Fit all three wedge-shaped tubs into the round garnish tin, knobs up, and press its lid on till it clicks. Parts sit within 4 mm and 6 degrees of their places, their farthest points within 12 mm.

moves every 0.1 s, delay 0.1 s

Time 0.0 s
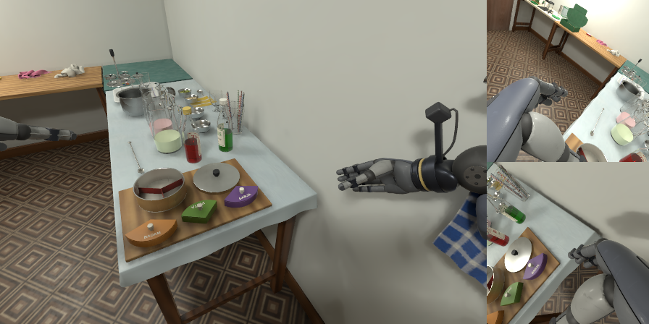C536 R556582348413547514535542584096t515488623i521606624m504606625r487607622l472604602e615603266 L420540328514548587599500484096t515512623i521394624m504394625r487393622l472396602e368546262

hold
B500500503
B502500512
B504500525
R498500501 L498500500 B506500538
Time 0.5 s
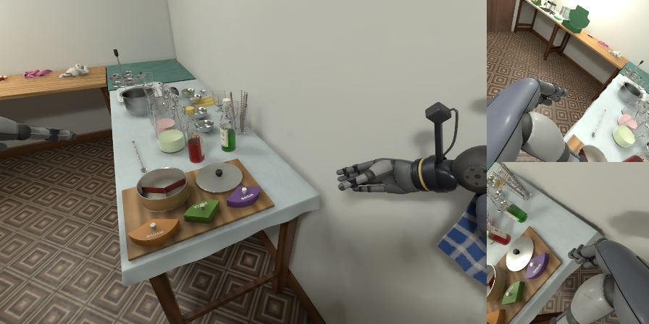C536 R556582348412546514535542584096t515488623i521606624m504606625r487607622l472604602e614603266 L420540328514548587599500484096t515512623i521394624m504394625r487393622l472396602e367546262

B507500548
B508500557
L499500499 B509501565
R499500500 B510501571
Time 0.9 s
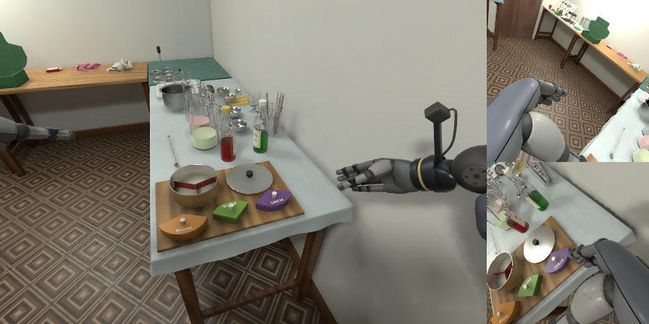C536 R555582349413546514535542584096t515488623i521606624m504606625r487607622l472604602e614603266 L420540328514548587599500484096t515512623i521394624m504394625r487393622l472396602e367546261

B511501574
B511501576
B511501576
L500500499 B511501574
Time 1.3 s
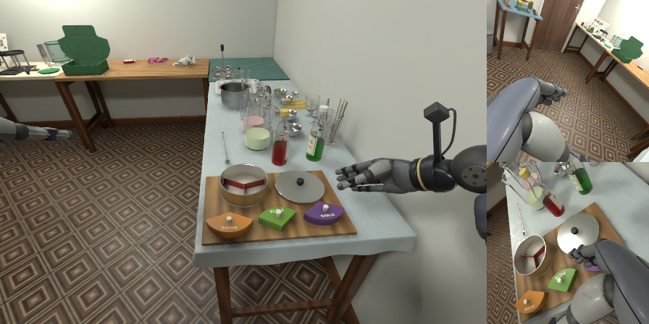C536 R555582349413547513535542584096t515488623i521606624m504606625r487607622l472604602e615603266 L420540328514548587599500484096t515512623i521394624m504394625r487393622l472396602e368546261

B511501570
B510501565
B508501557
B507500548
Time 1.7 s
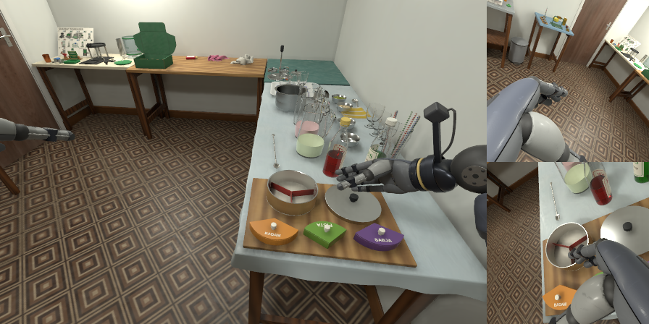C536 R555582349413547513535542584096t515488623i521606624m504606625r487607622l472604602e616603263 L420540328514548586599500484096t515512623i521394624m504394625r487393622l472396602e369546263

R501499499 L501499499 B505500537
R502499499 B504500526
R502500499 L502500501 B502500514
R502500499
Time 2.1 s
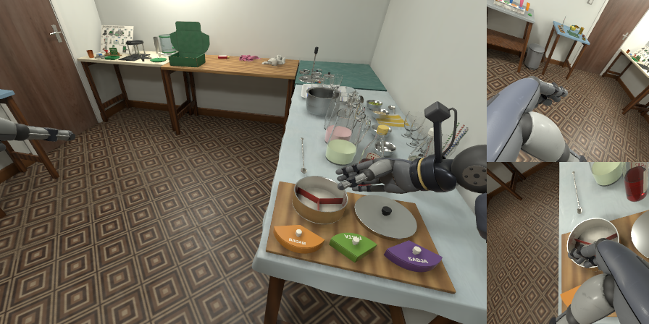C536 R556581349413547514535542584096t515488623i521606624m504606625r487607622l472604602e615603265 L420540328514548587599500484096t515512623i521394624m504394625r487393622l472396602e368546262

hold
hold
hold
hold
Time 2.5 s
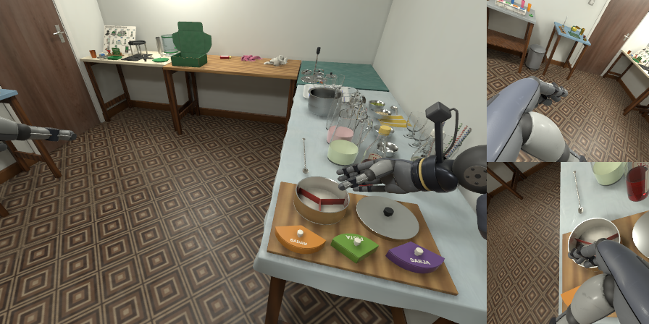C536 R556581348413547514535542584096t515488623i521606624m504606625r487607622l472604602e615603266 L420540328514548587599500484096t515512623i521394624m504394625r487393622l472396602e368546262

hold
Ri499500500m500493500r500499500
Ri497500500m500467494r500480501l501492504
Ri495500500m501445473r501448487l503463506
Rm502451457r502439457l507439486
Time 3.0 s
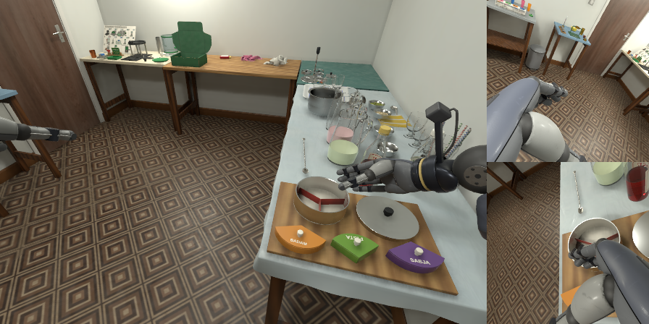C536 R556582348413547514535542584096t515488623i520606624m504593625r487600622l472602603e615603266 L420540328514548587599500484096t515512623i521394624m504394625r487393622l472396602e368546262

Ri497500500m502475462r502461448l506449460
Rm501493480r502488463l504476457
Rm500498493r501499489l500497473
Rm500499495r500500498
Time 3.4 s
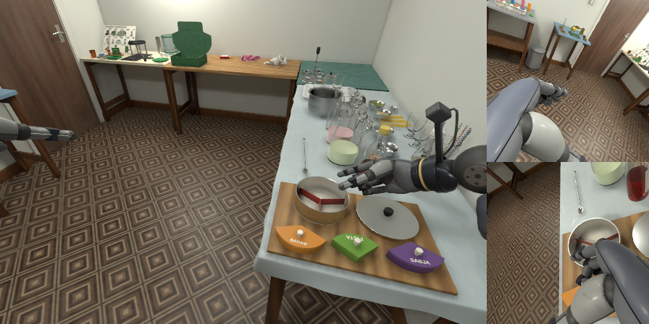C536 R556582348413547514535542584072t515488623i515605624m506544580r490540571l479538571e615603266 L420540328514548587599500484096t515512623i521394624m504394625r487393622l472396602e368546262

R501501500t500504501i500492501r500500497l500501495
R504505500501496498500t500512501i500484501
R507509500502492495500t500513501i500485501
R510513501502488493500t500513500i500487500
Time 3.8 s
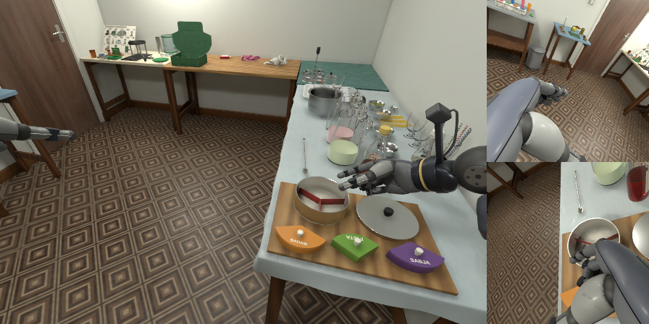C536 R557582348413548512534541585061t515493624i515595625m506543575r490540567l478539560e615603265 L420540328514548587599500484096t515512623i521394624m504394625r487393622l472396602e368546262

R512515501503485492500t500512500i500487500
R513516501504485492500t500513500i500488500
R513517501505485492500t500512500i500488500
R512517501505484492500t500511500i500490500
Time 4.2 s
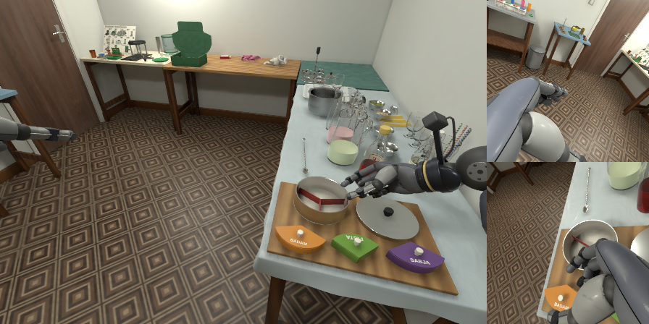C536 R562589348418557497520534592036t515510624i515578625m506543575r490540566l479540559e617601264 L420540328514548587599500484096t515512623i521394624m504394625r487393622l472396602e368546262

R512517501505484492500t500509500i500495500
R513517500506485493500t500501500i500499500
R513517500506485493500t500506499i501491498m500500499r500500499
R513517500507484493500t500502500i500498500m500501500
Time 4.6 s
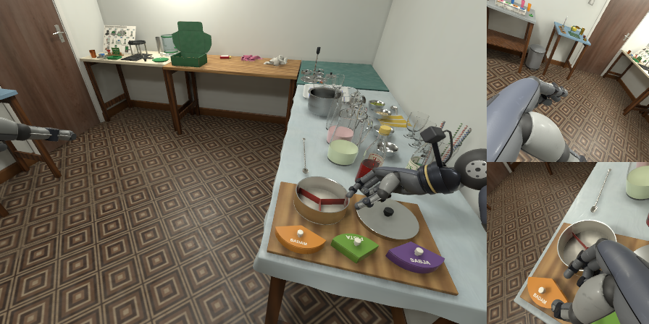C536 R568598348428568482498524597021t515520624i515570625m506543574r490540566l479540559e618600264 L420540328514548587599500484096t515512623i521394624m504394625r487393622l472396602e368546262

R512517500507484494500t500504500
R512518500507485494500t500507499i500495499m500500499
R512517500508485495500t500502500i500501500m500499500
R512517500508484495500m500500501
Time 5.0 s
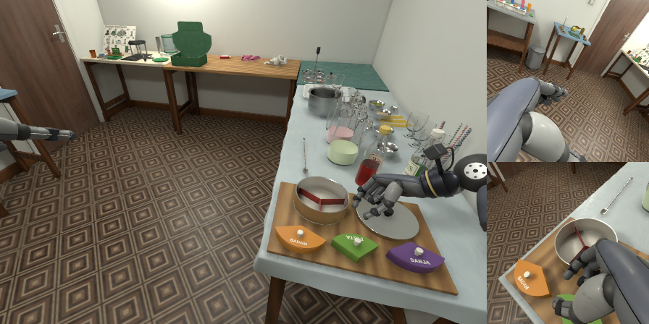C536 R574606348440576474477515596012t515527624i516564625m506543574r490540566l478540559e618600265 L420540328514548587599500484096t515512623i521394624m504394625r487393622l472396602e368546262

R512517499508484496500i499504501m500500501
R512517499509484496500
R511516499509485497500
R510514500507488497500
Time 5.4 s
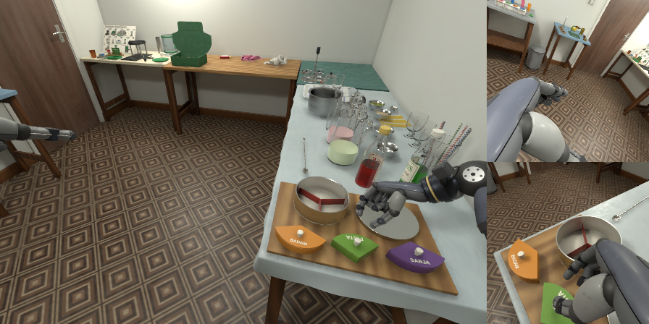C536 R580614347452583471455505589015t515526624i515568626m506543575r490540566l478540559e617600266 L420540328514548587599500484096t515512623i521394624m504394625r487393622l472396602e368546262

R508511500505491498500
R504506500503494499500
hold
R500500499
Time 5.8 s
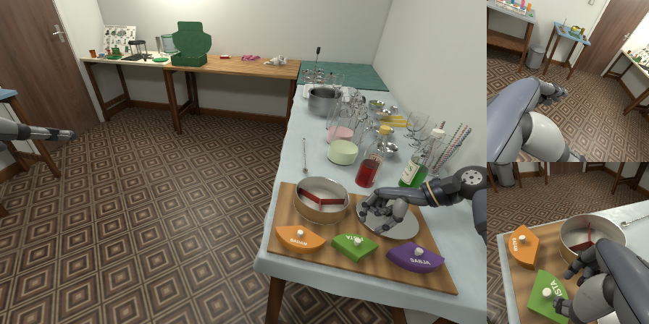C536 R583618347457586471445500584015t515526624i515568626m506543575r490540566l478540559e616600267 L420540328514548587599500484096t515512623i521394624m504394625r487393622l472396602e368546262

hold
R500501500
R498504499
R495509498
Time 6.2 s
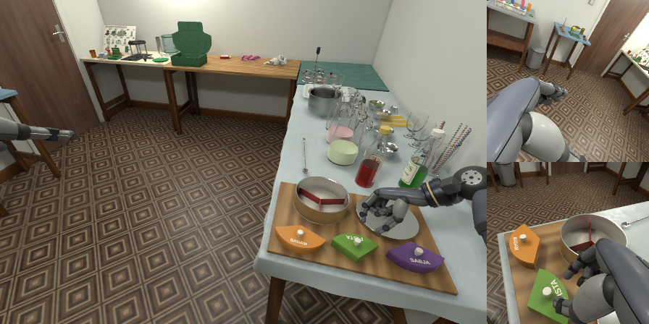C536 R583618347457586471445500583015t515526624i515568626m506543575r490540566l478540559e616601267 L420540328514548587599500484096t515512623i521394624m504394625r487393622l472396602e368546262

R492515497
R490519495
R490518495
R492515496t500504500i500495500
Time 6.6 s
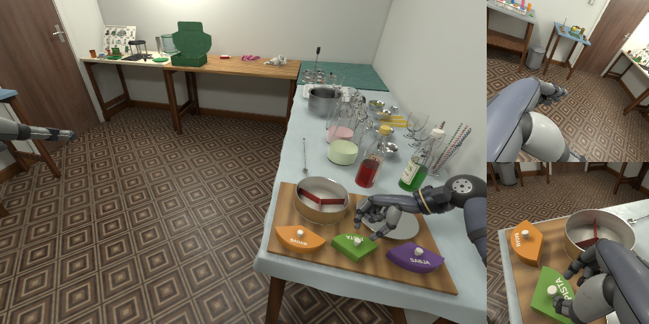C536 R580624346457586471445500583015t515526624i515568626m506543575r490540566l478540559e615603264 L420540328514548587599500484096t515512623i521394624m504394625r487393622l472396602e368546262

R494512496t500505500i500494500
R495509497t500505500i501494500
R497505498t500504500i501494500
Rt500504500i501494500
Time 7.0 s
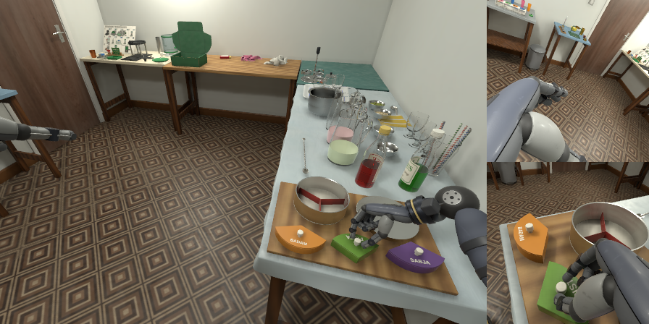C536 R576630344457586471445500583007t515531624i516562626m506543575r490540566l478540559e614606262 L420540328514548587599500484096t515512623i521394624m504394625r487393622l472396602e368546262

Rt499504500i500494500
Rt500502500i500496499
Rt500506498i501493497m500500498r500501499l500500499
Rt501511496i502489495m500500497r500500497l501500497
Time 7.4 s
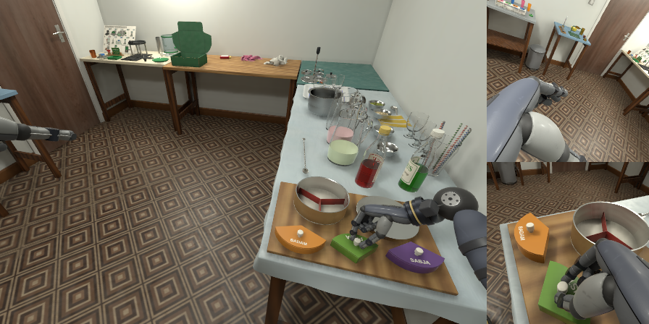C536 R576630344457586471445500584004t515532625i516559626m506543574r490540566l478540559e614606262 L420540328514548587599500484096t515512623i521394624m504394625r487393622l472396602e368546262

Rt501512496m500500497
Rt501512496i502489496m500500497r500500497l501501498
R500498500m500500497r500500497l500500498
R500492500m500500497r500500497l500500498
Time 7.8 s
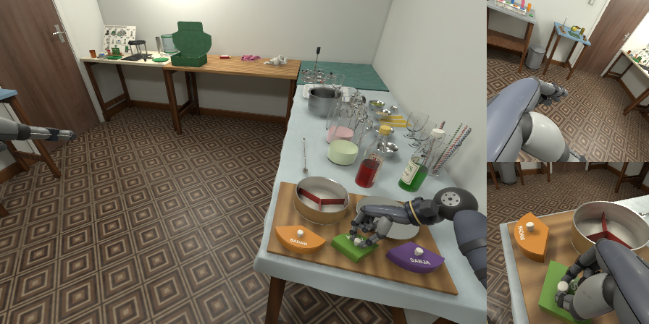C536 R576630344457586471445500584003t515533624i516558625m506544571r490540562l479540556e614606262 L420540328514548587599500484096t515512623i521394624m504394625r487393622l472396602e368546262

R500484500500501500500m500500497r500500497l500500498
R500478500500504500500
R500476500500507500500m500500497r500501497l500501498
R501480500500513500500
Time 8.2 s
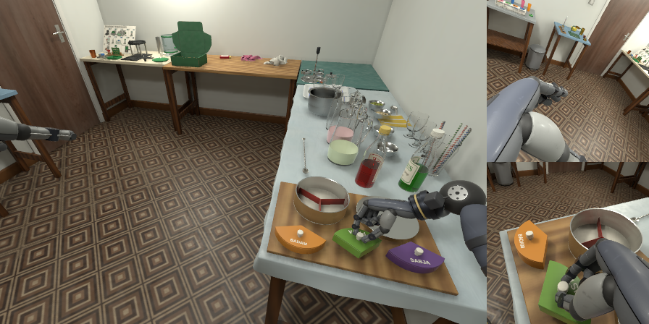C536 R576623344456586473448500586003t515533624i516558625m507544567r490540559l479540554e615605262 L420540328514548587599500484096t515512623i521394624m504394625r487393622l472396602e368546262

R501485500500517500500m500500497l500501498
R500489500500518500500r499501499
R500490501500519500500
R499490503500519500500m500501498r499502499
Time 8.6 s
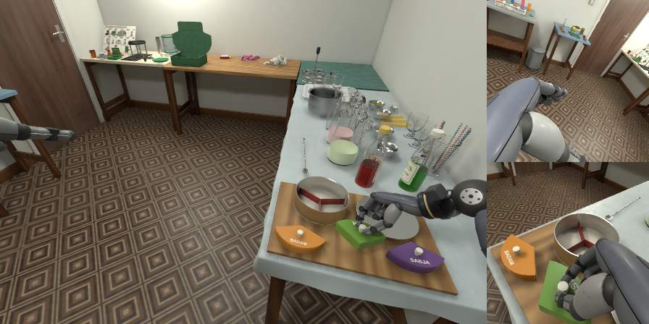C536 R576617345451586485471501596003t515533624i516558625m507544564r490541557l478541551e618604257 L420540328514548587599500484096t515512623i521394624m504394625r487393622l472396602e368546262

R499491504501519500500
R499492504500519500500e498506492
R498493505500519500500
R498494506500519500500
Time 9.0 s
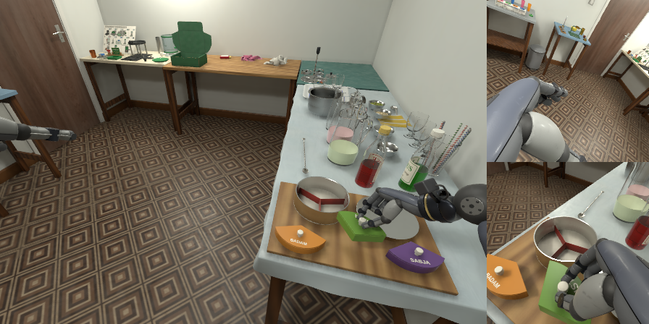C536 R576613347449586500500500600004t515533624i516558625m507545562r490543556l478541551e619605252 L420540328514548587599500484096t515512623i521394624m504394625r487393622l472396602e368546262

R498495507500519500500
R497496508500519500500
R496497509500519500500
R497497510500519500500
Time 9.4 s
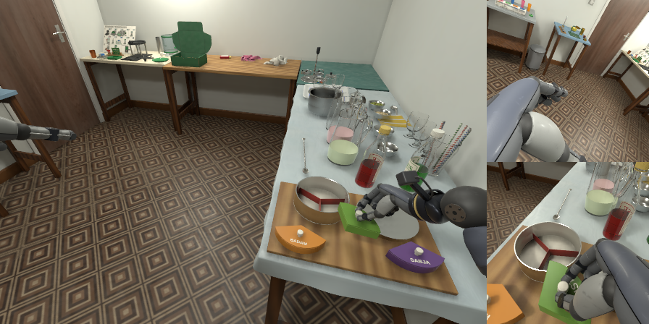C536 R575611351451586515529500596004t515533624i516558625m507545562r490543556l478541551e617607252 L420540328514548587599500484096t515512623i521394624m504394625r487393622l472396602e368546262

R497498510500519500500
R496499511500519500500
R496500511500518500500
R496500512500518500500
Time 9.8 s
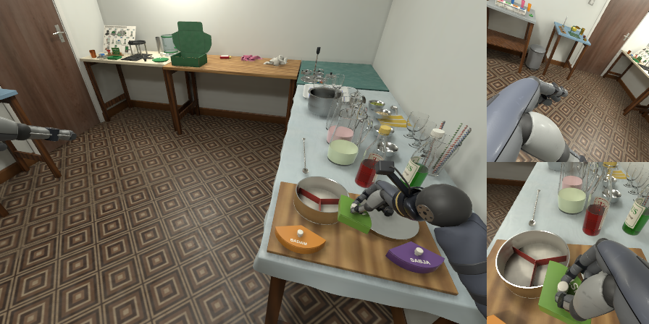C536 R574611356457586528555500584004t515533624i516558625m507545562r490543556l478541551e611611258 L420540328514548587599500484096t515512623i521394624m504394625r487393622l472396602e368546262

R496500512500519500500
R496500512500519500500
R495500512500519500500
R495500513500519499500
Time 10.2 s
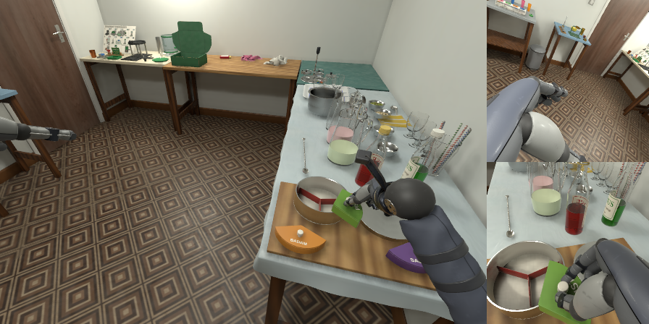C536 R573611362466586539576500565004t515533624i516558625m507545562r490543556l478541551e603614266 L420540328514548587599500484096t515512623i521394624m504394625r487393622l472396602e368546262

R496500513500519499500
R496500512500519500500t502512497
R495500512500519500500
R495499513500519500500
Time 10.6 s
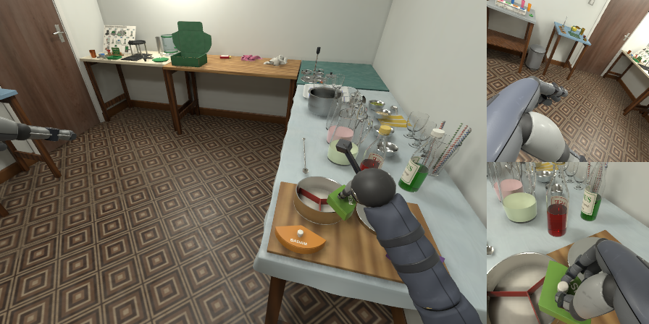C536 R571611368481586548593500537004t515533624i516558625m507545562r490543556l478541551e590616278 L420540328514548587599500484096t515512623i521394624m504394625r487393622l472396602e368546262

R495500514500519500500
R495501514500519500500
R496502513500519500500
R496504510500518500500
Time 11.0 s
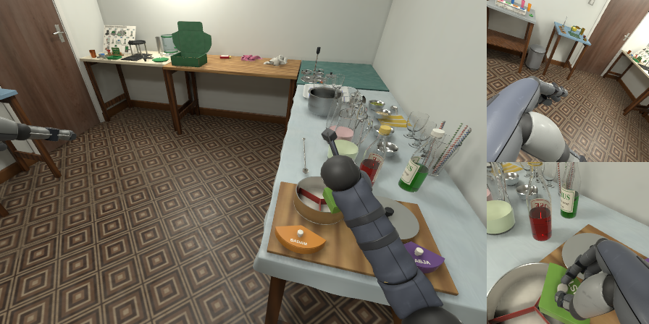C536 R570611374493586551599500513000t516538623i517552623m507545562r490543556l478541551e581614285 L420540328514548587599500484096t515512623i521394624m504394625r487393622l472396602e368546262

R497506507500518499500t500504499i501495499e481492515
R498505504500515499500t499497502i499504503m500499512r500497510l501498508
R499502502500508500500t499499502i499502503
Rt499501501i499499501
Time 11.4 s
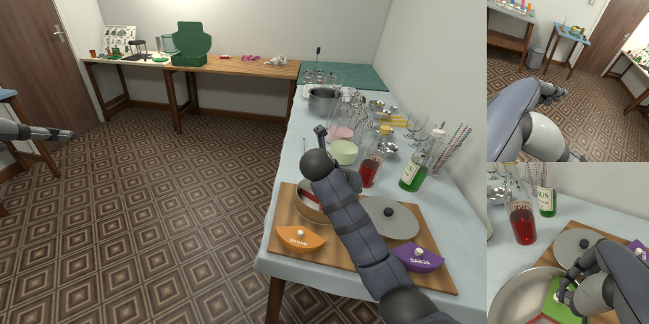C536 R569613377506586551599500489000t516538624i517554625m507543569r490540562l479540556e573612292 L420541328514548587599500484096t515512623i521394624m504394625r487393622l472396602e368546262

Rt499504500i500496499
R501500500500499500500t499495500i499506499
R502501500499495501500t500486500i499516500
R504501500498490503500
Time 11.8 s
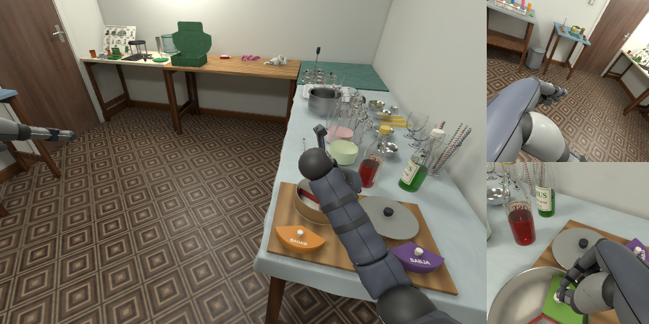C536 R569613377505586551599500490000t515537624i516556625m507544574r490540566l479539559e572611292 L420541328514548587599500484096t515512623i521394624m504394625r487393622l472396602e368547262

R506501501497486504500i499509500
R507501501496484505500
R506502501495483505500
R506502501495483504500
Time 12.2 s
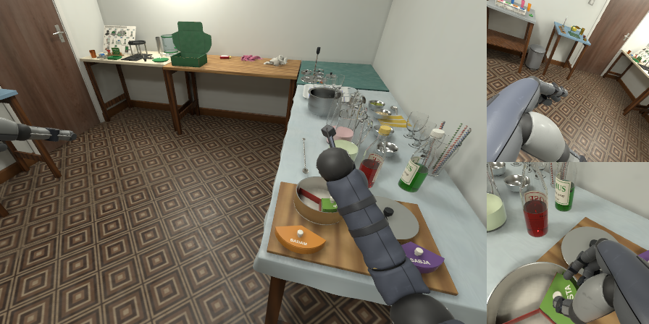C536 R571614377489588546599507511015t515526624i515568625m507544574r490540566l479539559e577612289 L420541328514548587599500484096t515512623i521394624m504394625r487393622l472396602e368547262

R506502501496483504500
R506501501496483504500
R506502501495483503500
R506502502494483502500e515493499
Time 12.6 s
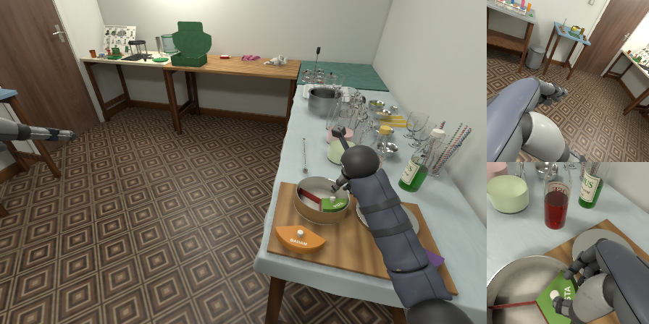C536 R573615377472590533591514538015t515525624i515568625m507544574r490540566l479539559e585612287 L420541328514548587599500484096t515512623i521394624m504394625r487393622l472396602e368547262

R505502502494483502500e515491501
R504501502495484502500
R504501501495487502500
R503501501497491501500
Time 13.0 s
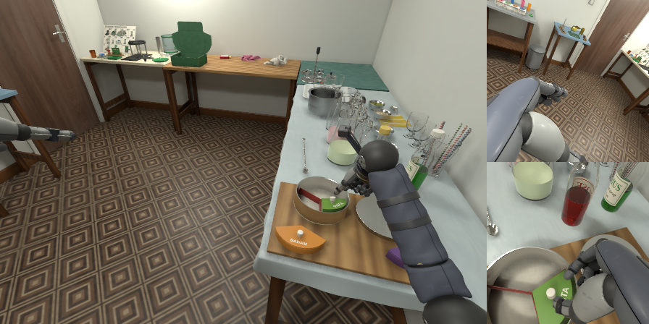C536 R574616377464591519581520555015t515525624i515568625m507544574r490540566l479539559e589609287 L420541328514548587599500484096t515512623i521394624m504394625r487393622l472396602e368547262

R502500501
R501500500499499500500
hold
hold
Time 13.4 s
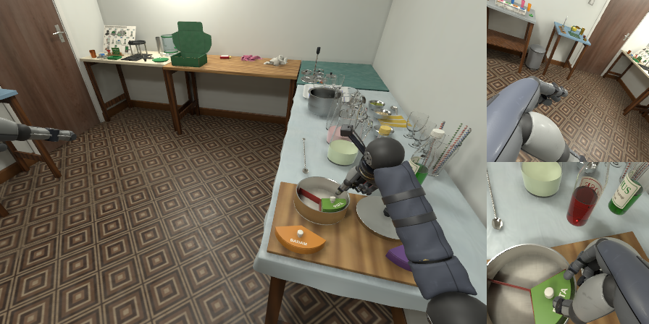C536 R575616378463592515577522559015t515525624i515568625m507544574r490540566l479539559e590608287 L420541328514548587599500484096t515512623i521394624m504394625r487393622l472396602e368547262

R497507501
R495513502
R493518502
R492518502t500505500i500496500
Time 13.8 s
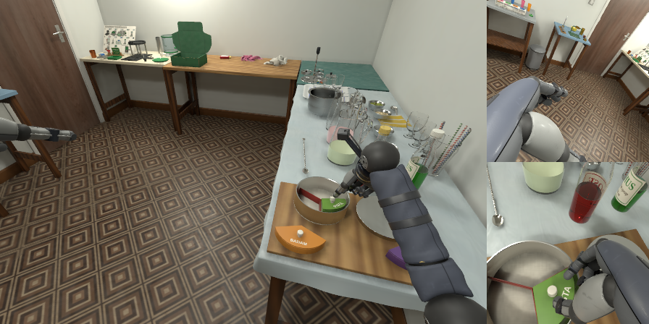C536 R574620378463592514577522559015t515525624i515568625m507544574r490540566l479539559e590608287 L420541328514548587599500484096t515512623i521394624m504394625r487393622l472396602e368547262

R493517502t500506500i500495500
R495513502t500506500i500495500
R497507501t500505500i501495500
Rt500504500i501495500
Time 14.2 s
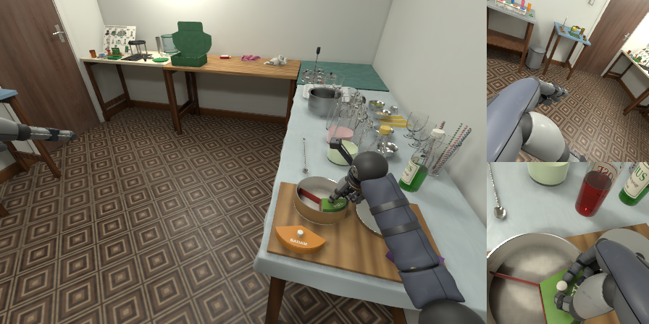C536 R571626379463592514577522559007t515532625i515563625m507544574r490540566l479539559e587611286 L420541328514548587599500484096t515512623i521394624m504394625r487393622l472396602e368547262

Rt500505500i501495500
Rt500503499i500497499
Rt501507497i501493497m500500498r500501498l500500499
Rt501511496i502489496m500500497r500500497l500500497
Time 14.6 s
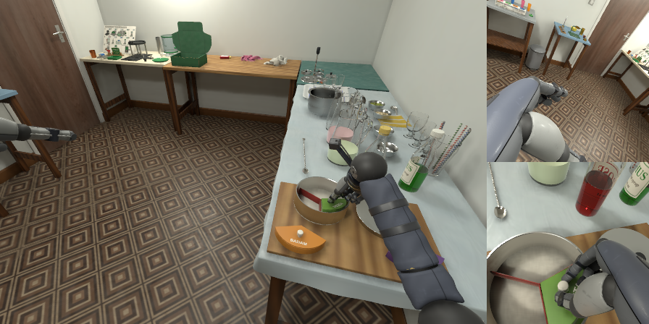C536 R571627379463592515577522559004t515533625i516561626m507544574r490540566l479539559e587611286 L420541328514548587599500484096t515512623i521394624m504394625r487393622l472396602e368546262

Rm500500497l501500497
Rm500500497r500500497
Rm500500497r500500497l501501498
Rm500500497l500500498
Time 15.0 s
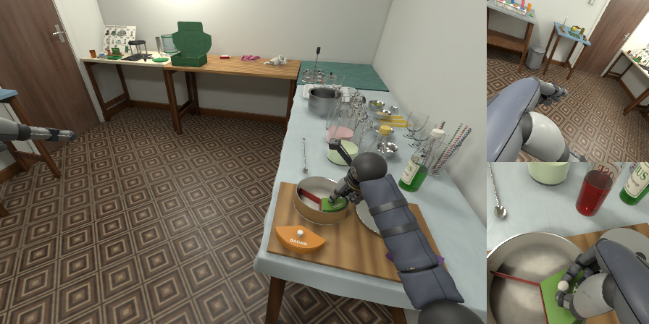C536 R571627379463592515577522559003t515534624i516560625m507544570r490540562l479540556e587611285 L420541328514548587599500484096t515512623i521394624m504394625r487393622l472396602e368547262

R500495500m500500497r500500497l500500498
R500488500
R500478500m500500497r500501497l500501498
R500467500
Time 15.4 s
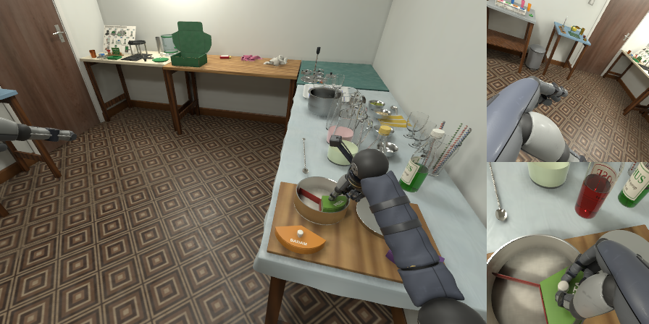C536 R571623379463592515577522559003t515534624i516560625m507544567r490540559l478540554e587611286 L420541328514548587599500484096t515512623i521394624m504394625r487393622l472396602e368547262

R500465499503500500500t502511497m500500497l500501498
R500472498509499500500
R499485496514499499500m500501498r500501499l500501499
R499499493517500499500
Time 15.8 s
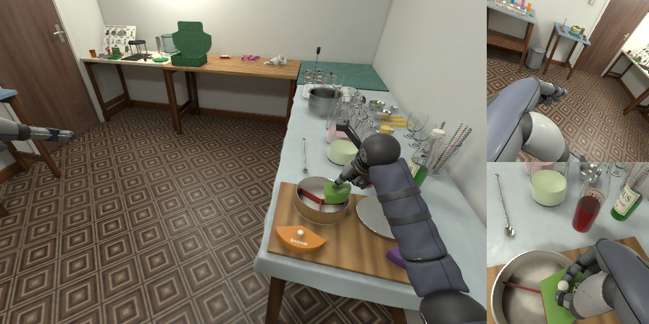C536 R571610379463590523577516562003t516534624i516560625m507544564r490541557l478541551e588608289 L420541328514548587599500484096t515512623i521394624m504394625r487393622l472396602e368547262

R499509493517499500500e509521468
R499512495515499500500r500502499e508518470
R499509497510500501500
hold
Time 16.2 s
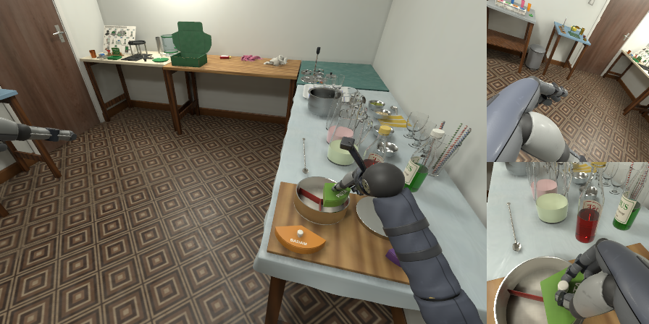C536 R570613377463583542577501564003t516534624i516560625m507545563r490542556l478542551e591616277 L420540328514548587599500484096t515512623i521394624m504394625r487393622l472396602e368546262

hold
hold
hold
R500505500497500498500
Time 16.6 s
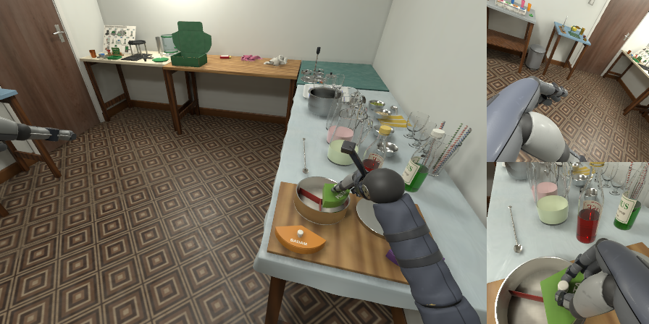C536 R570614377463582544577500564003t516534624i516560625m507545563r490543556l478542551e592617274 L420540328514548587599500484096t515512623i521394624m504394625r487393622l472396602e368546262

R500509500495500496500
R501512499
R502515497
R502516497
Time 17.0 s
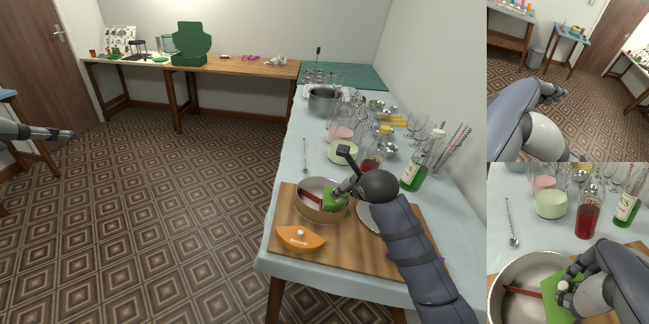C536 R570618377466585540577501564003t516534624i516560625m507545563r490543556l478542551e591617275 L420541328514548587599500484096t515512623i521394624m504394625r487393622l472396602e368546262

R502515498
R500515499
R499516500
R499514501
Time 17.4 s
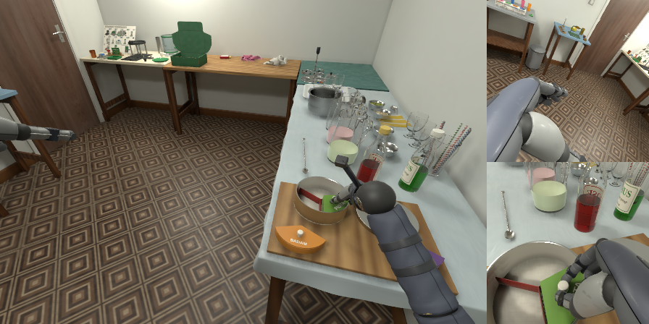C536 R571625376466585540577501564003t516534624i516560625m507545563r490543556l478542551e591619271 L420540328514548587599500484096t515512623i521394624m504394625r487393622l472396602e368546262

R500512500
R500507500
hold
hold
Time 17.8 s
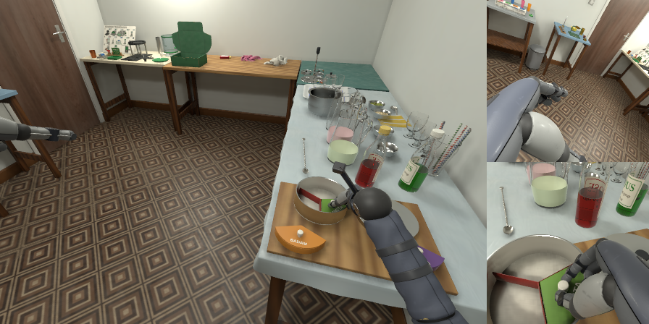C536 R571629377466585541577500564003t516534624i516560625m507545563r490543556l478542551e590621270 L420540328514548587599500484096t515512623i521394624m504394625r487393622l472396602e368546262

hold
R500501500t501505498i500495498
R500500500t499500500i500500501
Rt500499500i500501500
R500499500t500497500i500502500
R500493500500499500500t500496500i500503499
R501485499500498500500t500501500i500499500
R507476496500492500500t500495500i500505500m500499503r500499502l500499501
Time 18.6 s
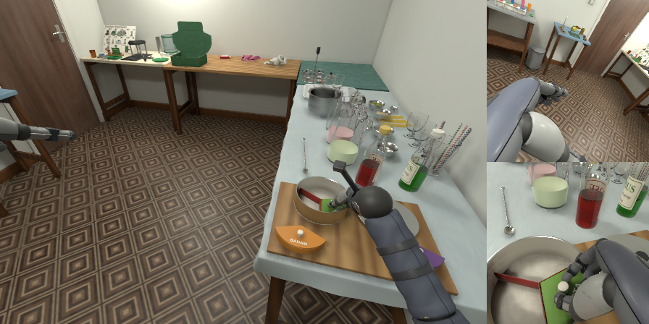C536 R571626376465585540576501565009t516531624i516563625m507545563r490543556l478542551e591620270 L420541328514548587599500484096t515512623i521394624m504394625r487393622l472396602e368546262

R514473490501486500500i499505500m500499506r500497503l500500503e528486495
R527482481501483501500r500498506l500499503
R537494472500482502500t499498500m499500506r500499504l501498506
R542500468501482502500m499500502
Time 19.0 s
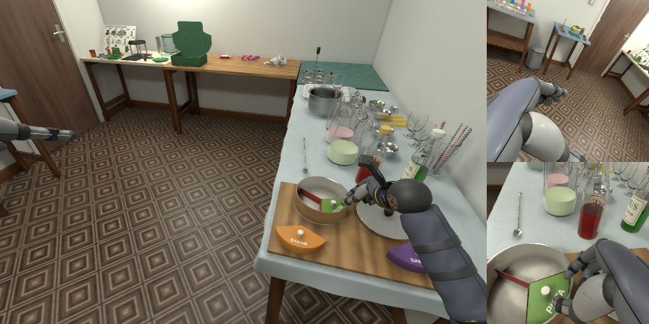C536 R581619368456584531559501581015t516526624i515568625m507544569r490540561l478540555e606614262 L420540328514548587599500484096t515512623i521394624m504394625r487393622l472396602e368546262

R542502467501482501500m500500502r500500502l500500503
R542503466501482501500t500499500m500500502r500500502l500500502
R542502467500482501500r500500502
R542502467500482502500m500500502r500500502
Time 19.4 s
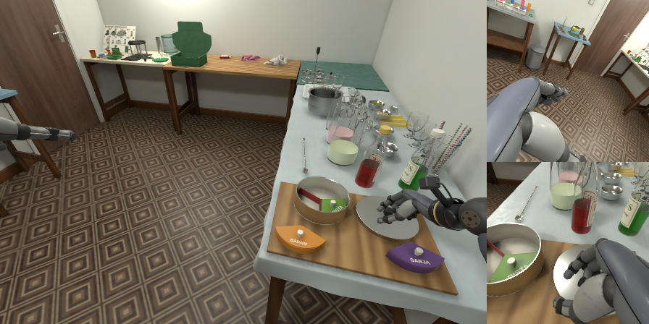C536 R597620355449583521538500592016t515526624i515568625m506544571r490540563l478539559e617608248 L420540328514548587599500484096t515512623i521394624m504394625r487393622l472396602e368546262

R542502468500483502500m500500502r500500502
R538503470500484501500m500500502r500500502l501500500
R533502474500485501500
R524501481500488501500
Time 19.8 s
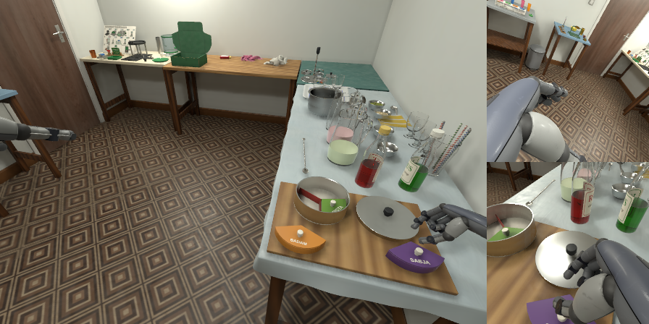C536 R616620340443582506512500599016t515525624i515568625m506543574r490540566l479539559e624601237 L420540328514548587599500484096t515512623i521394624m504394625r487393622l472396602e368546262

R515501488500493500500
R507501494500497500500
hold
hold
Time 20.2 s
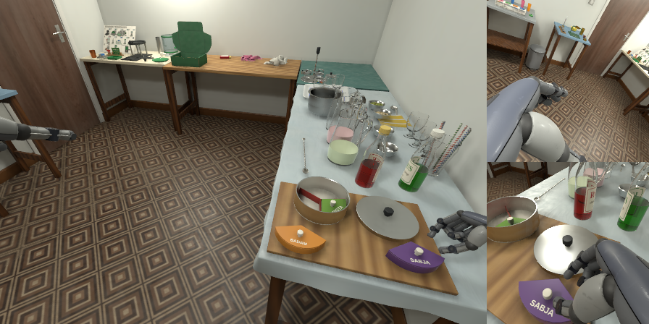C536 R620621336443582503505500600016t515525624i515568625m506544574r490540566l479539559e624600237 L420540328514548587599500484096t515512623i521394624m504394625r487393622l472396602e368546262

hold
R495506500
R491511499
R488516499
R487517500t500504500i500496500
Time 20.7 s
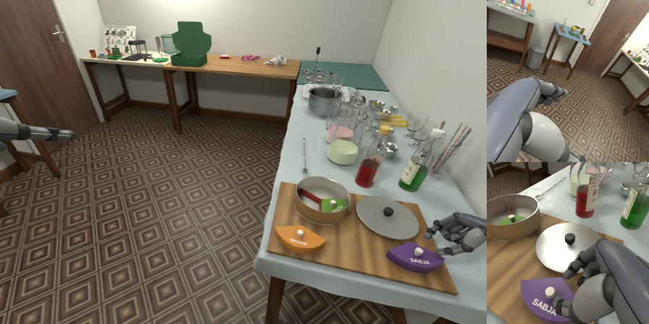C536 R618623336442582503505500600016t515525624i515568625m506544574r490540566l479539559e624602236 L420540328514548587599500484096t515512623i521394624m504394625r487393622l472396602e368546262

R489515500i500495500
R491511500t500504500i500495500
R495506500t500504500i500495500
Rt500504500i500495500
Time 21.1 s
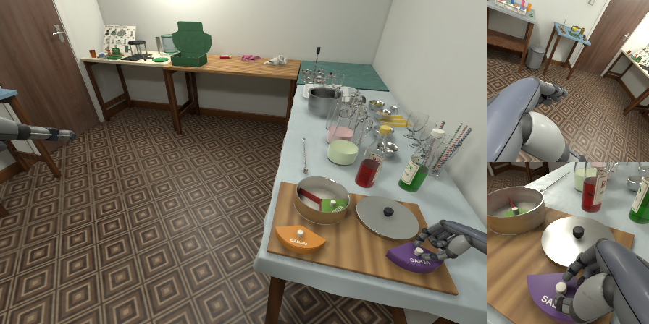C536 R613629336443582503505500600010t515529624i515564626m506544574r490540566l479539559e621605235 L420540328514548587599500484096t515512623i521394624m504394625r487393622l472396602e368546262

Rt500504500i501494500
Rt500504500i501494500
R500500500t500503499i500496499
Rt501507498i501493497m500500498r500500498l500500498
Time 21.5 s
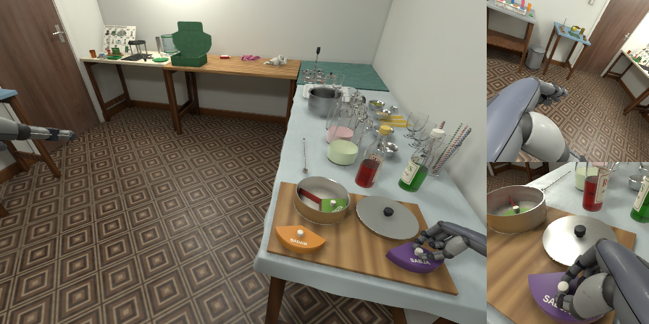C536 R613630336443582503505500600005t515532625i516559626m506544574r490540566l479539559e621605235 L420540328514548587599500484096t515512623i521394624m504394625r487393622l472396602e368546262

Rt501512496i502489495m500500497r500500497
Ri502490496m500500497r500500497l501500497
R500498500t501512496i502489496m500500497r500500497
R500492500t501511497m500500497r500500497l501500498
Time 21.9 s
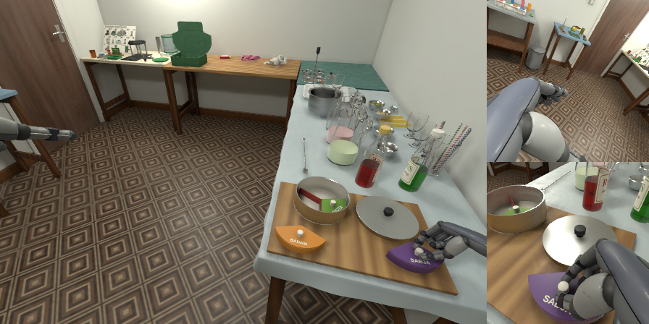C536 R613630336443582503505500600003t515533624i516559625m506544571r490540563l479539557e621605235 L420540328514548587599500484096t515512623i521394624m504394625r487393622l472396602e368546262

R500484500m500500497r500500497l500500498
R499472501500503500500
R497463502500508500500m500500497r500500497l500500498
R490464506500513500500
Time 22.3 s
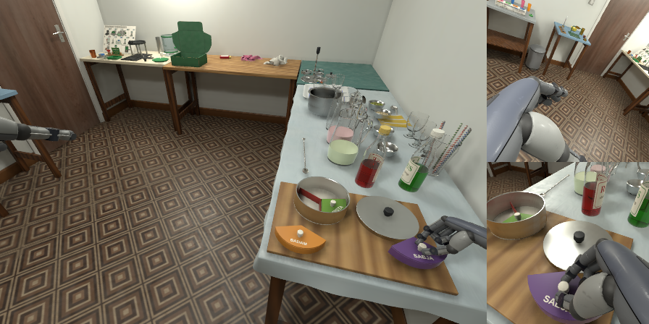C536 R613623336443582504507500600003t515533624i516559625m506544568r491540560l479539554e622603235 L420540328514548587599500484096t515512623i521394624m504394625r487393622l472396602e368546262

R481472512500517500500m500500497l500501498
R472483520500519500500m500500497r499501498e499501508
R465492526500519500500e496505517
R460498530500519500500e493508525
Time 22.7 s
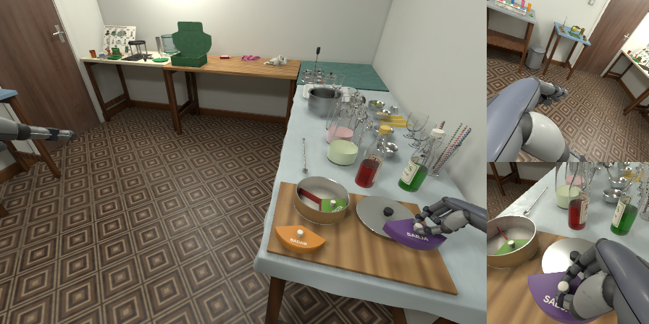C536 R605611342446582517530500595003t515533624i516559625m507544564r490540557l479540552e624601236 L420540328514548587599500484096t515512623i521394624m504394625r487393622l472396602e368546262

R459500531500519501500m500501499r500502499l500501499e487512533
R458500531500519501500e479517540
R458500531500519500500
R458500531500519500500
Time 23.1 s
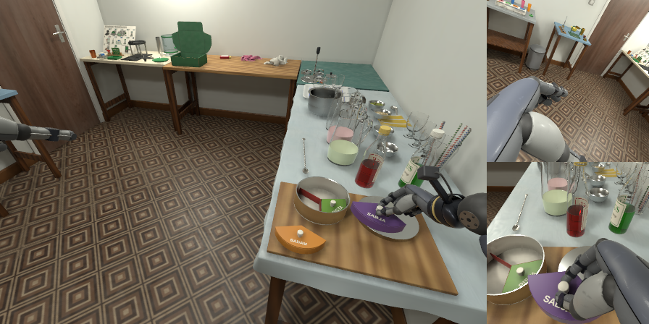C536 R588611356452582531555501583004t515533624i516559625m507545563r490542556l478541551e618606250 L420540328514548587599500484096t515512623i521394624m504394625r487393622l472396602e368546262

R458499531501519500500
R459499531501519500500
R459500531500519500500
R461501529500518499500t502512497r500501500
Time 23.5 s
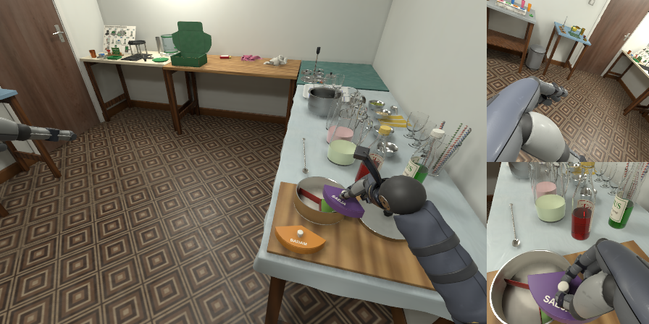C536 R570611370462582544577501564004t515533624i516559625m507545563r490542556l478541551e600614270 L420541328514548587599500484096t515512623i521394624m504394625r487393622l472396602e368546262

R465501525500516499500
R476505517500513500500
R487508509501509500500
R495506503500505500500
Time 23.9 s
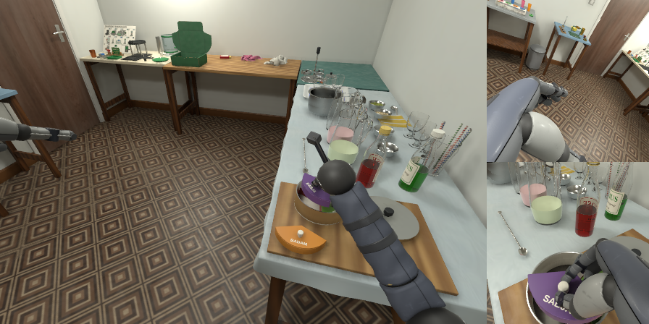C536 R556612381474582551590501544004t515533624i516559625m507545563r490543556l478541551e581614285 L420541328514548587599500484096t515512623i521394624m504394625r487393622l472396602e368546262

R499502500500502500500
hold
hold
R501505500499501501500
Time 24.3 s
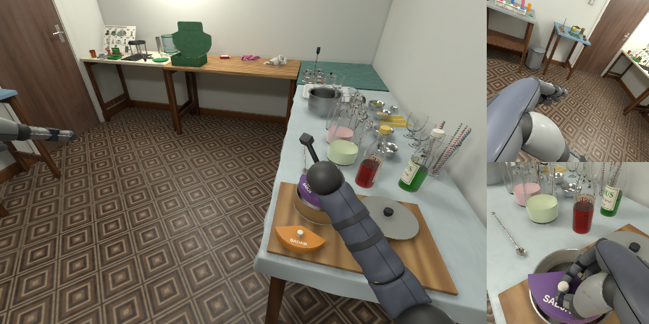C536 R554614382477582553592500540004t515533624i516559625m507545563r490543556l478541551e579615286 L420541328514548587599500484096t515512623i521394624m504394625r487393622l472396602e368547262

R501511499499502503500
R499515499
R498515499e502504495
R498515499t503512496
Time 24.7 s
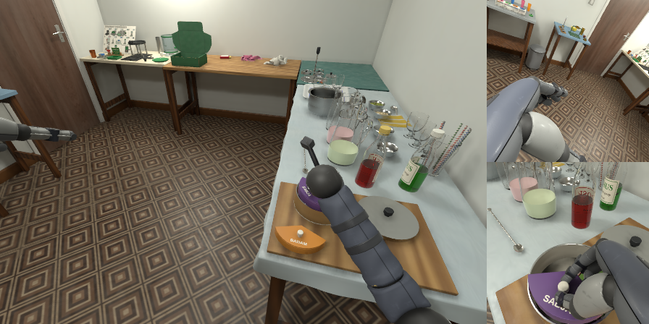C536 R554618382476582552592503538004t515533624i516559625m507545563r490543556l478541551e578616284 L420541328514548587599500484096t515512623i521394624m504394625r487393622l472396602e368546262

R499514499
R499514499
R500514500
R501514500
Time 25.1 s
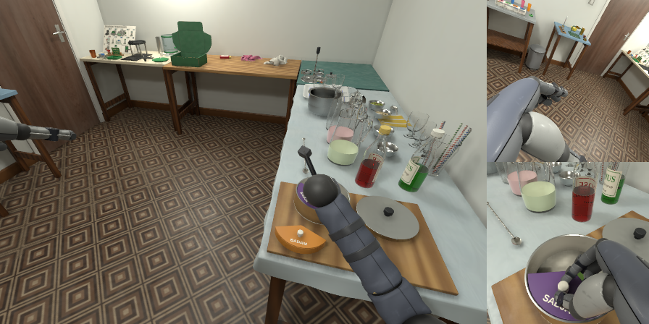C536 R554624382476582552592503538004t516533624i517559625m507545563r490543556l478541551e578618282 L420540328514548587599500484096t515512623i521394624m504394625r487393622l472396602e368546262

R501512500
R500506500
hold
hold
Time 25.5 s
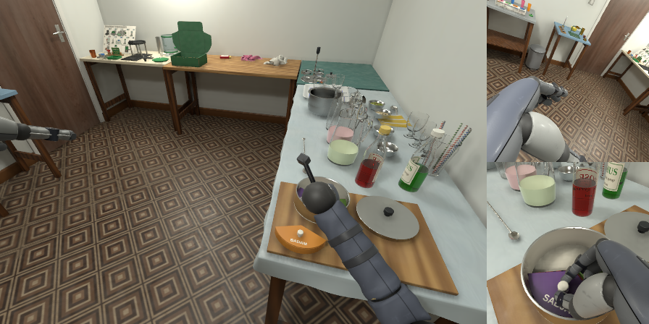C536 R554629382476582552592503538004t516533624i517559625m507545563r490543556l478541551e578619280 L420540328514548587599500484096t515512623i521394624m504394625r487393622l472396602e368546262

hold
Rt501506498i500494498
Rt499500500i500499500
R500500500t500499500i500502500
R500499500t500498500i500503500
R500493500500499500500t501497500i500504500
R500488500500496500500t500496500i500505500m500500502r500499502l500499501
R501487500500490500500t499497500i499504500m500497504r500500504l501497503
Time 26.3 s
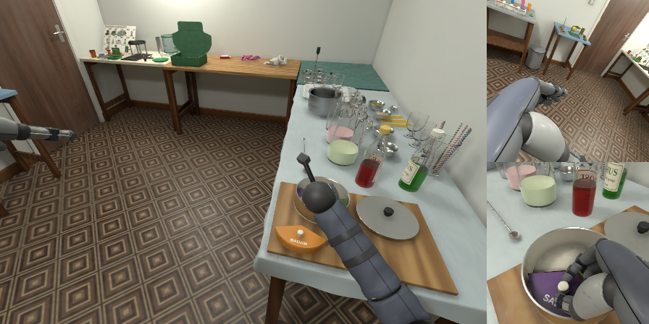C536 R554628382475582552592503539008t516530624i516562625m507545563r490543556l478541551e578619281 L420540328514548587599500484096t515512623i521394624m504394625r487393622l472396602e368546262

R502488500500485500500m500498507r500499504l501498505
R502490500500482500500m500499507l500499503e523492496
R501492500500481500500r500497504l500500502
R501492499500481500500r500498504l500500502
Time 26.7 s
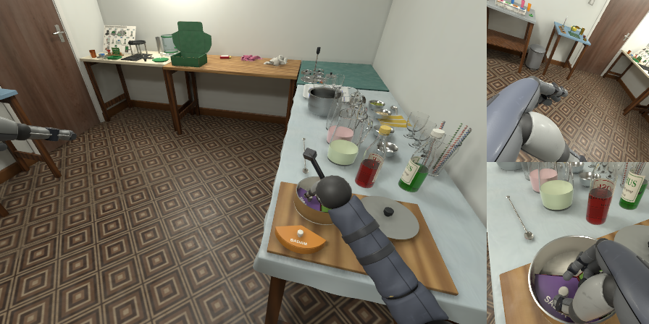C536 R554623382464582545580503559012t516528624i515566625m507543571r490542561l478539555e587616280 L420541328514548587599500484096t515512623i521394624m504394625r487393622l472396602e368547262

R500493498500481500500t500498500i500502500m500500502r500499504
R500494498501481500500m500500502l501500502
R500495497501481500500r500500502
R499496496500481500500m500501502l500500502
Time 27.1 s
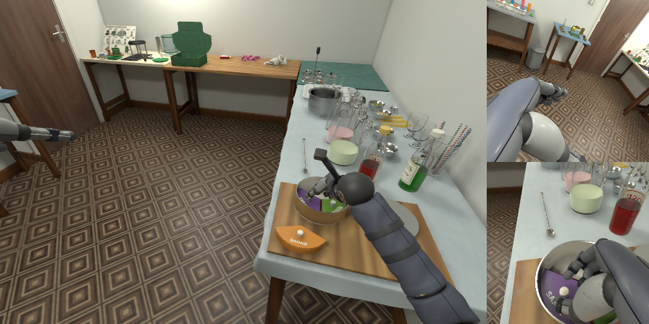C536 R553620381454582535563502578014t515526624i515568625m507543573r490540565l479539558e594613278 L420541328514548587599500484096t515512623i521394624m504394625r487393622l472396602e368547262

R498496496500481500500
R498497496500482500500
R498498495500482500500
R497499494500481501500
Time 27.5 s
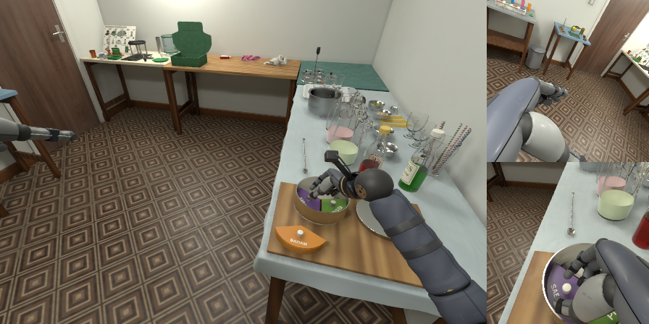C536 R552619378447582521539502592015t515526624i515569626m507544575r490540566l478539559e600610277 L420541328514548587599500484096t515512623i521394624m504394625r487393622l472396602e368547262

R497499494500481501500
R497500494500481500500
R496501493500481500500
R496501492501481500500
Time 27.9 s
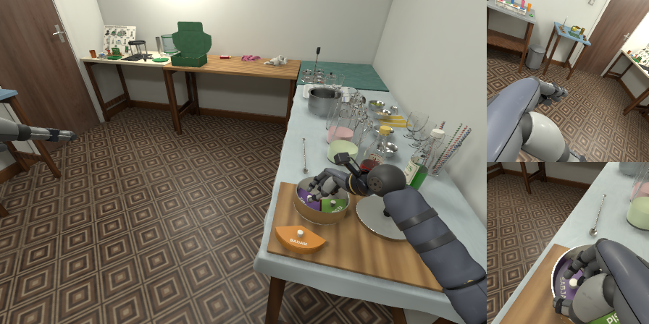C536 R551619375443582505511502599015t515526624i515569626m507544575r490540566l478539559e604606278 L420541328514548587599500484096t515512623i521394624m504394625r487393622l472396602e368547262

R496502492501481500500
R496501493500482500500
R495501493500482500500
R495501492500481500500
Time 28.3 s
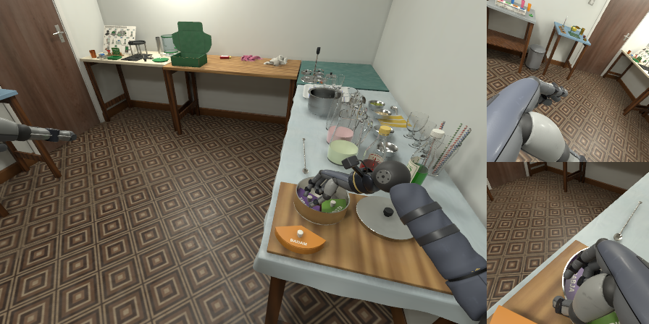C536 R549619371444582489483501599015t515526624i515569626m507544575r490540566l478539559e604604280 L420541328514548587599500484096t515512623i521394624m504394625r487393622l472396602e368547262

R495501492500481500500
R495501493500481500500
R495501493500481500500
R495501492500481500500
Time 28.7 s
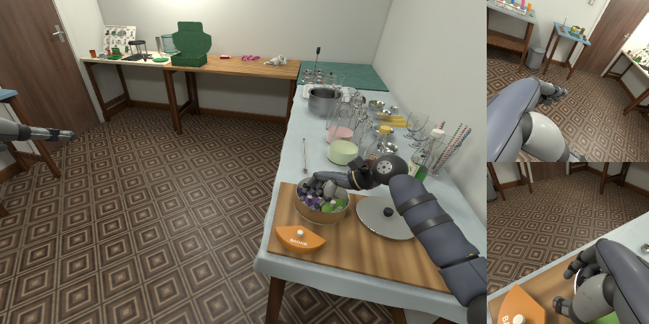C536 R547620367449582474456501590015t515526624i515569626m507544575r490540566l478539559e602601285 L420541328514548587599500484096t515512623i521394624m504394625r487393622l472396602e368547262

R495501492500481500500
R495501492500481500500
R494501493500482500500
R494501493500482500500
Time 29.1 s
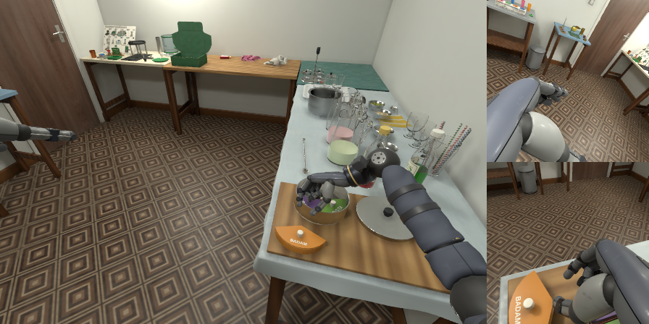C536 R545620363460582459429501571015t515526624i515569626m507544575r490540566l478539559e596598292 L420541328514548587599500484096t515512623i521394624m504394625r487393622l472396602e368547262

R495501492500481500500
R495501492500481500500
R494500492500482501500
R495500493500485500500
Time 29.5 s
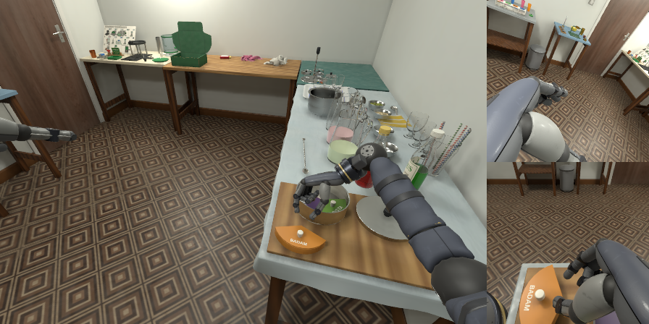C536 R543621360471582450414501551015t515526624i515569626m507544575r490540566l478539559e592595297 L420541328514548587599500484096t515512623i521394624m504394625r487393622l472396602e368547262

R496501495500488500500
hold
R500499499500498500500
hold
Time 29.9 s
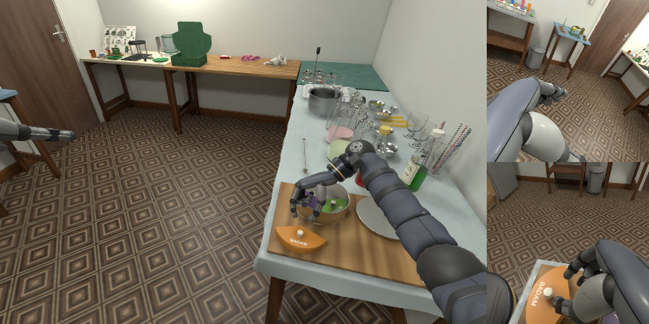C536 R542621357479582446407500536015t515526624i515569626m507544575r490540566l478539559e588593301 L420541328514548587599500484096t515512623i521394624m504394625r487393622l472396602e368547262

hold
R498506496
R497512492
R497516490
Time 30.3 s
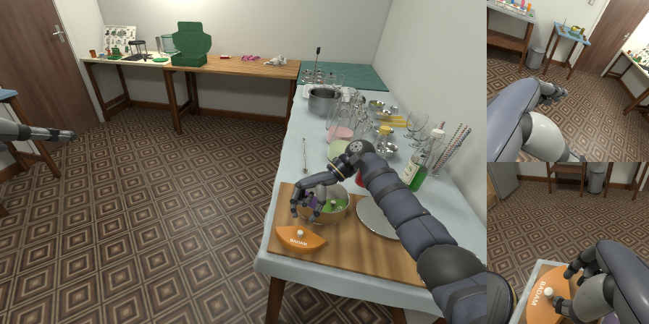C536 R541623356480582446406500535015t515526624i515569626m507544575r490540566l478539559e588595299 L420541328514548587599500484096t515512623i521394624m504394625r487393622l472396602e368547262

R496516489t500504500i500496500
R496514490t500505500i500495500
R497511493i500495500
R499507496t499504500i500495500
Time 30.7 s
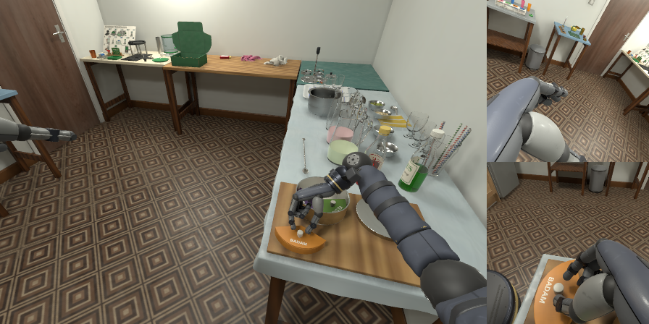C536 R540629352480582446406500535010t516530624i515565626m507544575r490540566l478539559e589599295 L420541328514548587599500484096t515512623i521394624m504394625r487393622l472396602e368547262

Rt499504500i500495500
Rt500504500i501494500
Rt500499500i501494500
Rt500503499i500496499m500500499r500500499
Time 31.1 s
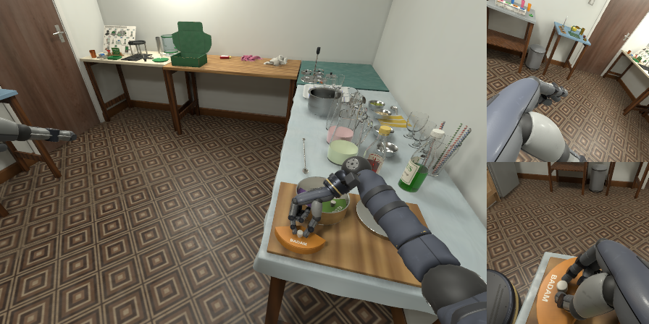C536 R540630351480582446406500535005t515532625i516560626m507544575r490540566l478539559e589600295 L420541328514548587599500484096t515512623i521394624m504394625r487393622l472396602e368547262

Rt501509497i501493497m500500497r500500498l501501498
Rt501514496i501490496r500500497
Rm500500497r500500497l501500497
R499498500i502489496m500500497r500500497l500500498
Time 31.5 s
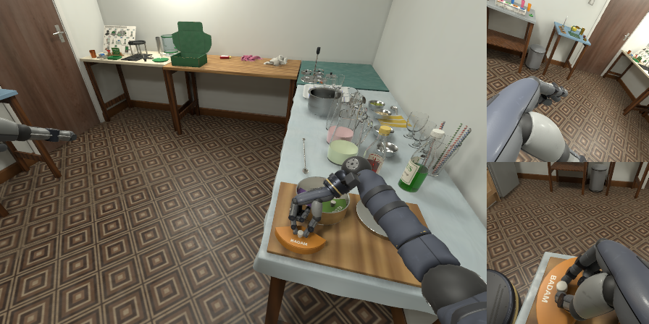C536 R540630351480582446406500535003t515533624i516559625m507544572r490540564l479540558e589600295 L420541328514548587599500484096t515512623i521394624m504394625r487393622l472396602e368547262

R499492500m500500497r500500497l500500498
R500484500500501500500m500500497r500500497l500500498
R501478499500504500500
R501476499500508500500m500500497r500500497l500501498
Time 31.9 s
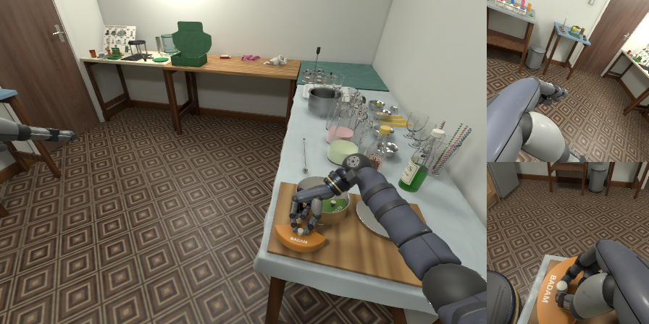C536 R539627351479582446407500536003t515533624i516558625m507544569r490540561l479540555e590599295 L420541328514548587599500484096t515512623i521394624m504394625r487393622l472396602e368547261

R502480500500513500500e517500490
R503486501500517500500m500500497r500501498l500501498
R503489501500518500500
R503489501500519500500m500500497r499501499l500501498
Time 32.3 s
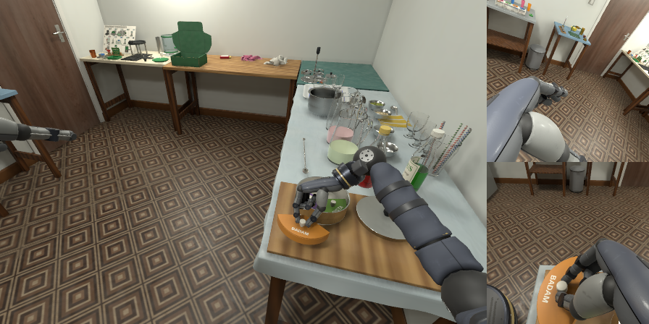C536 R540619352470582451415500552003t515533624i516558625m507544566r491540558l479541553e597599291 L420541328514548587599500484096t515512623i521394624m504394625r487393622l472396602e368546262

R503490502500519501500
R504491503500519501500
R504492504500519500500t502512496m500501500r500502499
R505493504500519500500
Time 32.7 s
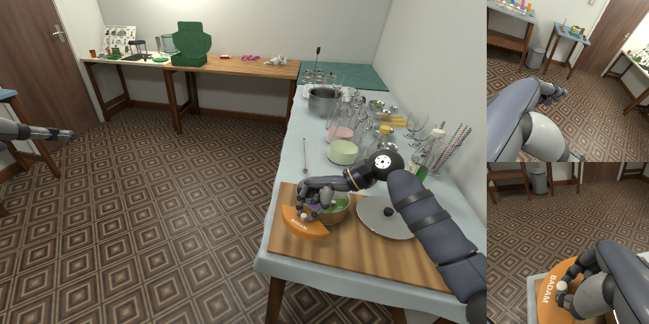C536 R541614353457582461433500574003t515533624i516558625m507544563r490541557l478542551e603601284 L420540328514548587599500484096t515512623i521394624m504394625r487393622l472396602e368546262

R505495504500519500500
R506495505500519500500
R506495506500519500500
R506496507500519500500
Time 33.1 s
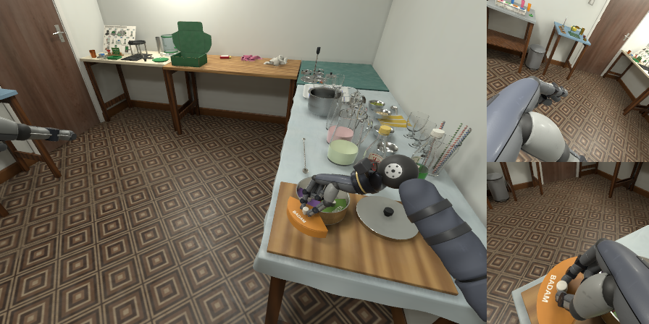C536 R543612355448582475457500590003t515534624i516559625m507545563r490543556l478542551e608602278 L420540328514548587599500484096t515512623i521394624m504394625r487393622l472396602e368546262

R506497508500519500500
R507499508500519500500
R507500509500519500500
R507500509500519500500
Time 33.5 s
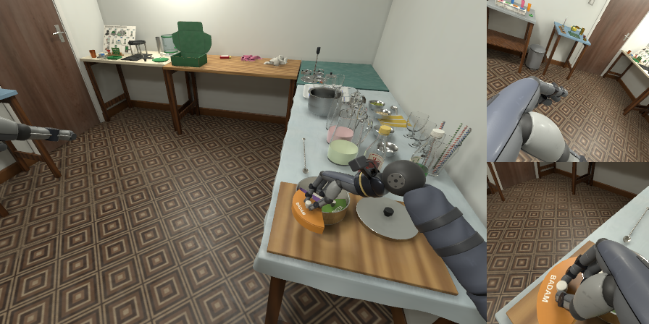C536 R546611360443582493488500599003t515534624i516559625m507545563r490543556l478542551e610603273 L420540328514548587599500484096t515512623i521394624m504394625r487393622l472396602e368546262

R507499509500519500500
R507499510500519500500
R506500510500519500500
R506500509500519500500
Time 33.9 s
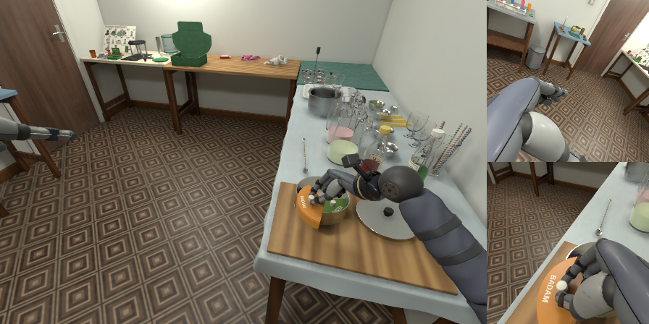C536 R549611365443582510517500599003t515534624i516559625m507545563r490543556l478542551e609606272 L420540328514548587599500484096t515512623i521394624m504394625r487393622l472396602e368546262

R507500509500519500500
R506500510500519500500
R506500510500519499500
R506500510500519499500
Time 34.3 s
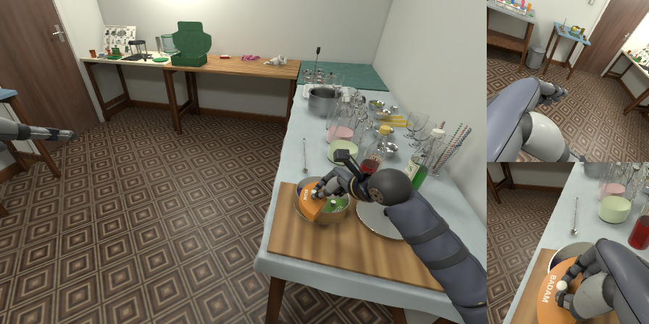C536 R552611369447582524541500591003t515534624i516559625m507545563r490543556l478542551e605608273 L420540328514548587599500484096t515512623i521394624m504394625r487393622l472396602e368546262

R506499510500519500500
R506500509500519500500
R506500509500519500500
R506500510500519500500
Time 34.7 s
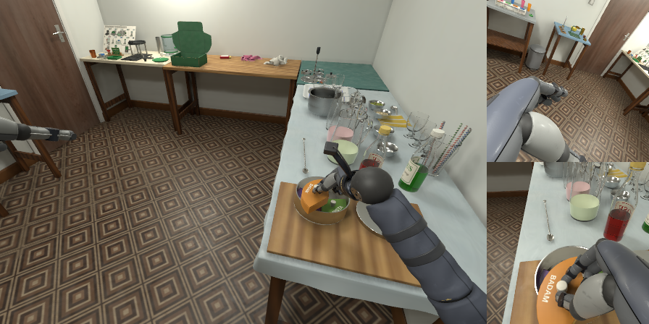C536 R555611375458582539568500573003t515534624i516559625m507545563r490543556l478542551e596611278 L420540328514548587599500484096t515512623i521394624m504394625r487393622l472396602e368546262

R505499511500519500500
R505500510500519499500
R505500510500519499500t503511497
R506500510500519500500
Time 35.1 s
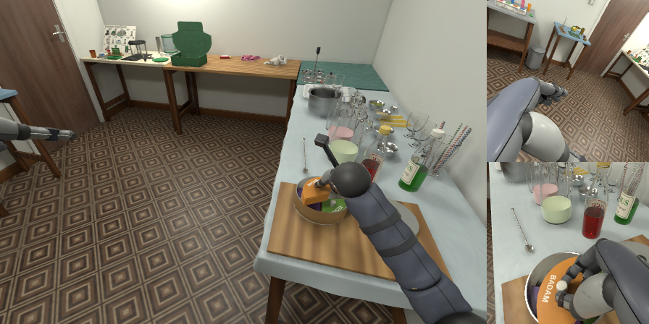C536 R558611379469582549584500554003t515534624i516559625m507545563r490543556l478542551e590612283 L420540328514548587599500484096t515512623i521394624m504394625r487393622l472396602e368546262

R506499510500519500500e482494516
R505499511500519500500e482492517
R506500511500519500500
R505500511500519500500
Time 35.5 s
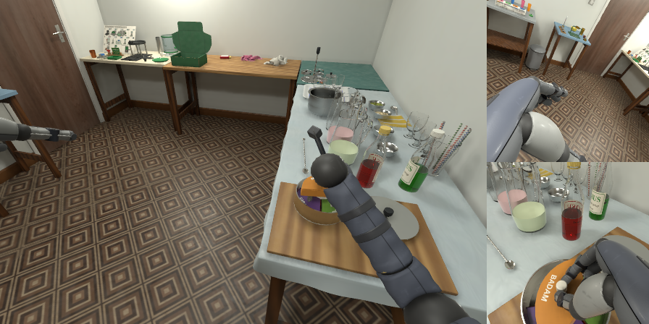C536 R561611384484582555596500527004t516533624i516559625m507545563r490543556l478542551e581610290 L420541328514548587599500484096t515512623i521394624m504394625r487393622l472396602e368546262

R505499511500519500500
R506500512500519500500
R506501512500519499500
R505502511500519499500
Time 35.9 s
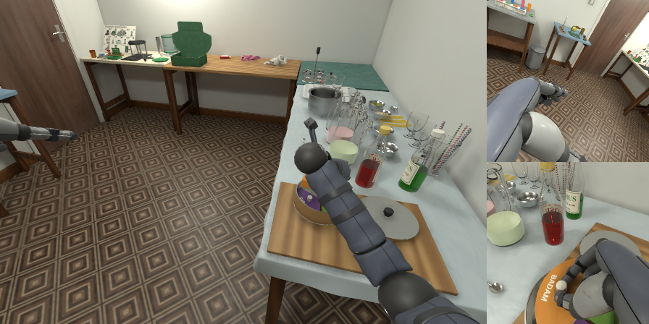C536 R564611389500582558600501499004t516533624i516559625m507545563r490543556l478542551e572606297 L420541328514548587599500484096t515512623i521394624m504394625r487393622l472396602e368547262

R504503509500519500500
R503504506500519500500
R501504503500516500500t500511497
R499504501500512500500
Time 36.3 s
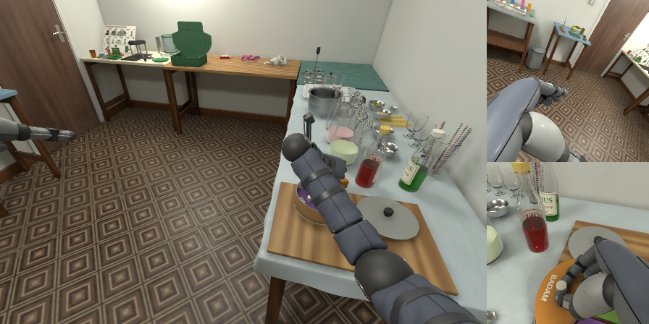C536 R567613393517582555595500470004t516533624i516559625m507545563r490543556l478542551e562599304 L420541328514548587599500484096t515512623i521394624m504394625r487393622l472396602e368547262

R499502500500506500500
hold
hold
R501506499
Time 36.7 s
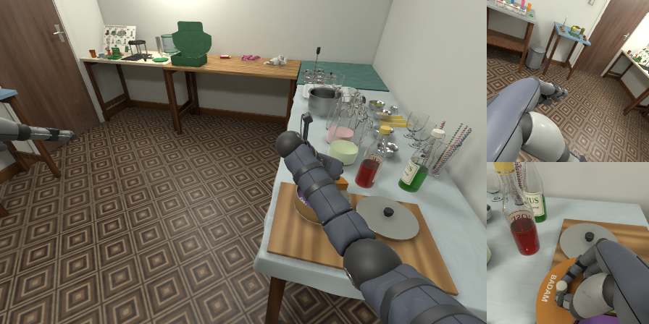C536 R566614394523582553592500460004t515533624i516559625m507545563r490543556l478542551e558596306 L420541328514548587599500484096t515512623i521394624m504394625r487393622l472396602e368547262

R502512499500499499500
R502515501
R501514503
R500514502
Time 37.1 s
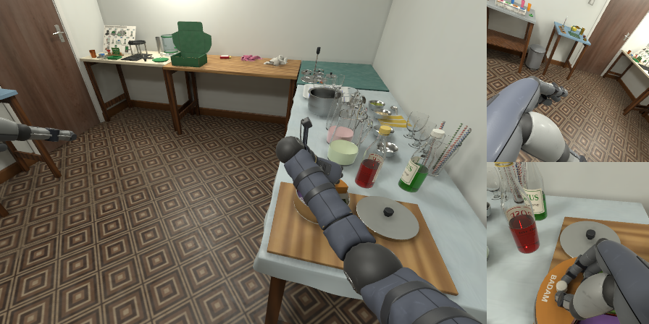C536 R567618394524582553592499460004t515533624i516559625m507545563r490543556l478542551e558598305 L420541328514548587599500484096t515512623i521394624m504394625r487393622l472396602e368547262

R500514501
R500515500
R500514499e502503498
R500513499
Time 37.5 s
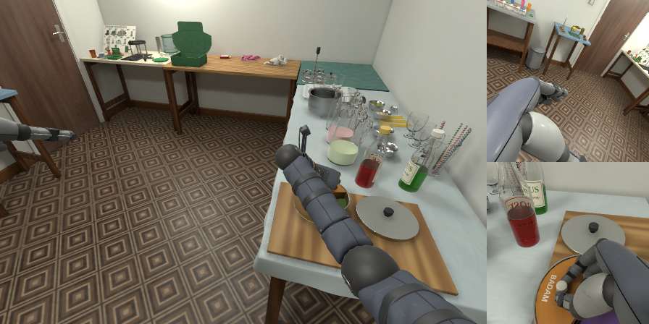C536 R567626394523582553592499460004t515533624i516559625m507545563r490543556l478542551e557599304 L420541328514548587599500484096t515512623i521394624m504394625r487393622l472396602e368547262

R500511499
R500506499
hold
hold
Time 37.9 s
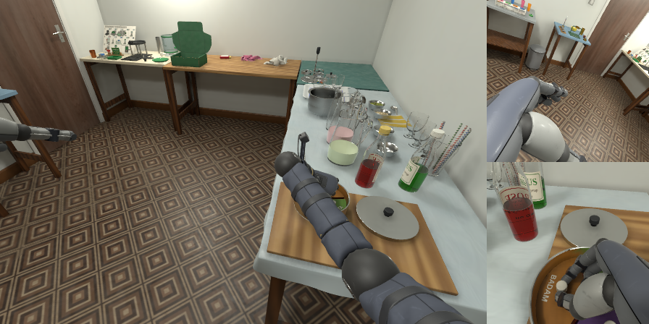C536 R567629394523582553592499461004t515533624i516559625m507545563r490543556l478542551e557600303 L420541328514548587599500484096t515512623i521394624m504394625r487393622l472396602e368547262

Rt501509497i501492497
Rt500503499i500497499
R500499500t500499500i500501500
R500498500t500498500i500502500
R500492500t500497500i500503500
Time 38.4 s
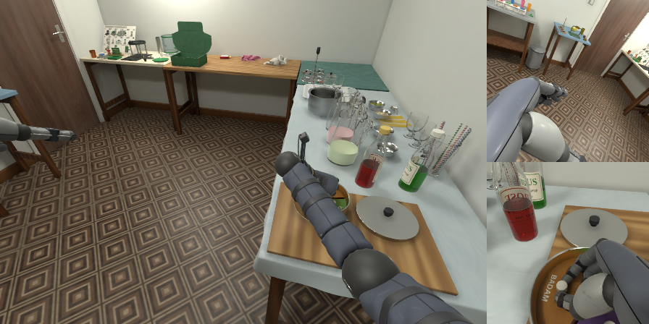C536 R567629394523582553592499461005t515532624i516560625m507545563r490543556l478542551e557600303 L420541328514548587599500484096t515512623i521394624m504394625r487393622l472396602e368547262

R502484499501499500500t501500500i500499500
R509476494501495500500t500495500i499505500m500500502r500499502l500499501
R519474487501490500500t500490500i500511500m500498504l500499504
R532484479502488500500i500511500m499499507r500498506l500499503
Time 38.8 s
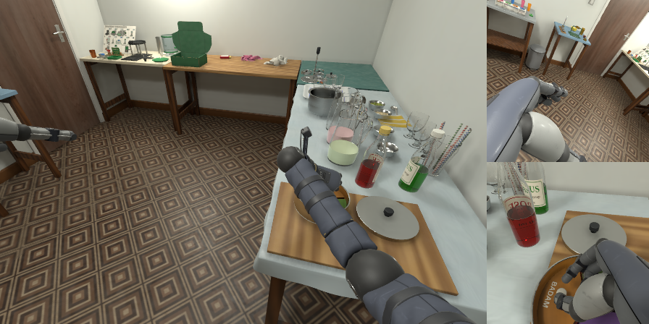C536 R569623393522581554593499463009t516530624i515562626m507545563r490542557l478541551e561601302 L420541328514548587599500484096t515512623i521394624m504394625r487393622l472396602e368547262

R543497472502488500500i500507500m499500505r500499504l501499505e553525466
R547504469501488500500m500500506l500500503e555522461
R546504469502488499500r500500502l500500503e552516457
R545504469502488500500m500500503r500500502e550511454
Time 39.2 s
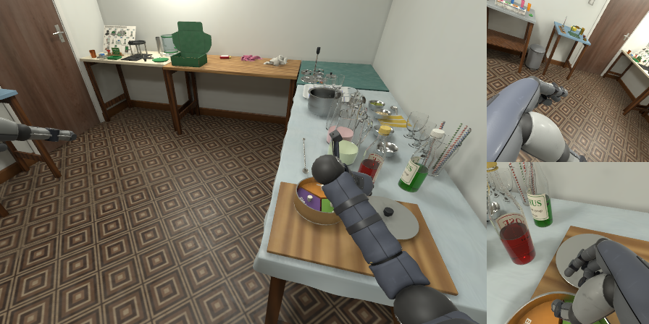C536 R587620381510580560599500483023t515521624i515573626m506544572r490541562l478540557e587612284 L420540328514548587599500484096t515512623i521394624m504394625r487393622l472396602e368546262

R545504470501489500500r500500502e547505453
R543503472501490500500r500500502l501500501e542500454
R538503475502491500500m500500501r500500502e536496457
R527502482501493500500
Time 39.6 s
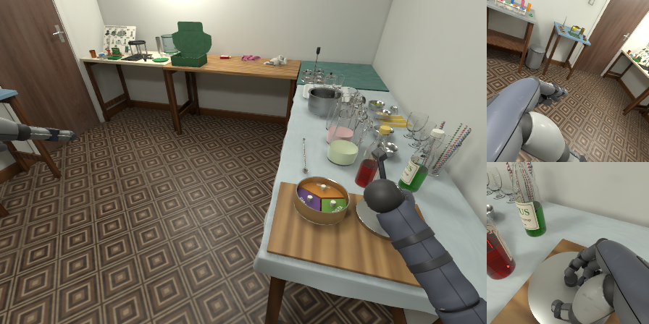C536 R604621369501578562600500498023t515520624i515573626m506544574r490541564l478540558e602614269 L420541328514548587599500484096t515512623i521394624m504394625r487393622l472396602e368547262

R517501489500496500500r500500501l500499501
R508500495500498500500
hold
hold
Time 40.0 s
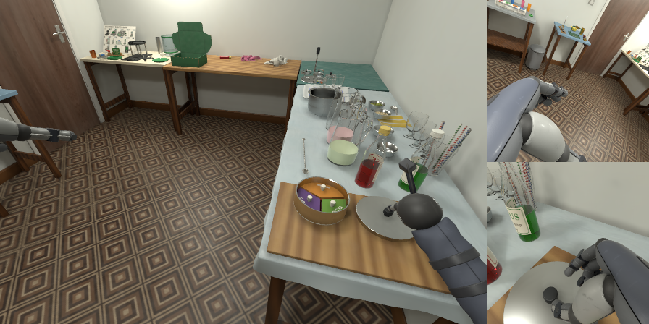C536 R612622364496578563600500506023t515520624i515574626m506544574r490540566l479539559e610612259 L420541328514548587599500484096t515512623i521394624m504394625r487393622l472396602e368547262

R500500500
R500501500
R500505502
R499510505
R499515508
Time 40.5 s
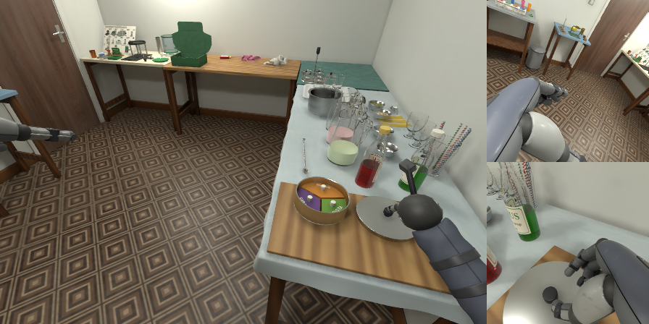C536 R612623364496578563600500506023t515520624i515574626m506544574r490540566l478539559e610612259 L420541328514548587599500484096t515512623i521394624m504394625r487393622l472396602e368547262

R499519510
R499518510
R499514509t500504500i500496500
R500511507t500505500i500495500
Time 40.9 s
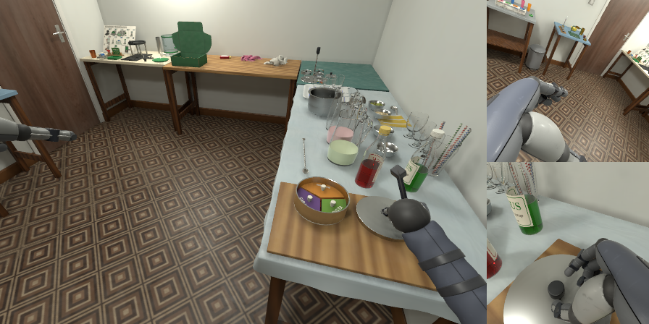C536 R612630368496578563600500506023t515520624i515574626m506544574r490540566l478539559e607614260 L420541328514548587599500484096t515512623i521394624m504394625r487393622l472396602e368547262

R500508506i500495500
R500504504t500504500i500495500
Rt500503500i500495500
Rt500504500i500495500
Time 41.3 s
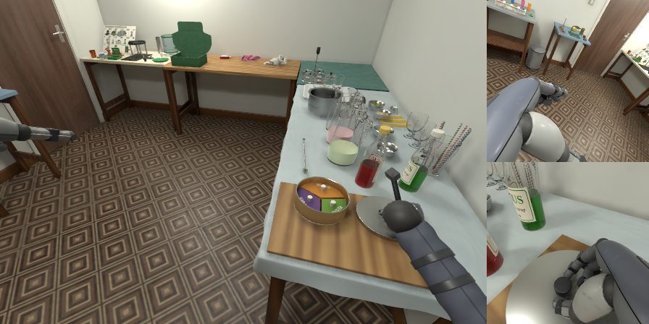C536 R612633371496578563600500506015t515526624i515568626m506544574r490540566l478539559e605615262 L420541328514548587599500484096t515512623i521394624m504394625r487393622l472396602e368547262

R499500499t500504500i500494500
Rt500502500i500496499
Rt500506498i501492497m500500498r500500499l501500499
Rt501511497i502488496m500500497r500500497l501500497
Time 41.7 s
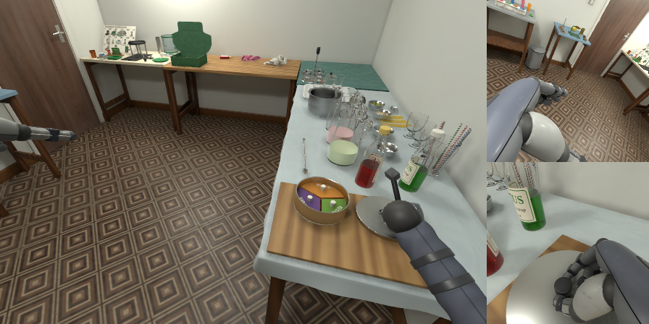C536 R612633371496578563600500506012t515527625i515565626m506544574r490540566l478539559e605615262 L420541328514548587599500484096t515512623i521394624m504394625r487393622l472396602e368547262

Rt501513496i502488496m500500497
R500498500i502487496m500500497r500500497l501500497
R500492500m500500497r500500497e505496502
R500482500m500500497l500500498
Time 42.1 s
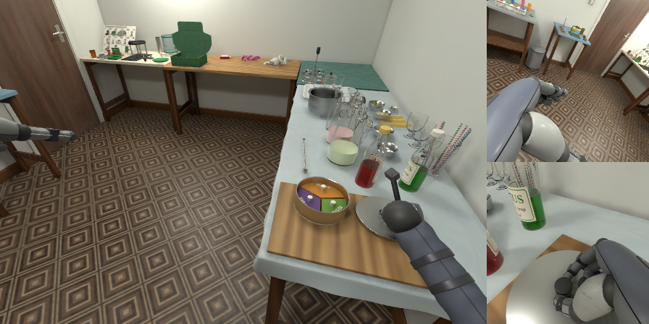C536 R611633371496578563600500506011t515528624i516564625m507544570r490540562l479539556e605614262 L420541328514548587599500484096t515512623i521394624m504394625r487393622l472396602e368547262

R499468501m500500497r500500497l500500498
R493458502
R477462506m500500497r500501497l500501498
R461473511e483497528
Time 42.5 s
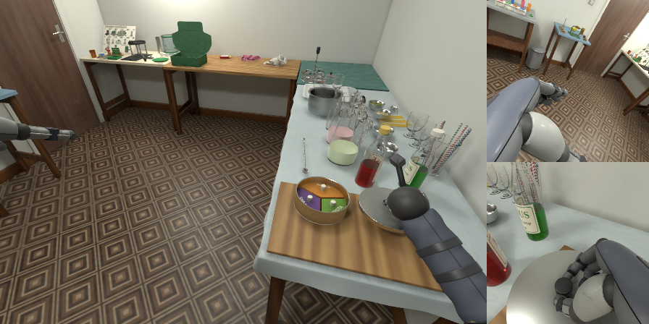C536 R610621371496578563600500506011t515528624i516564625m507544567r490540559l479539554e606612266 L420540328514548587599500484096t515512623i521394624m504394625r487393622l472396602e368546262

R451486515m500500497l500501498e475500529
R447496516r499501499l500501499e469503528
R445500515e466504526
R446500515m500501499r500501499l500501499e465502524
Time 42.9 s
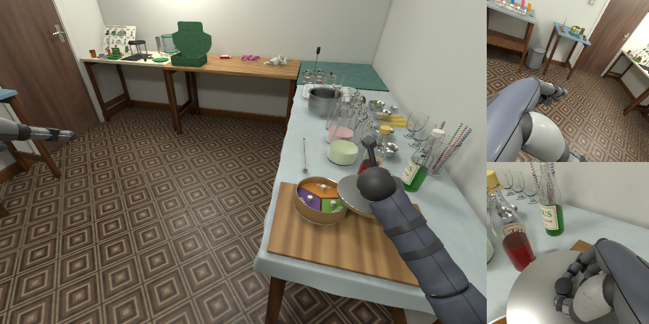C536 R591614377496578563600500506011t515528624i516564625m507544564r490541557l479541552e596612278 L420541328514548587599500484096t515512623i521394624m504394625r487393622l472396602e368546262

R450500514e466500522
R456502512e470499518
R469506508e479500510
R483509504
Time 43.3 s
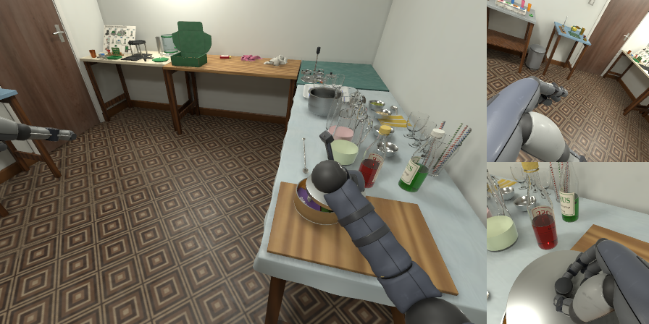C536 R567615383497578563600500506011t515528624i516563625m507545563r490542556l478542551e579612289 L420540328514548587599500484096t515512623i521394624m504394625r487393622l472396602e368546262

R494506502
hold
hold
hold
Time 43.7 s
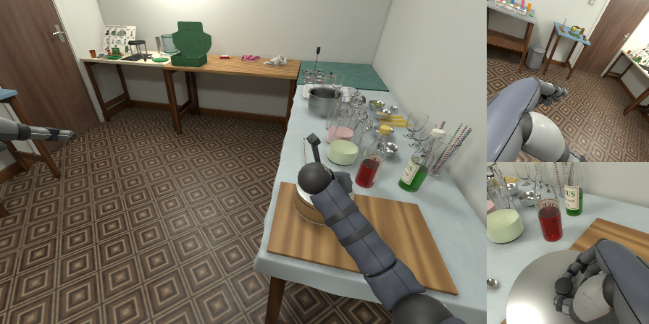C536 R564617384497578563600500505011t515528624i516564625m507545563r490542556l478542551e578612289 L420540328514548587599500484096t515512623i521394624m504394625r487393622l472396602e368546262

R502501500499500504500
R504503501498500507500
R503504501
R501505500
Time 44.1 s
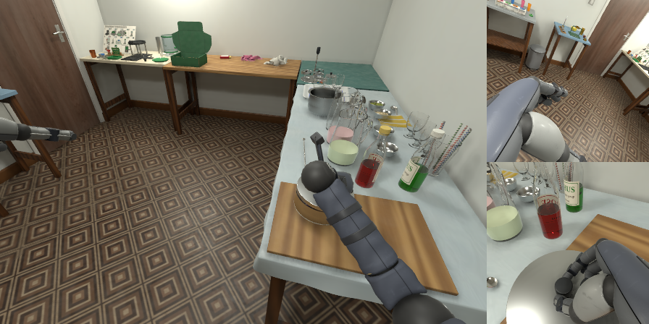C536 R565618385492578562600505505011t515528624i516564625m507545563r490542556l478542551e578612289 L420541328514548587599500484096t515512623i521394624m504394625r487393622l472396602e368546262

R496504499
R493502499
R494503499500500497500
R497506499500500495500
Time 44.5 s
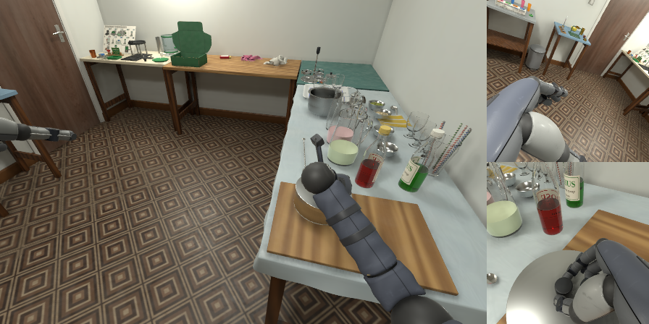C536 R564620385492579561600506505011t515528624i516564625m507545563r490542556l478542551e577613288 L420541328514548587599500484096t515512623i521394624m504394625r487393622l472396602e368546262

R498510499
R500513499500500499500
R500516499
R500520500499500500500
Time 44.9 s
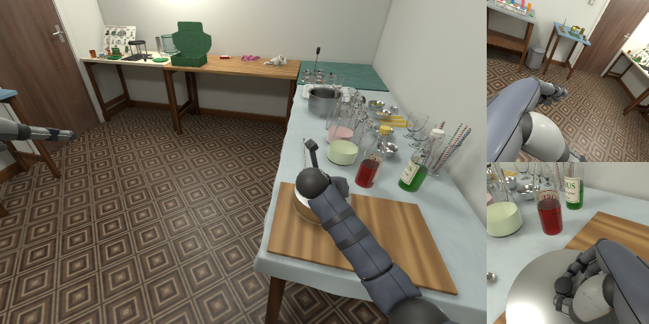C536 R564623385496578563600501505011t517528624i516564625m507545563r490542556l478542551e577614288 L420540328514548587599500484096t515512623i521394624m504394625r487393622l472396602e368547262

R499522500
R499525500
R499525501
hold
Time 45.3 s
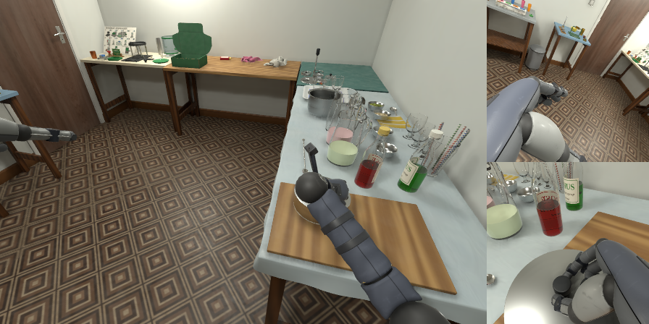C536 R564623386497576565600500505011t519528624i517563625m507545563r490542556l478542551e577615288 L420541328514548587599500484096t515512623i521394624m504394625r487393622l472396602e368547263

hold
hold
R499514501e501499500
R499506501e502497503
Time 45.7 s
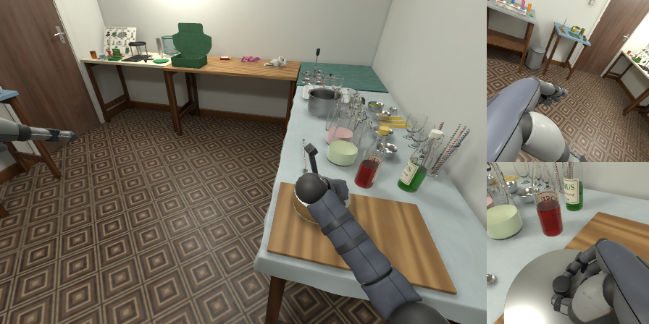C536 R564623386497576565600500505011t519528624i517563625m507545563r490542556l478542551e577615288 L420540328514548587599500484096t515512623i521394624m504394625r487393622l472396602e368547263

R499500501
R499496500
R499496500
hold
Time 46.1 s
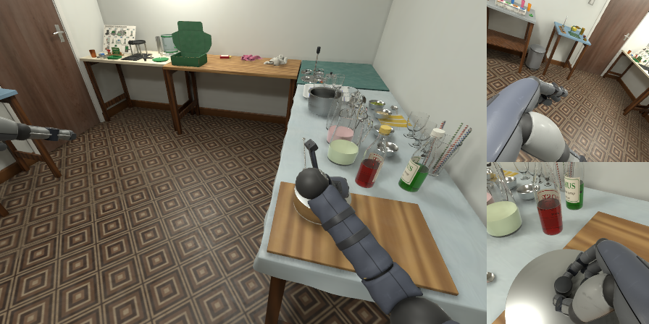C536 R563622384496579562600501505011t516528624i516564625m507545563r490542556l478542551e577614288 L420540328514548586599500484096t515512623i521394624m504394625r487393622l472396602e368546261

hold
R500498499
Rt501509498i501490497r500501500
R500499499t500503499i500496499
R500500499t500499500i500501500r500499500
Rt500498500i500502500r500499500
R500499499t500497500i500503500
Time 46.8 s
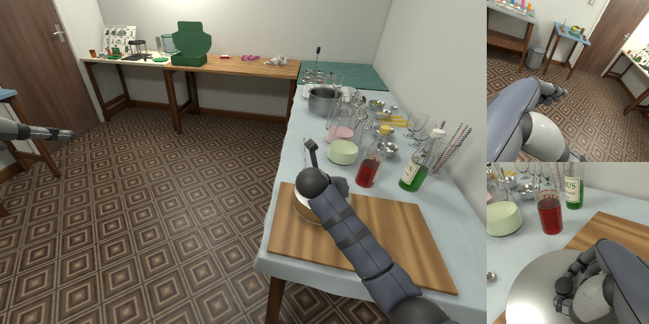C536 R563622385496579562600501505013t515527624i515565625m507545563r490542556l478542551e577614288 L420540328514548587599500484096t515512623i521394624m504394625r487393622l472396602e368546262

R500495499t500496500i500504500
R501488500t500493500i500508500m500499505r500500503l500499503
R506479500i500507500m500499506r500499504
R511471501m500500506r500499507l501498506
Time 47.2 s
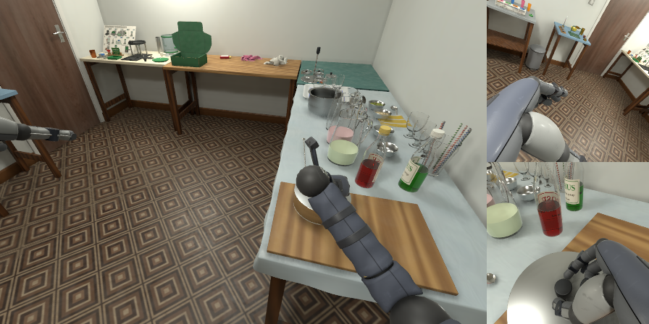C536 R564619384496579562600501505022t515521624i515572625m507544566r491542558l478541552e577612289 L420540328514548587599500484096t515512623i521394624m504394625r487393622l472396602e368546262

R519466501i500502500m500500506l500499503
R525464501r499500504e516484508
R525467501m499499503l500500502e517484508
R521472501r500500502
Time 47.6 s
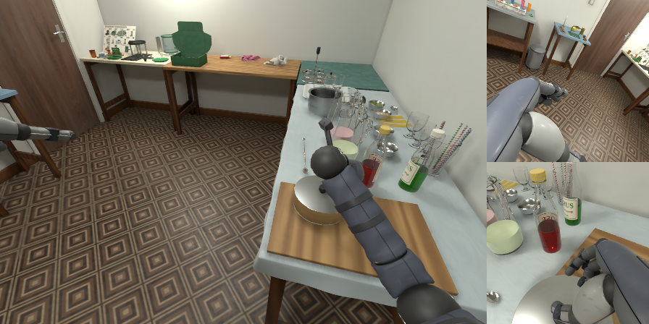C536 R571606385496579562600501505026t515519624i515575625m507544572r490541564l478540556e581608292 L420541328514548587599500484096t515512623i521394624m504394625r487393622l472396602e368547262

R515481500m500500501
R510487500l501500502
R504494500
hold
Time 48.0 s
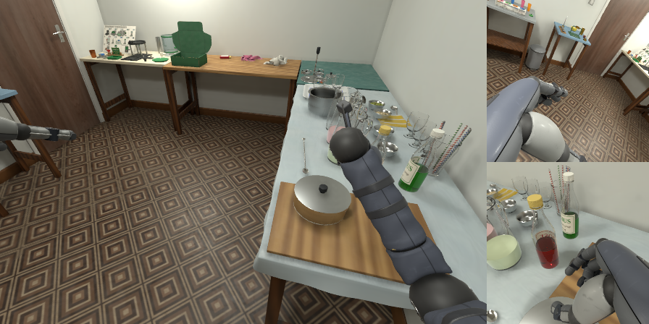C536 R578596385495579562600501506026t515519624i515575625m506544574r490541566l479539559e585603294 L420540328514548587599500484096t515512623i521394624m504394625r487393622l472396602e368546262

hold
hold
hold
hold
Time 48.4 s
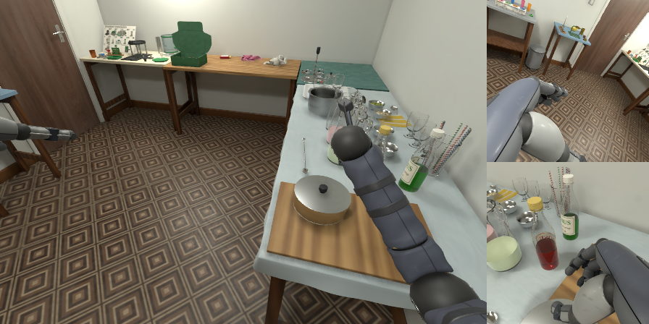C536 R578596385496579562600501505026t515519624i515575625m506544574r490541566l479539560e585603294 L420540328514548587599500484096t515512623i521394624m504394625r487393622l472396602e368546262

hold
hold
hold
hold
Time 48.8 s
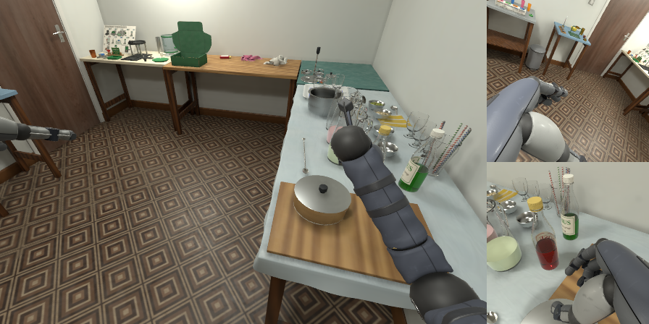C536 R578596385496579562600501505026t515519624i515575625m506544574r490541566l479539560e585603294 L420540328514548587599500484096t515512623i521394624m504394625r487393622l472396602e368546262

done
